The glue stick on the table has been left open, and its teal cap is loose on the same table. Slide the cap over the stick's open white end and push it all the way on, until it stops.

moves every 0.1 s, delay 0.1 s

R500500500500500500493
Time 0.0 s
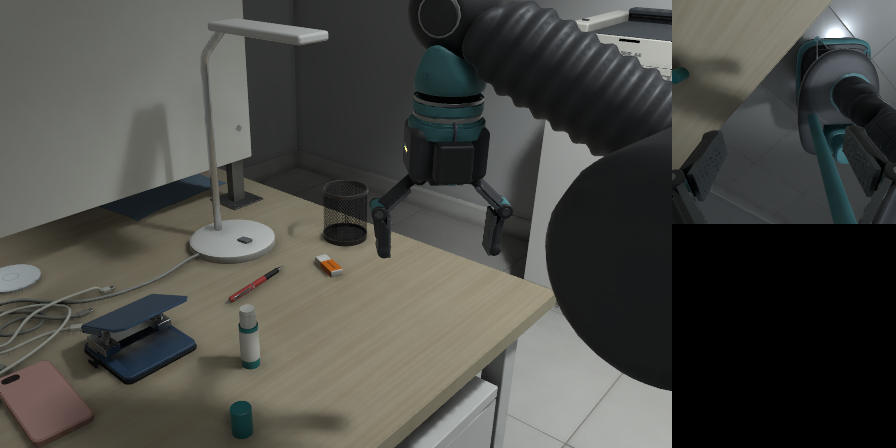C526 R525579395500600500600500506096e597571353

R496502500
R490505500500500500486
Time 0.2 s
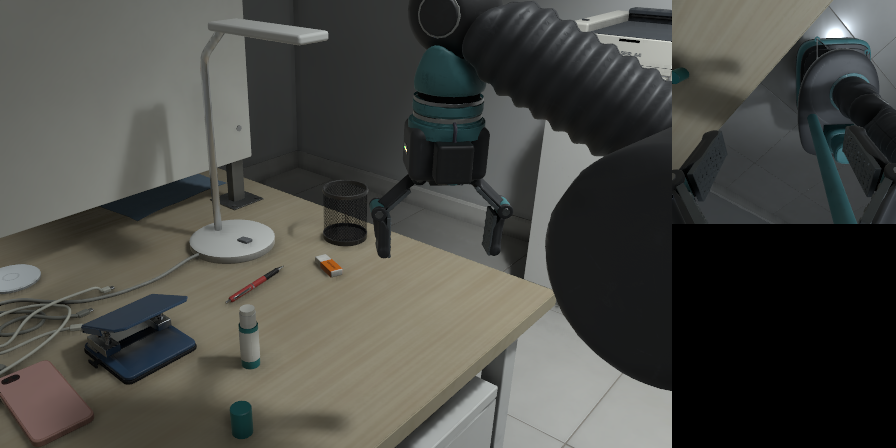C526 R525579395500600500600500506096e597571353

R479511500
R467518500500500500480
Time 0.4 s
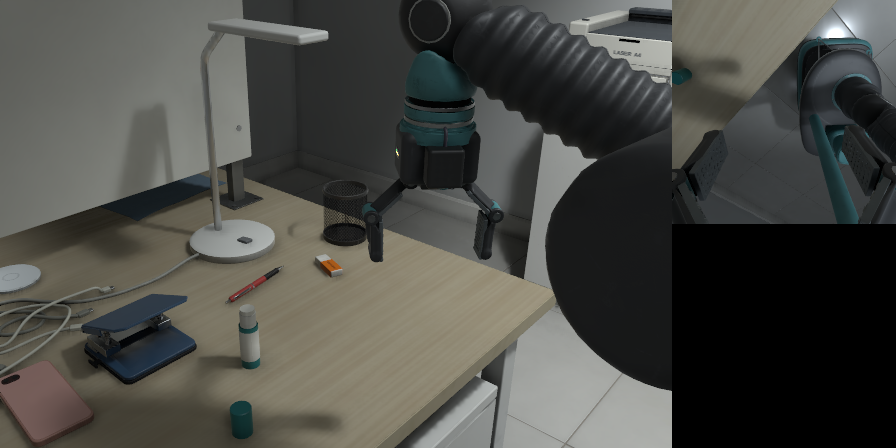C526 R522581395500600500600500506091e596571354

R458524501
R454526500500500500492
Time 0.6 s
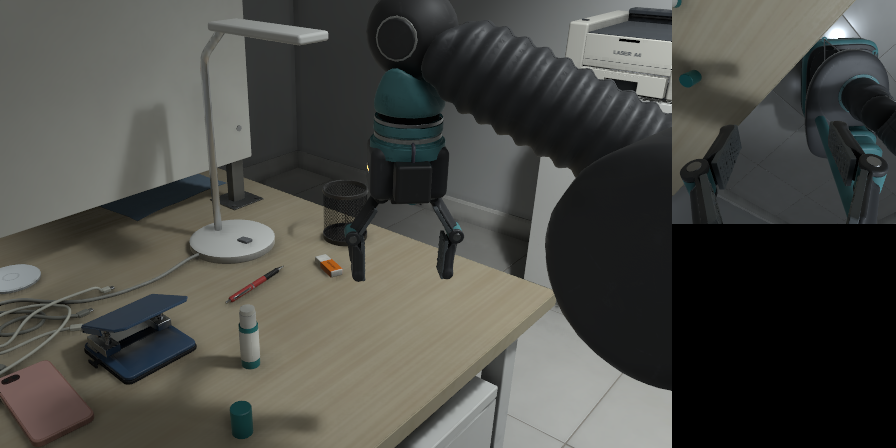C526 R512587395500600500600500506075e589572357

R452528500
R452530500500500501492
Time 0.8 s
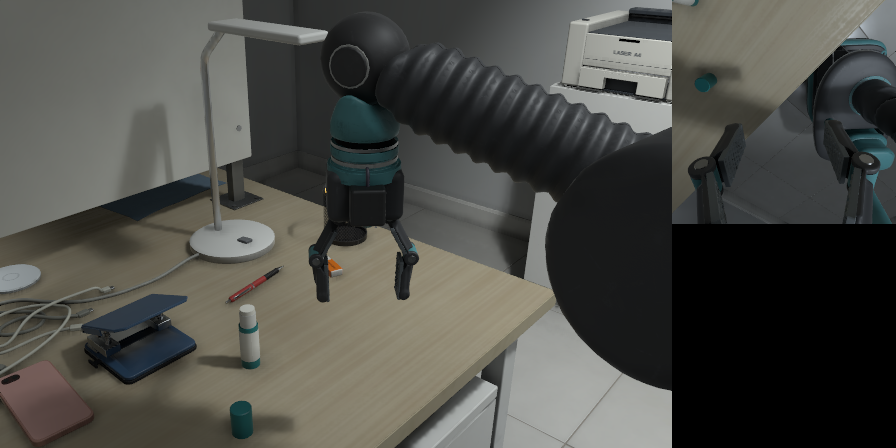C526 R501593394501600500600499505068e582572359

R454531500
R455532500500500501494
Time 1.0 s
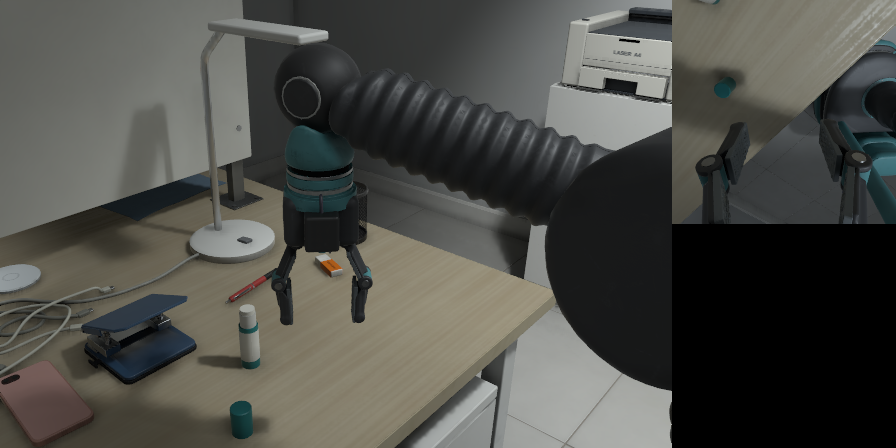C526 R494598394501600500600499505061e579573360

R458533501
R462534501
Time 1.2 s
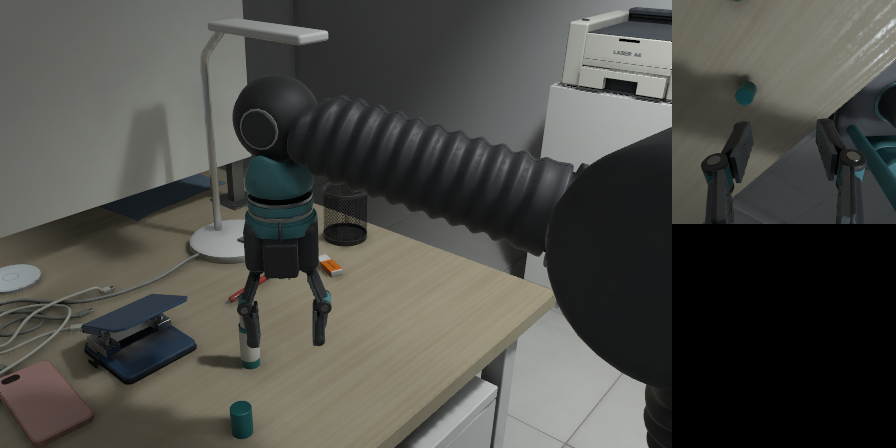C526 R484605394500600500600500505056e572575362

R472528500
R482519500
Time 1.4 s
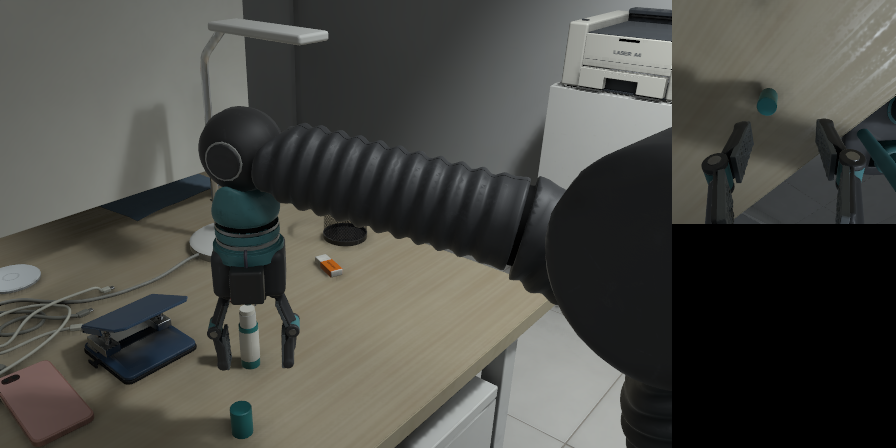C526 R476612394500600500600500505056e566577364

R491510500
hold
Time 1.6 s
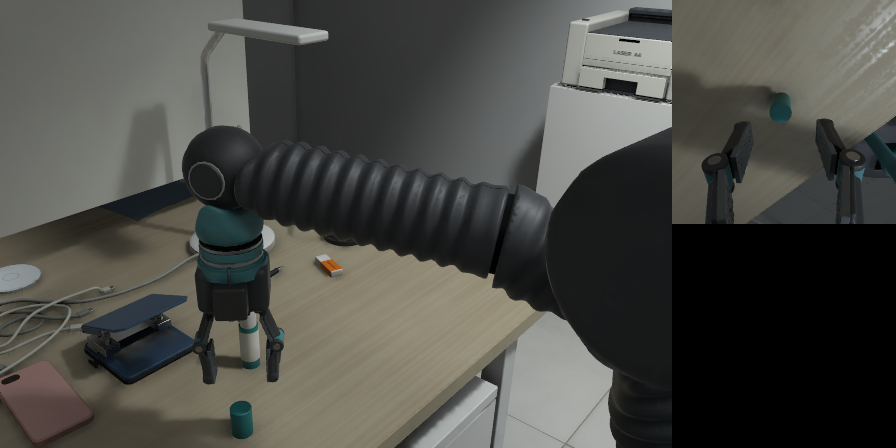C526 R473616394500600500600500505056e562578364

hold
hold
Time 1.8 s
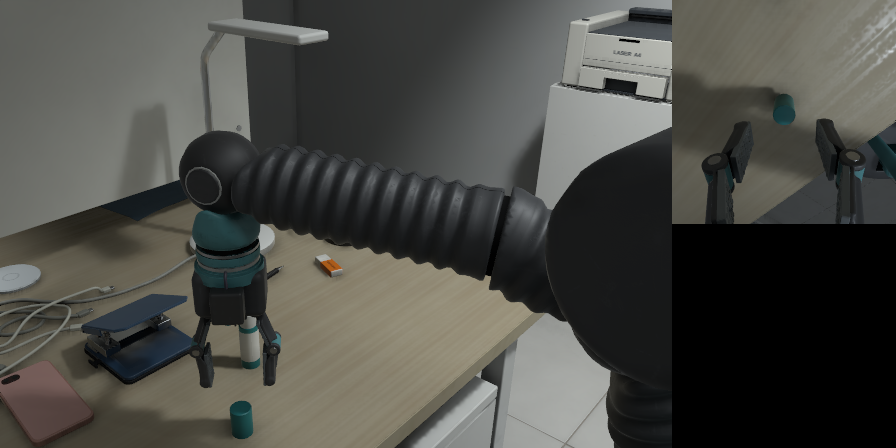C526 R473616394500600500600500505056e562578364

hold
R500506501
R500515501500500500494
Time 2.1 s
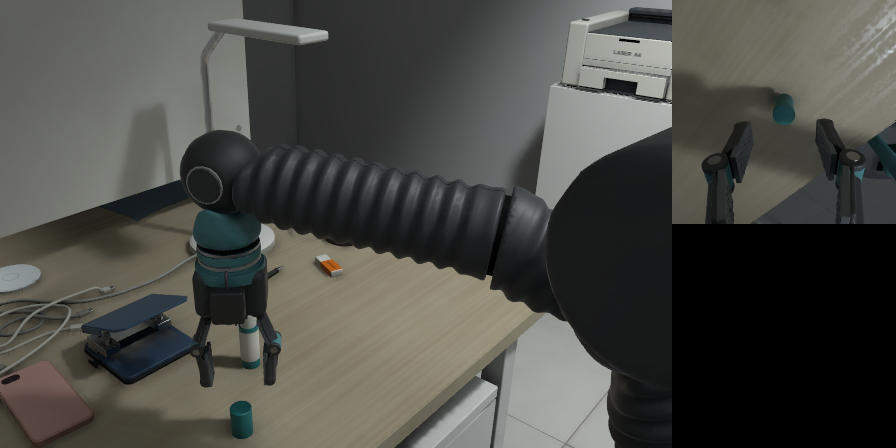C526 R473616394500600500600500505056e562578364

R501525501
R501531500500500500490
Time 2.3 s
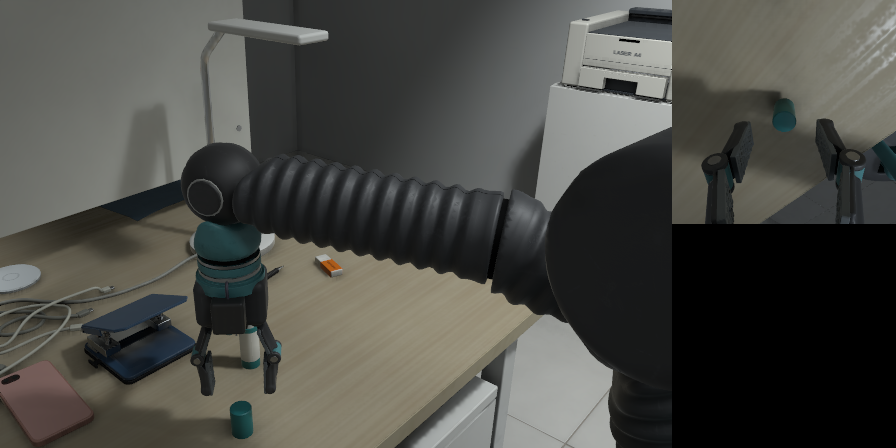C526 R473620395500600500600500505056e563578364

R500527500
R500518500
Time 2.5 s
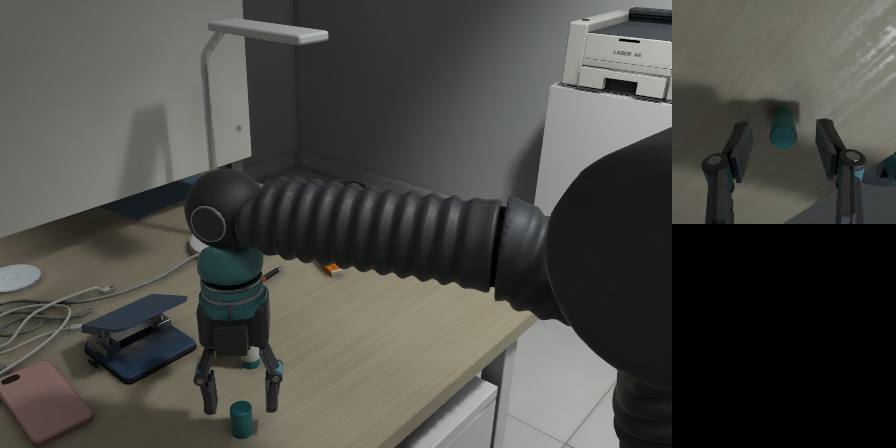C526 R473627395500600500600500505054e564577364

R500508500
R500502500
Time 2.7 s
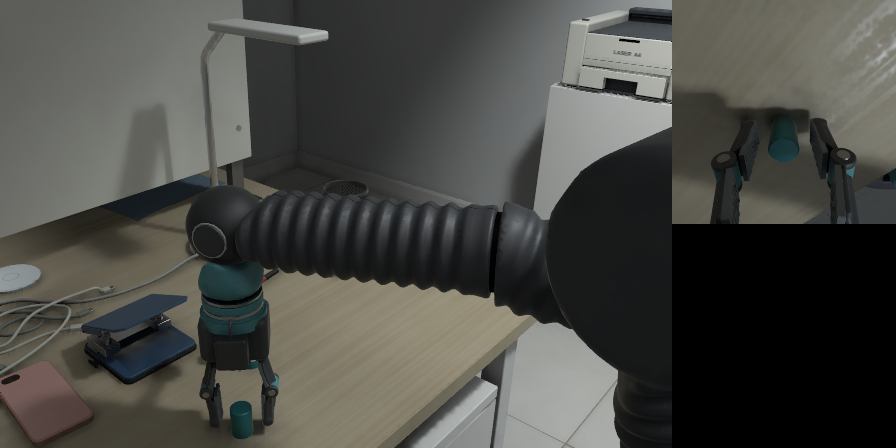C526 R473631395500600500600500505046e564577364

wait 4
R501500500500500500460
R501500500500500500460
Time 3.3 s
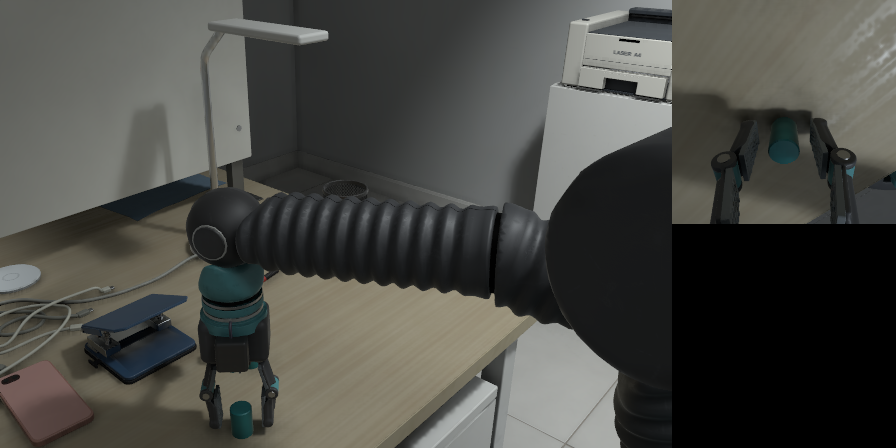C526 R473631395500600500600500505046e564577364

R500500500500500500460
hold
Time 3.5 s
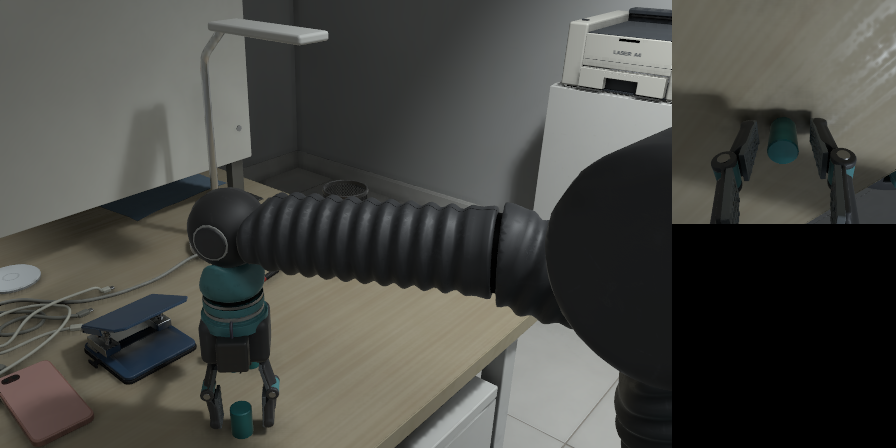C526 R473631395500600500600500505036e564577364

R500500500500500500464
hold
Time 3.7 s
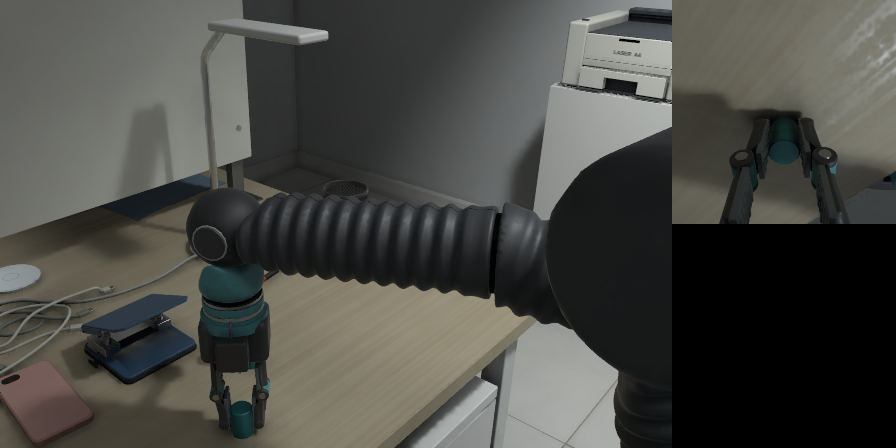C526 R473631395500600500600500505024e564577364

R500496500
R500490500
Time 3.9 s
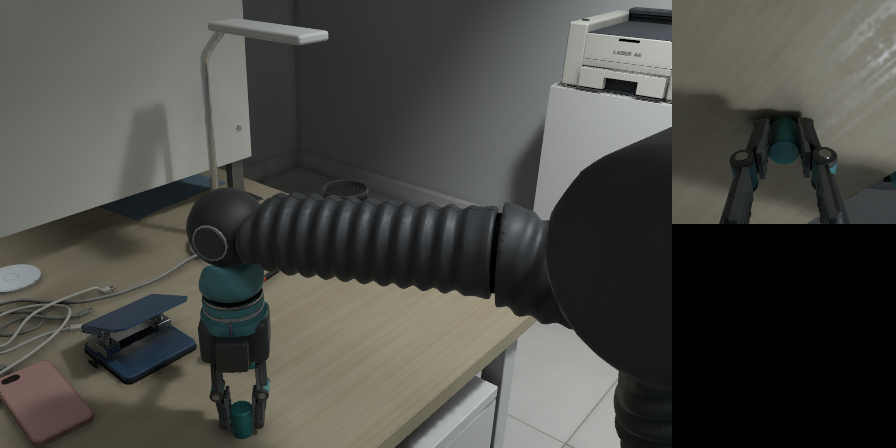C526 R473630395500600500600500505024e564577364

R500480502
R500469506
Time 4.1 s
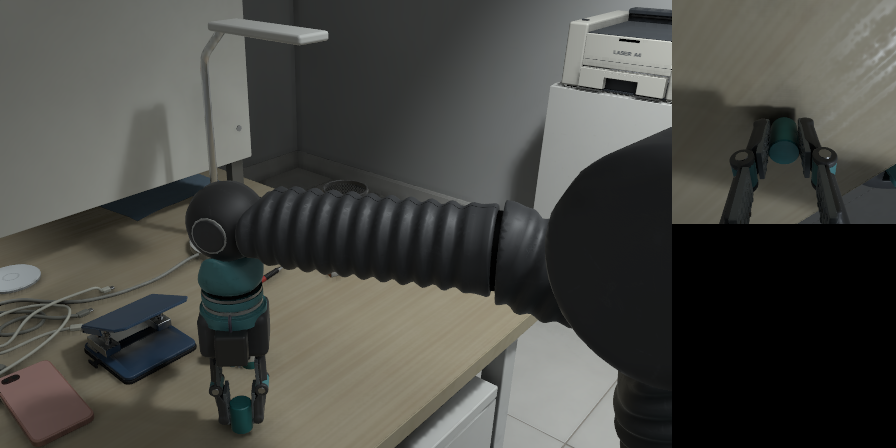C526 R473626395500600500600500505024e564577364

R500461514
R500459523
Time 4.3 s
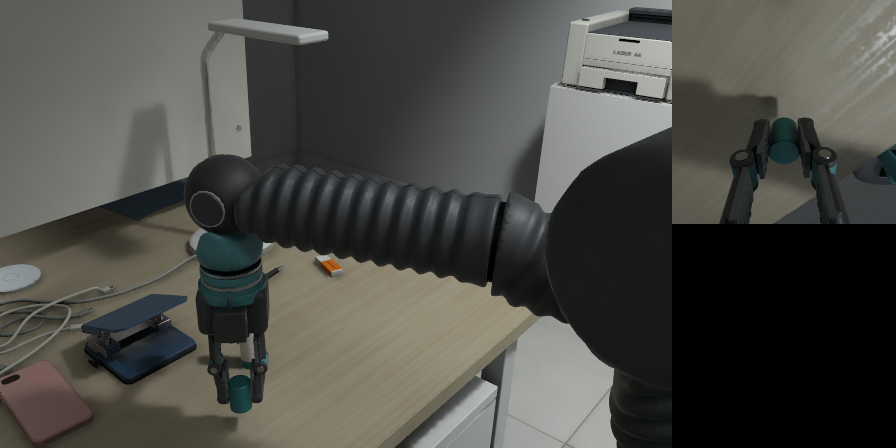C526 R473618398500600500600500506024e562578365

R499465533
R498474543
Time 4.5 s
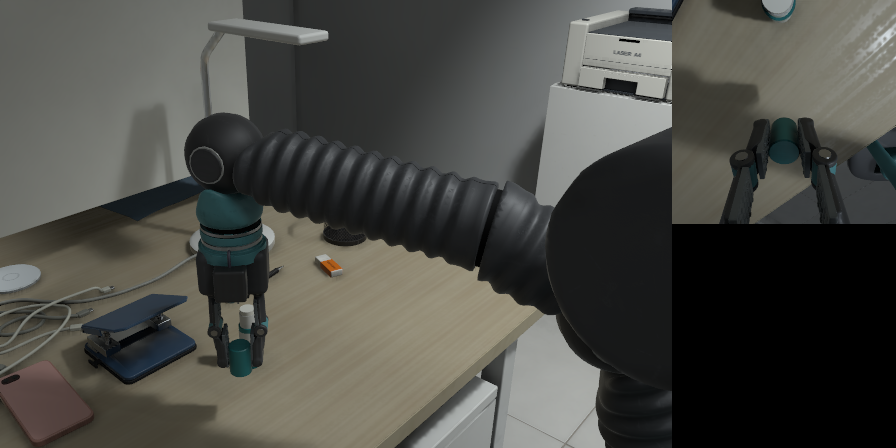C526 R472611402500600500600500506024e560579367

R498485547
R499494546
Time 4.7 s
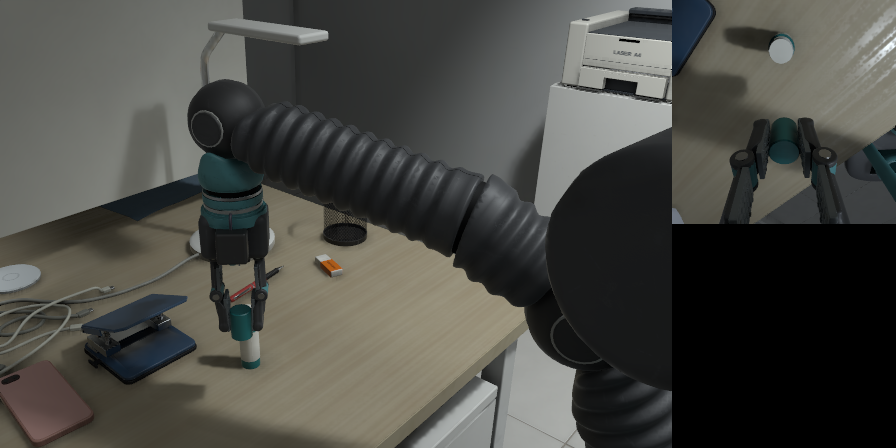C526 R472606412500600500600500506024e555582372

R499499538
R499501526
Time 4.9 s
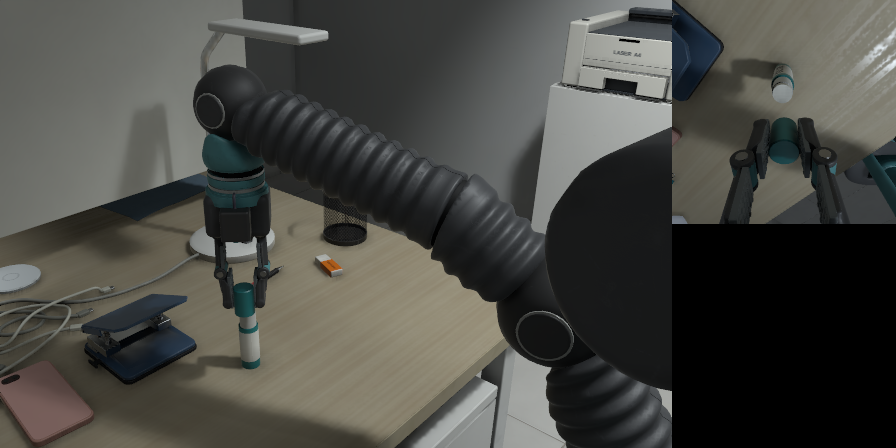C526 R471606423500600500600500505024e549587380

R500501514
R500500505500500500500
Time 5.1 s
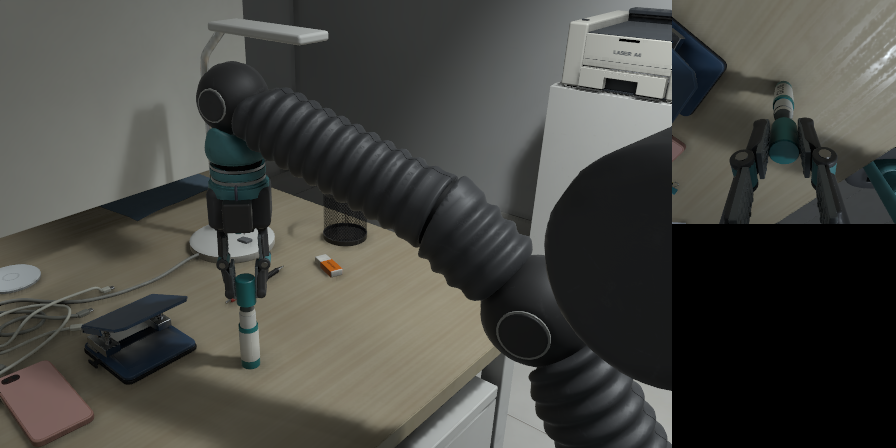C526 R471606426500600500600500506024e547588382

hold
R500500500
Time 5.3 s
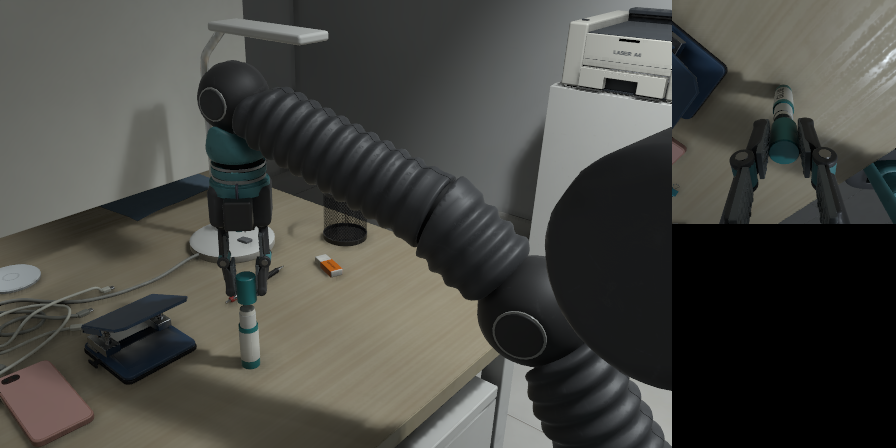C526 R471606426500600500600500506024e547589382

hold
R500502500
R500505500
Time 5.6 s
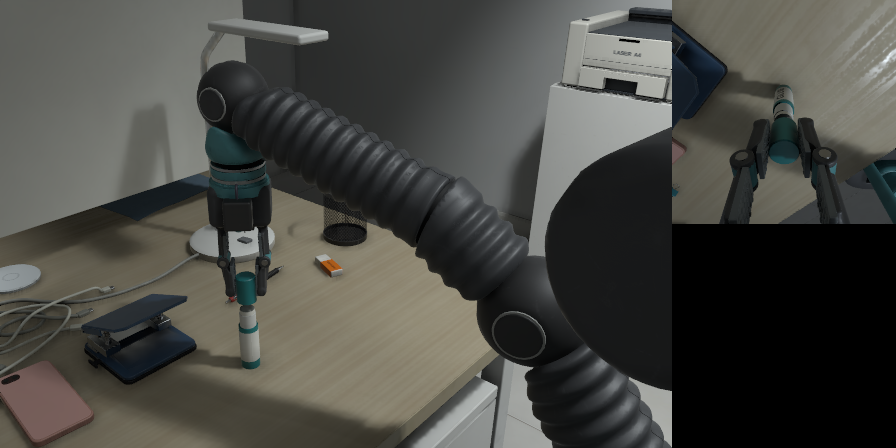C526 R471606426500600500600500505024e547589382

R500507500
R500508500
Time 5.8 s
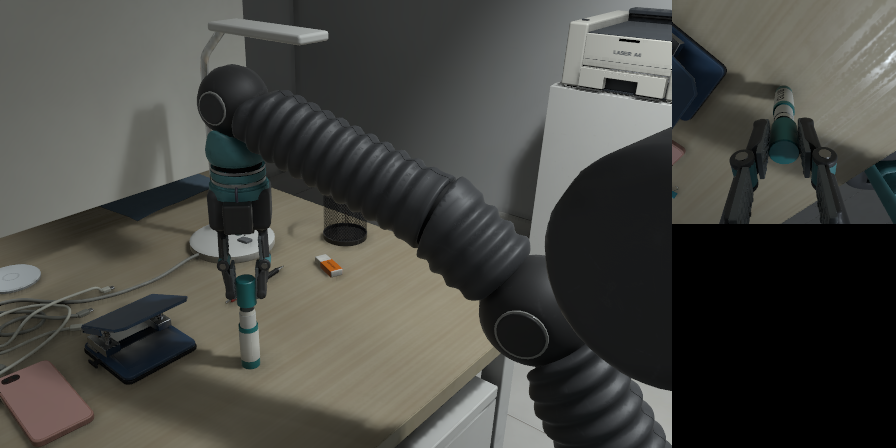C526 R471608426500600500600500505024e547588382

R500509500
R500509500
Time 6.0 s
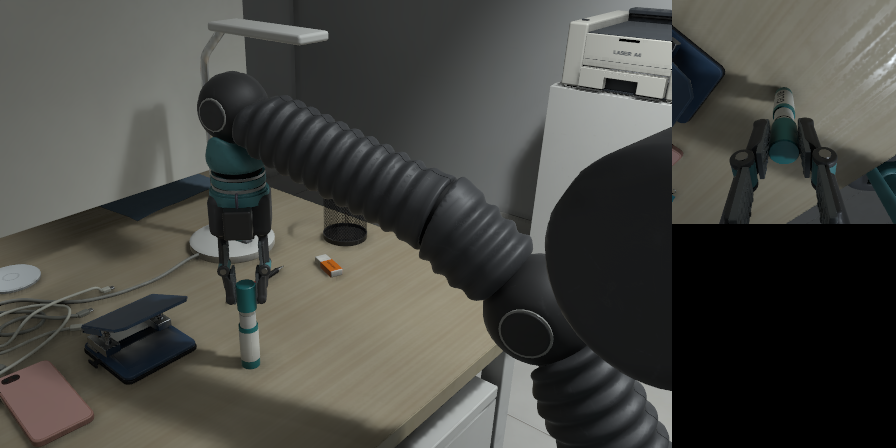C526 R471609426500600500600500505024e548588381

R501507500
hold
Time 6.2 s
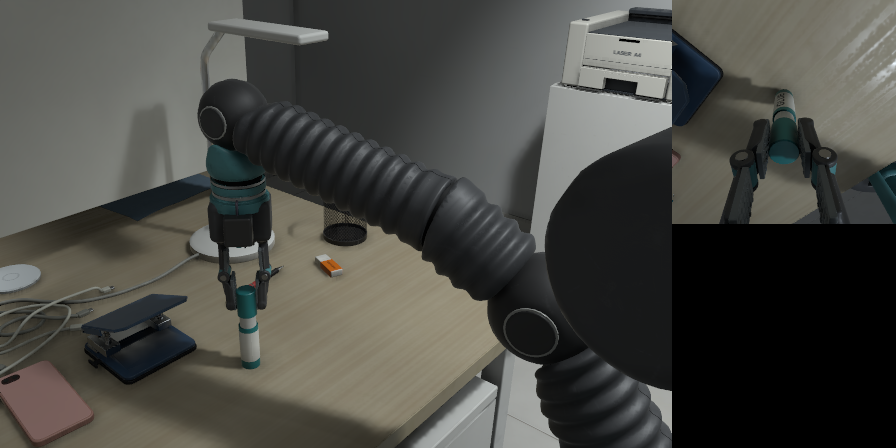C526 R471612426500600500600500505024e549587381

hold
hold
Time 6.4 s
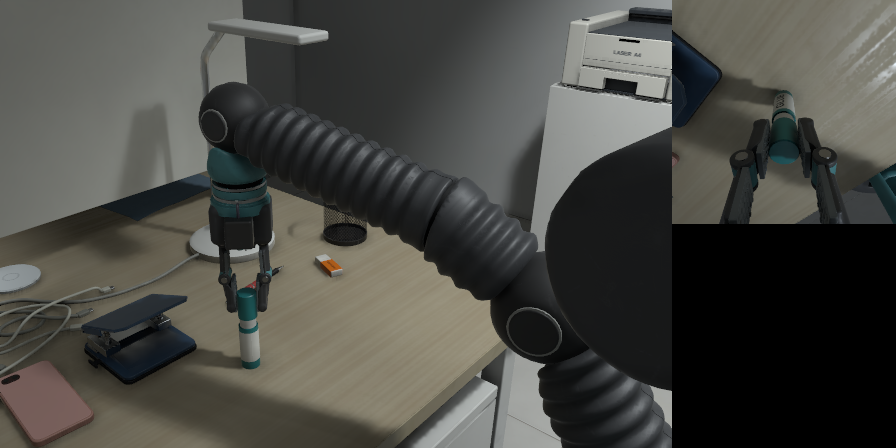C526 R471612426500600500600500505024e550587381

R500504500
R500509500
R500510500
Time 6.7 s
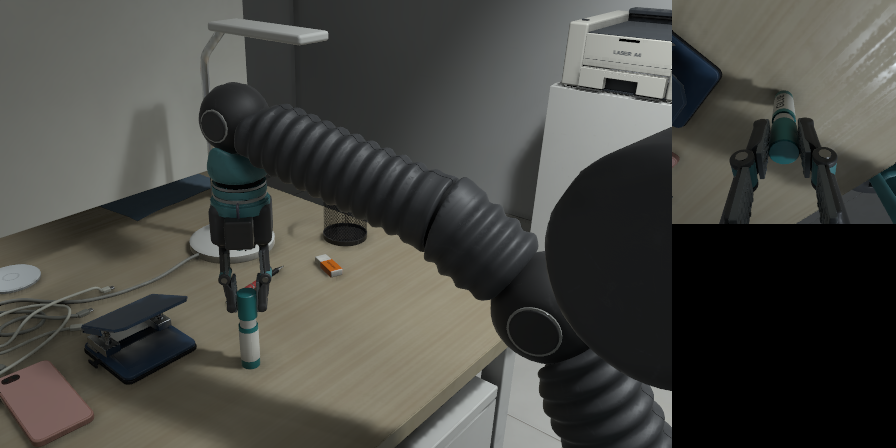C526 R471613426500600500600500505024e550586380

R500508500
R500506500
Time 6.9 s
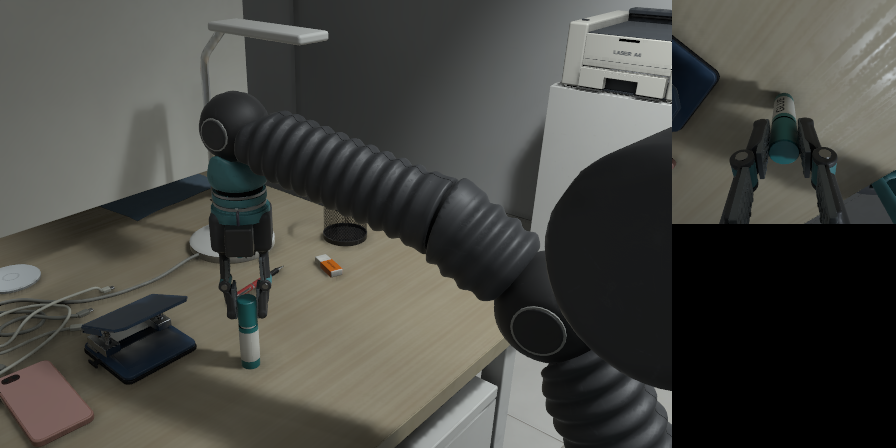C526 R471615426500600500600500505024e550586380

R500507500
R500508500
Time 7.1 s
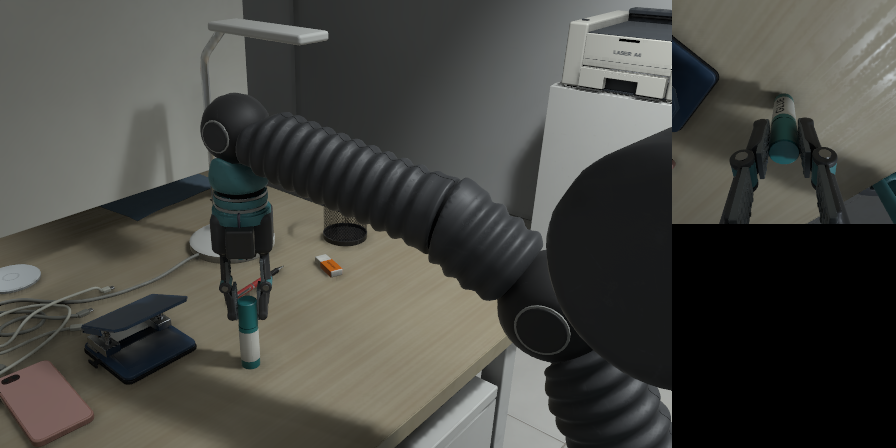C526 R471615426499600500600501505024e551586380

hold
hold
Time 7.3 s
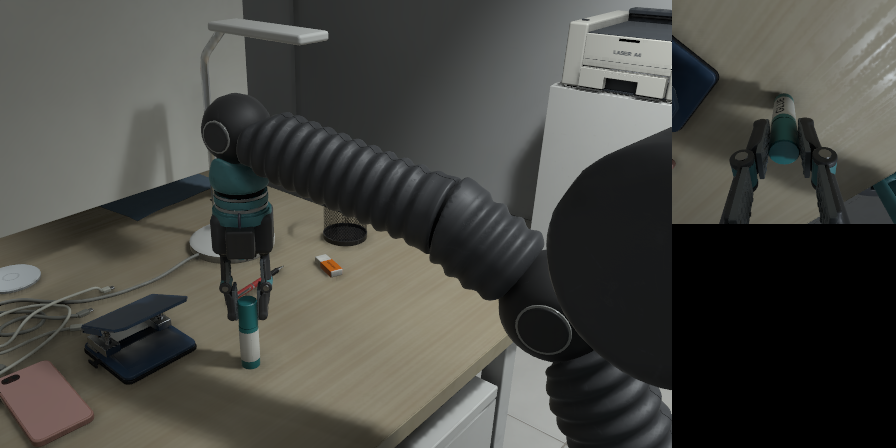C526 R471615426499600500600501505025e551586380

hold
R500504501
R500501501500500499514
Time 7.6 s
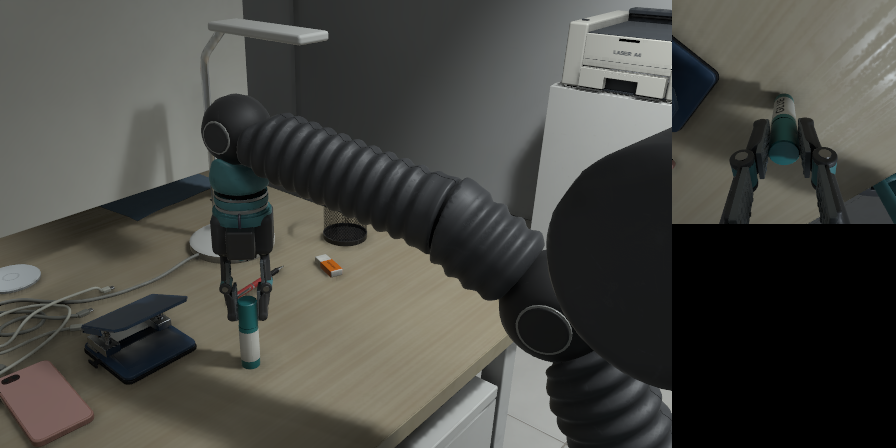C526 R471615426499600500600501505024e551586380

R500500500
hold
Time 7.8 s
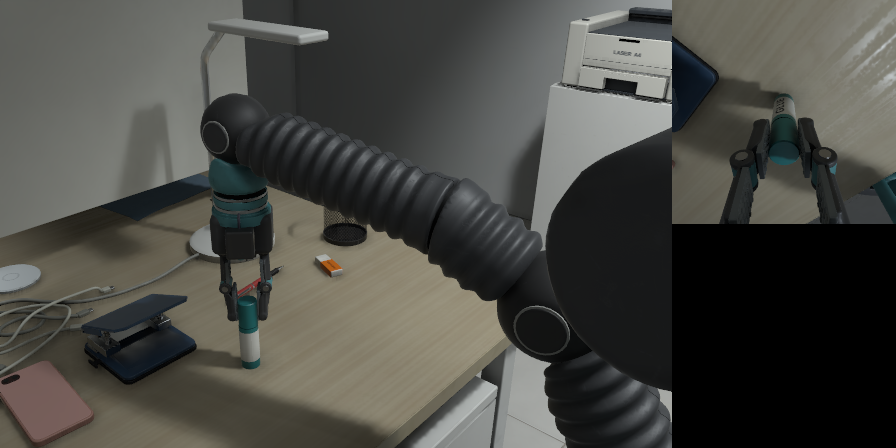C526 R471615426500600500600500505024e551586380

hold
hold
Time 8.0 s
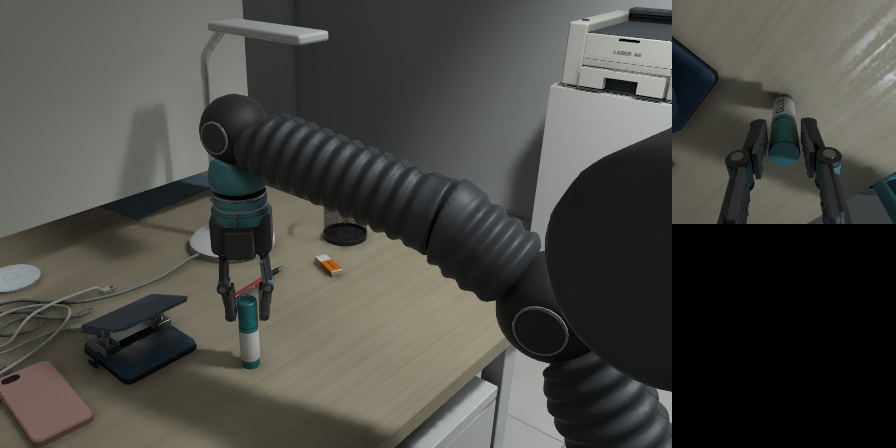C526 R471615426500600500600500505038e551586380

hold
R500499500
R500492500
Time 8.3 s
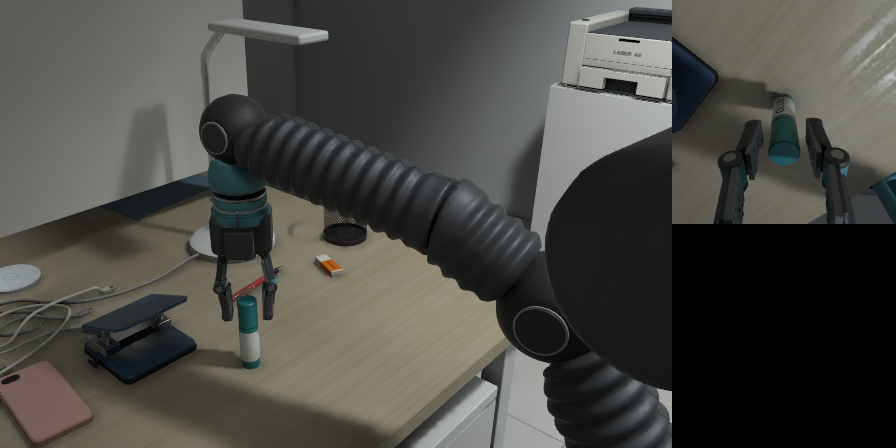C526 R471615426500600500600500505038e551586380

R500484500
R500481500
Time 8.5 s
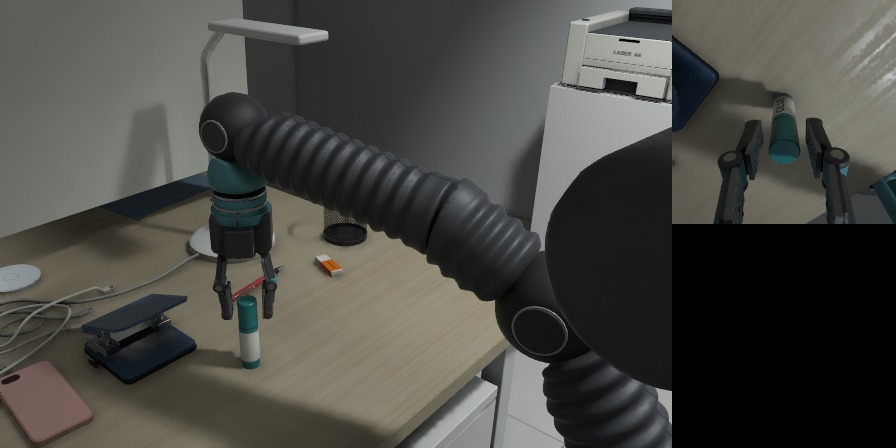C526 R471614426500600500600500505038e550586380

R500483500
R500489500
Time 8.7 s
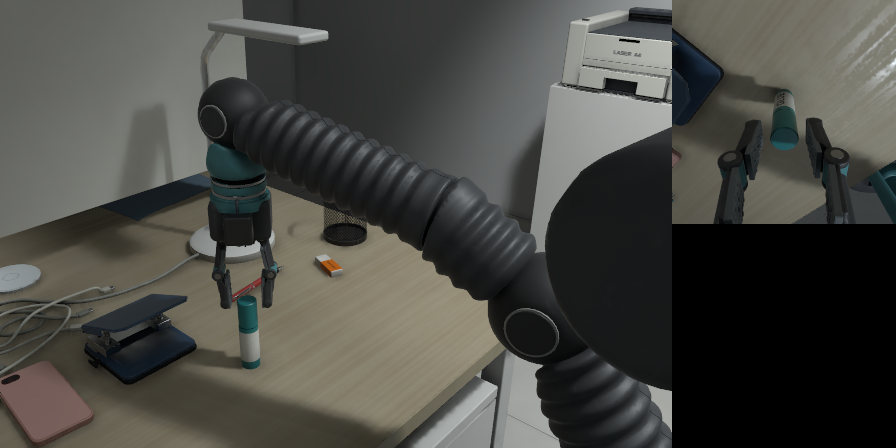C526 R471610426500600500600500505038e549587381

hold
hold
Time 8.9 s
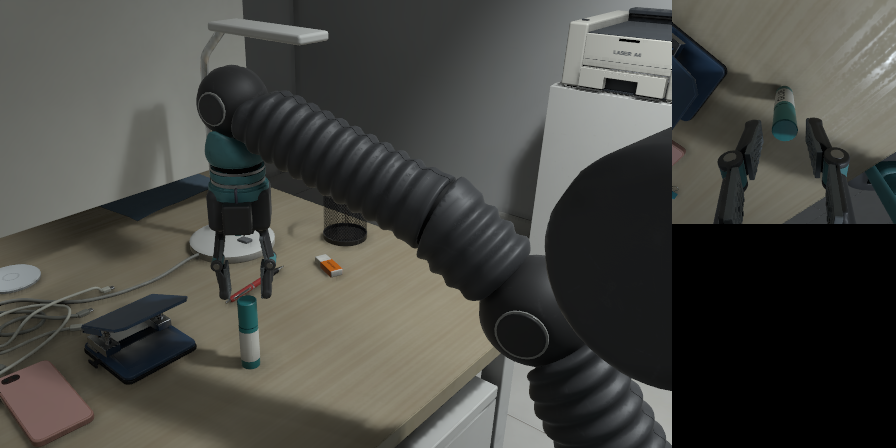C526 R471607426500600500600500505038e547589382

R501501500500500500462
hold
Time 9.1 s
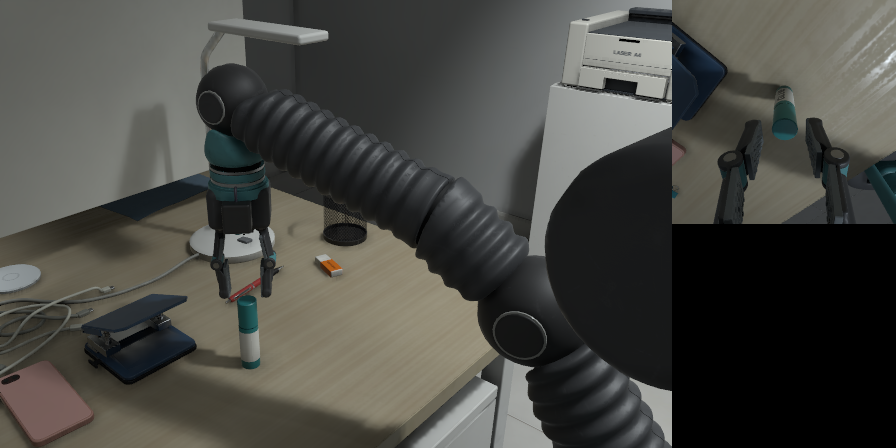C526 R471607426500600500600500505038e547589382

hold
hold
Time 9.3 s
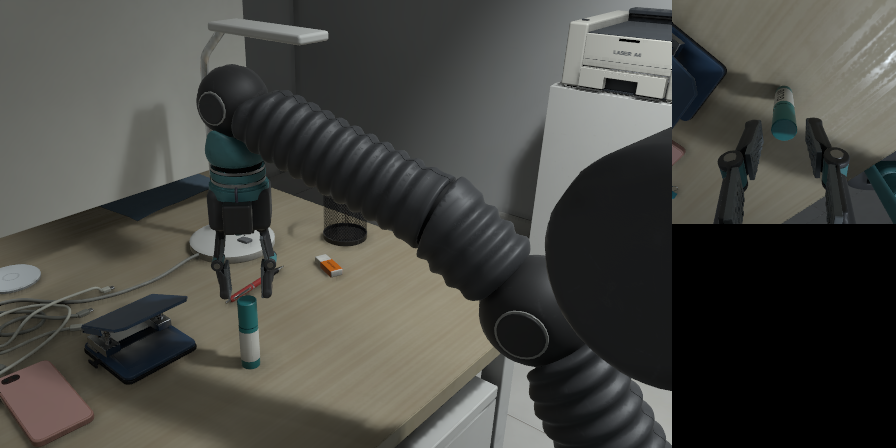C526 R471607426500600500600500505029e547588382

hold
hold
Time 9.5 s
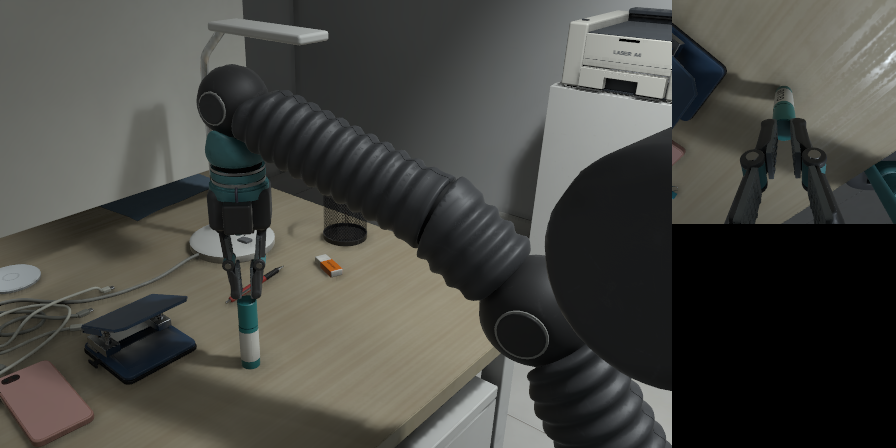C526 R471607426500600500600500505002e547588382

R500500500
R500503500
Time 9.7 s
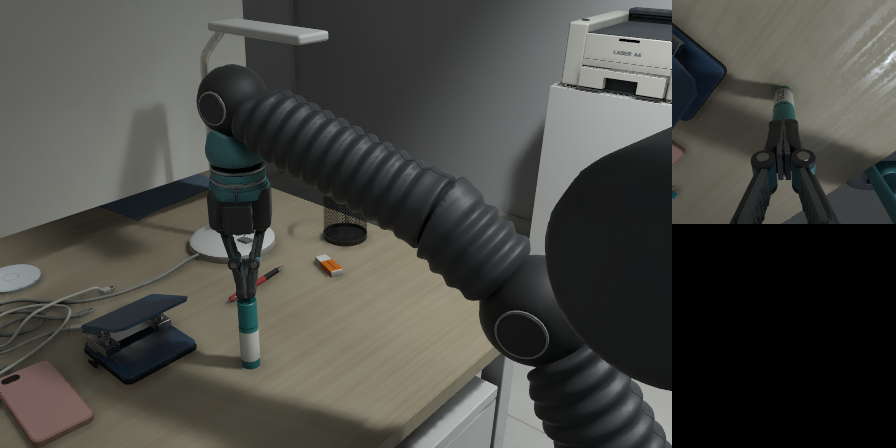C526 R471607426500600500600500505000e547588382

R500508500
R500510500
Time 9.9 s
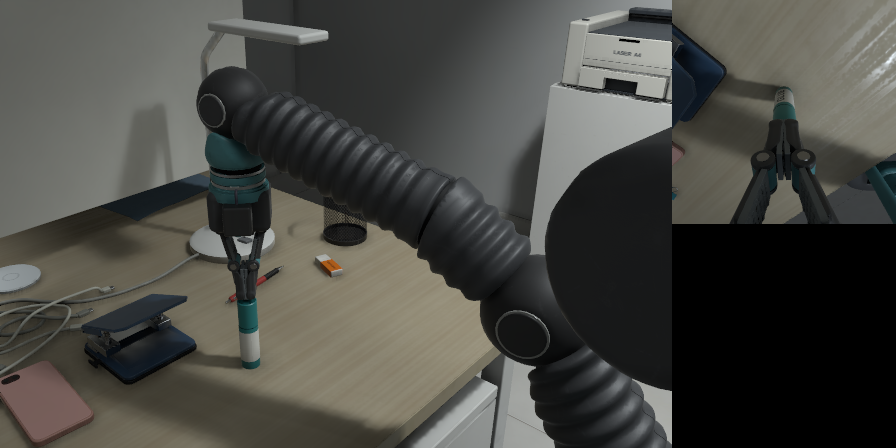C526 R471609426500600500600500505000e548588381

R500510500
R500512500
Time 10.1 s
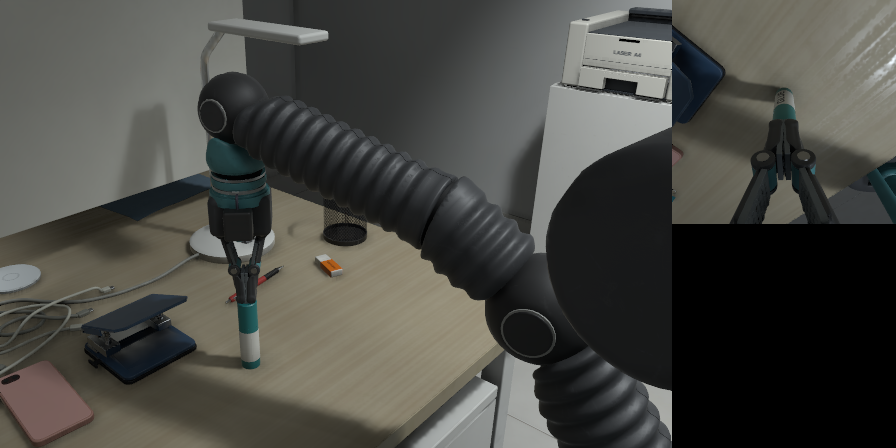C526 R471609426499600500600501505000e549587381

R500515501
R499516501
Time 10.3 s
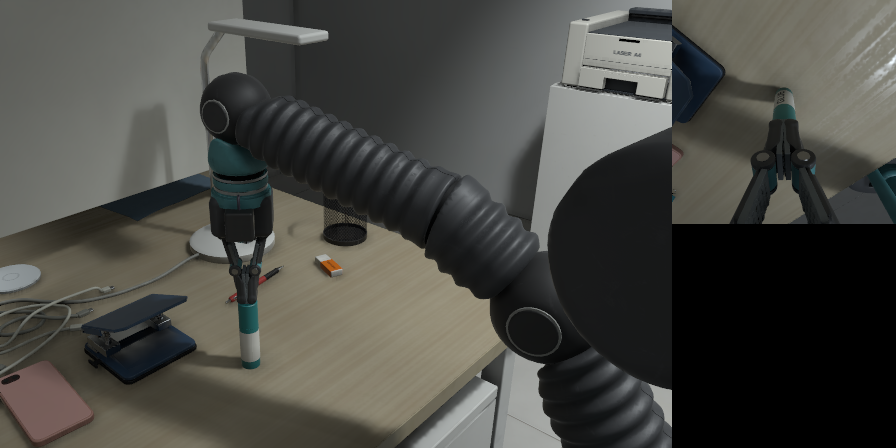C526 R472609426499600501600501505000e550587381

hold
hold
R499511501
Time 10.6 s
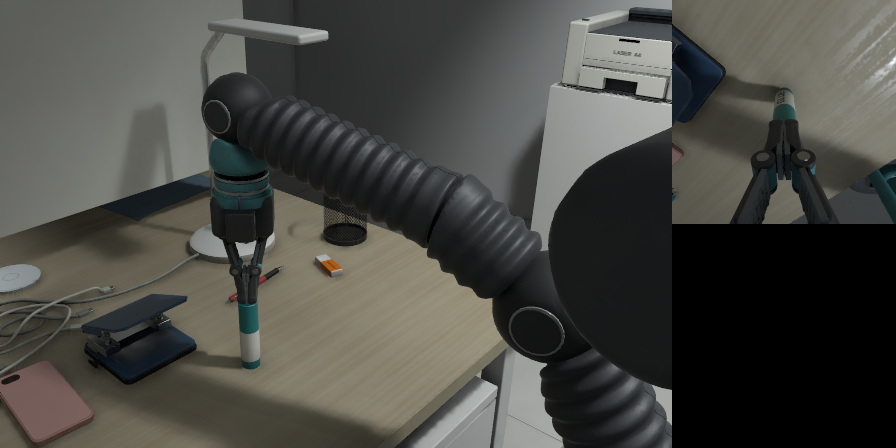C526 R471609426498600501600501505000e550586380

R499504501499500498510
R499491501499500499508
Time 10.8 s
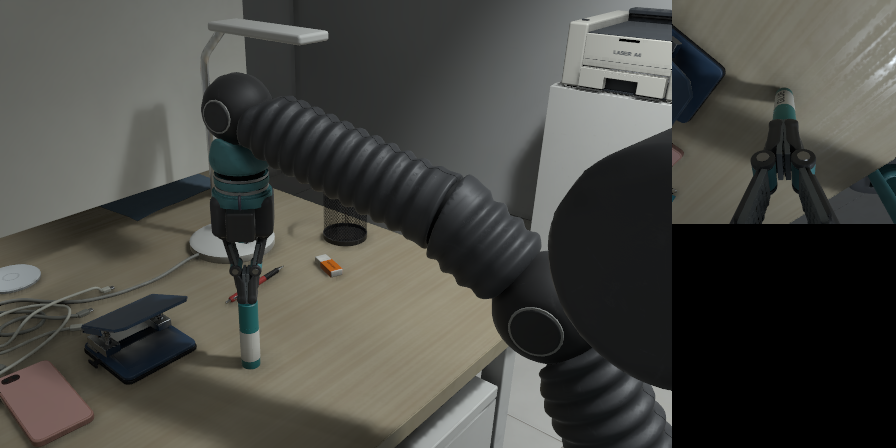C526 R471609426499600500600501505000e549587381

R502477499500500499540
R512465493500500500540
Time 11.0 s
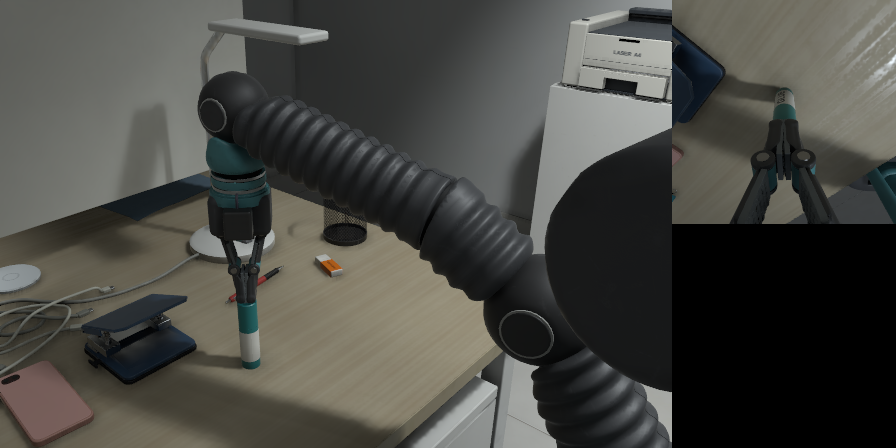C526 R471608426500600500600500505000e548588382

R521466488500500500540
R526471485500500500540
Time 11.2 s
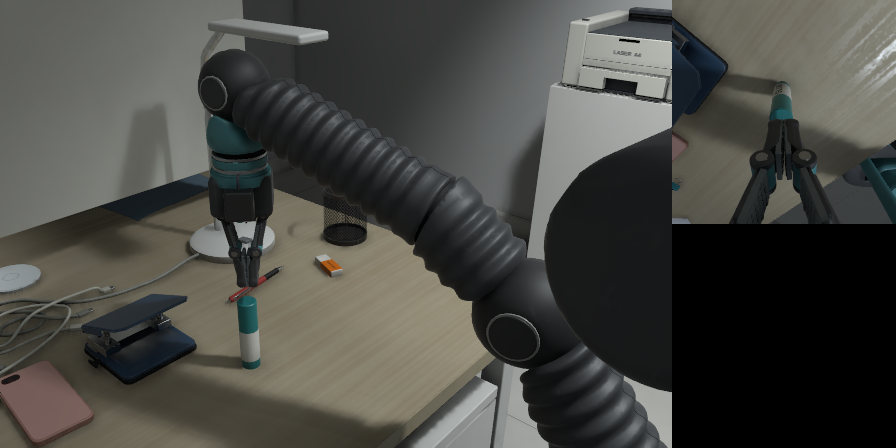C526 R473601425500600500600500505005e546589383

R524480485500500500540
R519487489500500500540
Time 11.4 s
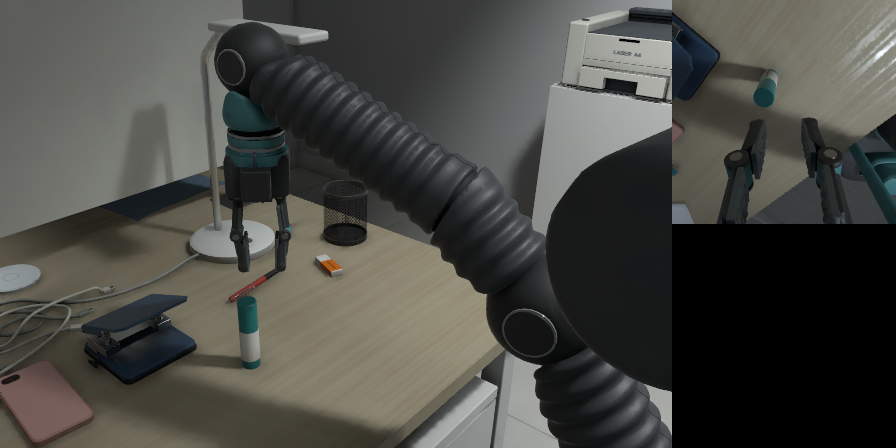C526 R480594421500600500600500505040e552585379

R512492493500500500540
R505497497500500500540
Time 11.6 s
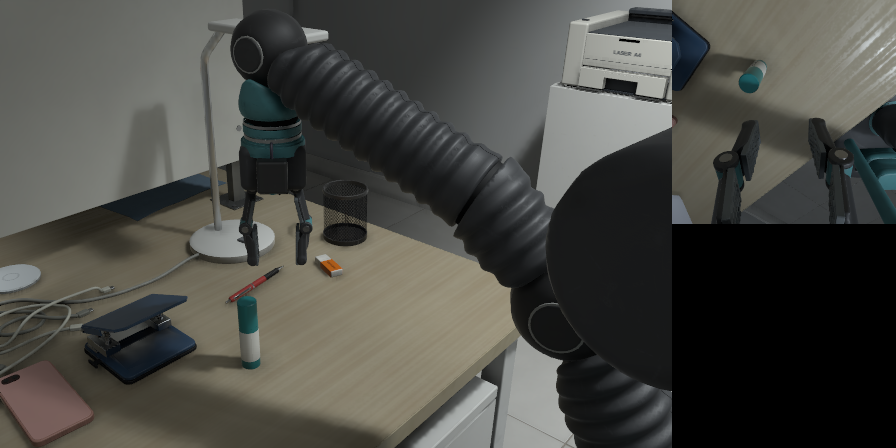C526 R483591419499600500600501505058e555583377

R502499499500500500530
hold
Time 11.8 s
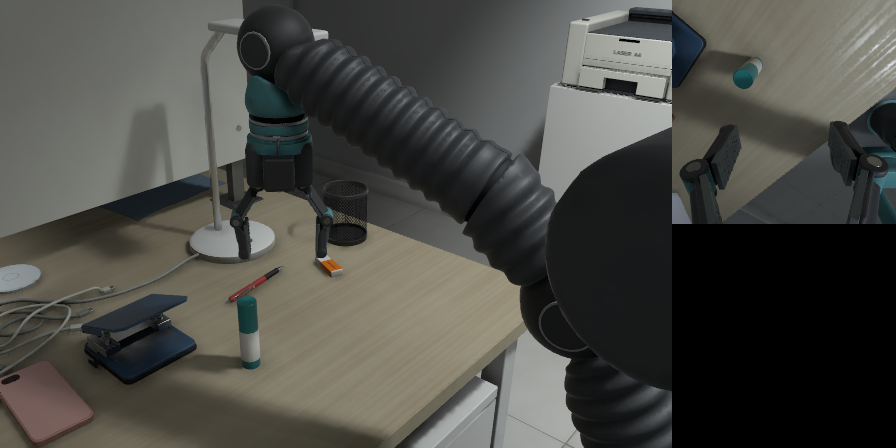C526 R484590419499600500600501505092e556583377

hold
hold
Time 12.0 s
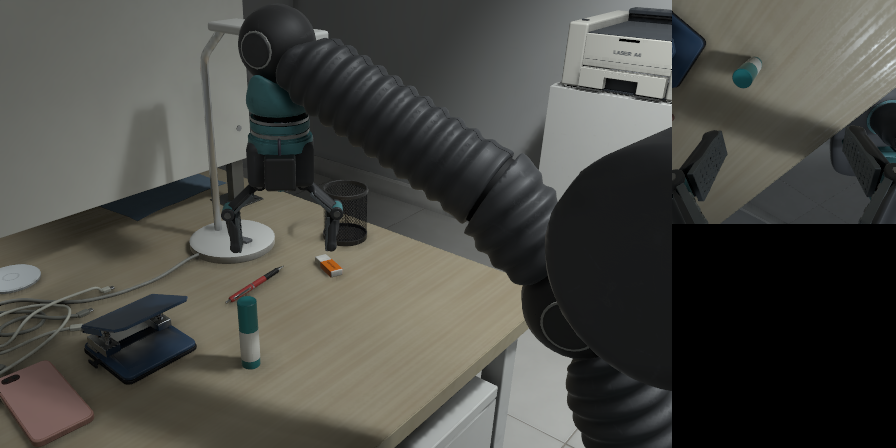C526 R484591419499600500600501505096e556583377

hold
hold
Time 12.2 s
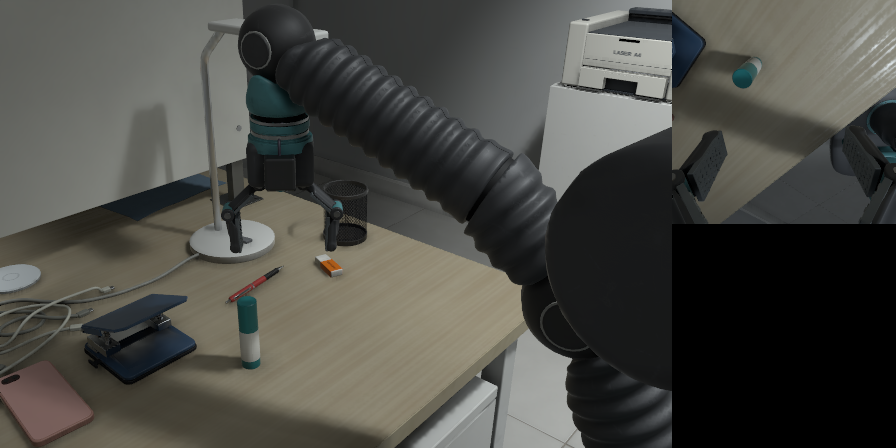C526 R484591419499600500600501505096e556583377

hold
hold
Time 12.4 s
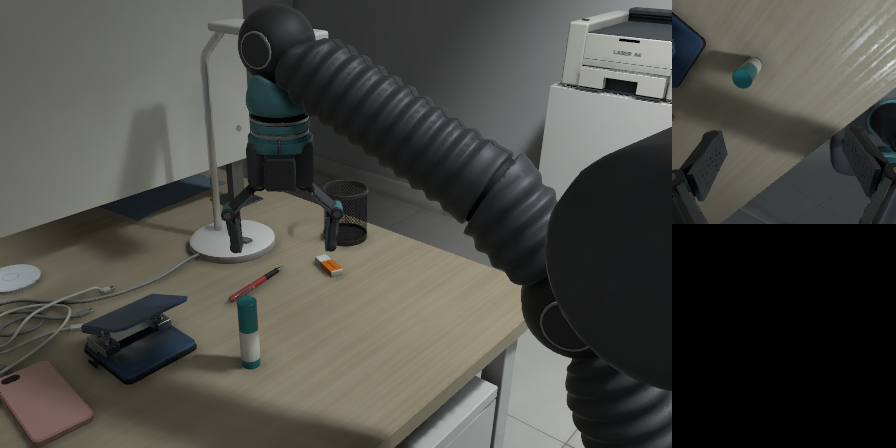C526 R484591419499600500600501505096e556583377

hold
hold
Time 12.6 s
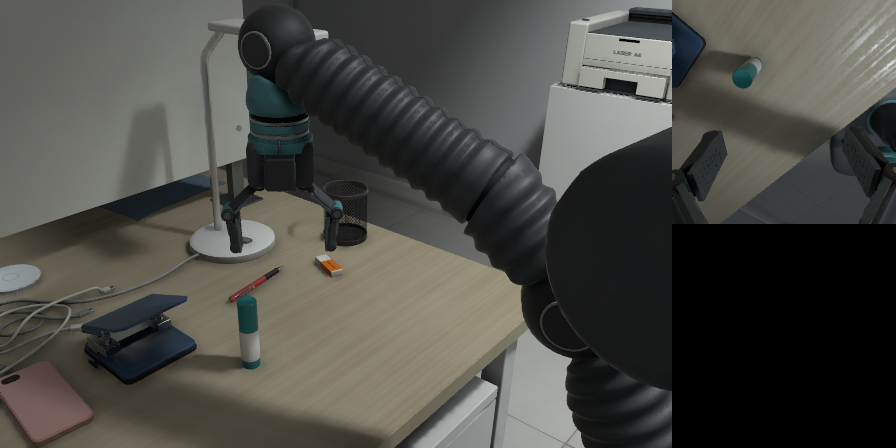C526 R484591419499600500600501505096e556583377

hold
hold
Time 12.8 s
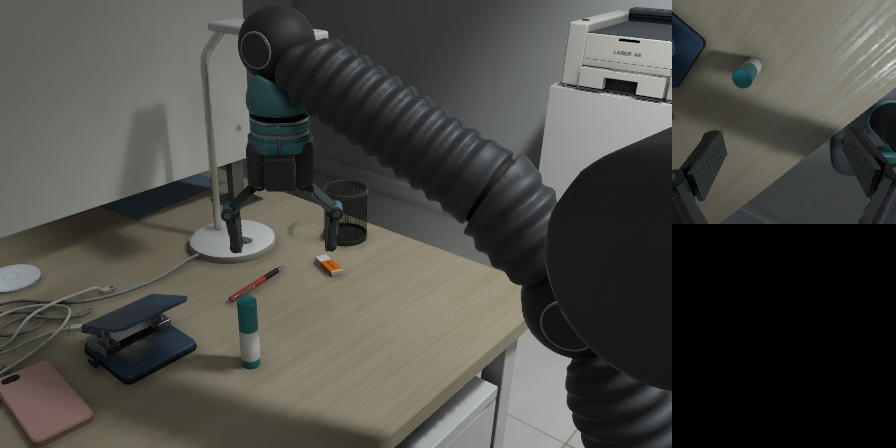C526 R484591419499600500600501505096e556583377

hold
hold
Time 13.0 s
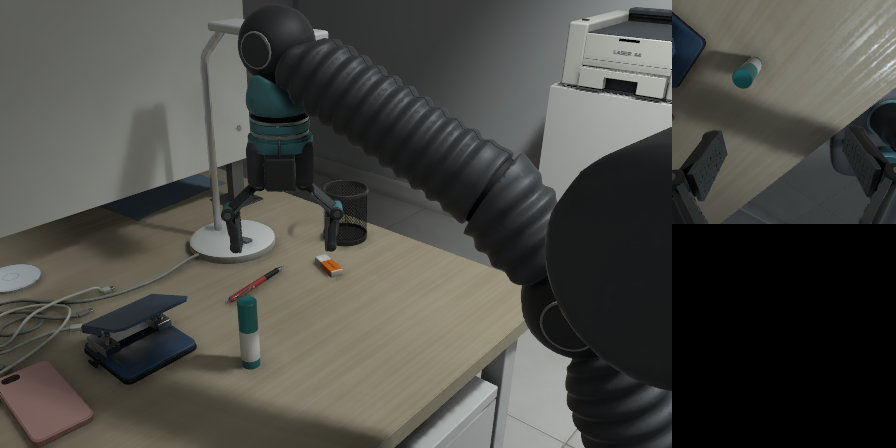C526 R484591419499600500600501505096e556583377

hold
hold
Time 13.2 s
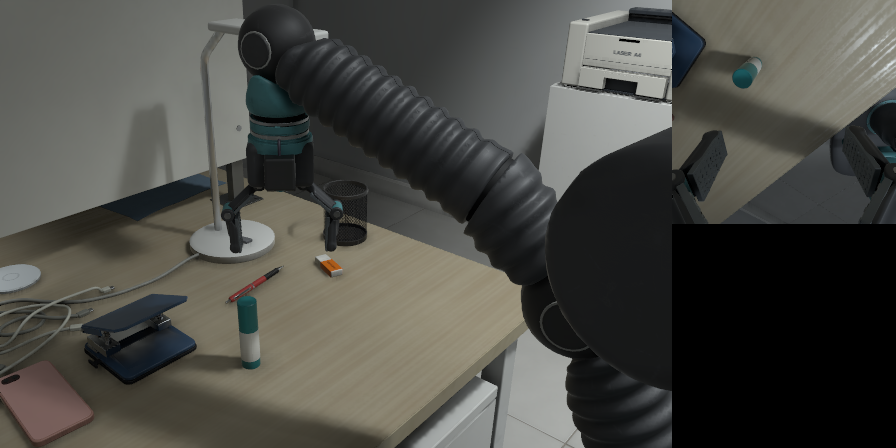C526 R484591419499600500600501505096e556583377

hold
hold
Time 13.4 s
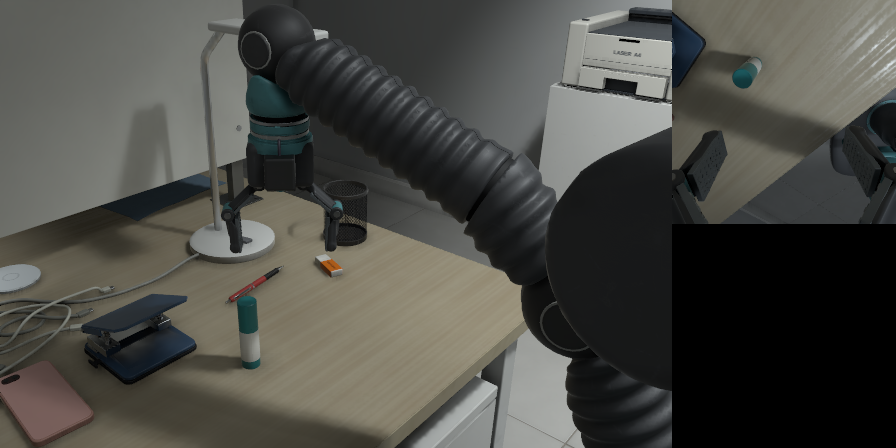C526 R484591419499600500600501505096e556583377

hold
hold
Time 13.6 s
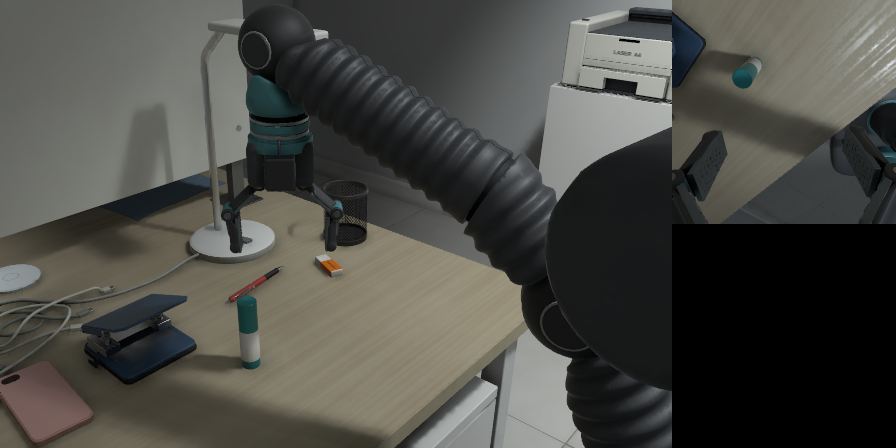C526 R484591419499600500600501505096e556583377

done
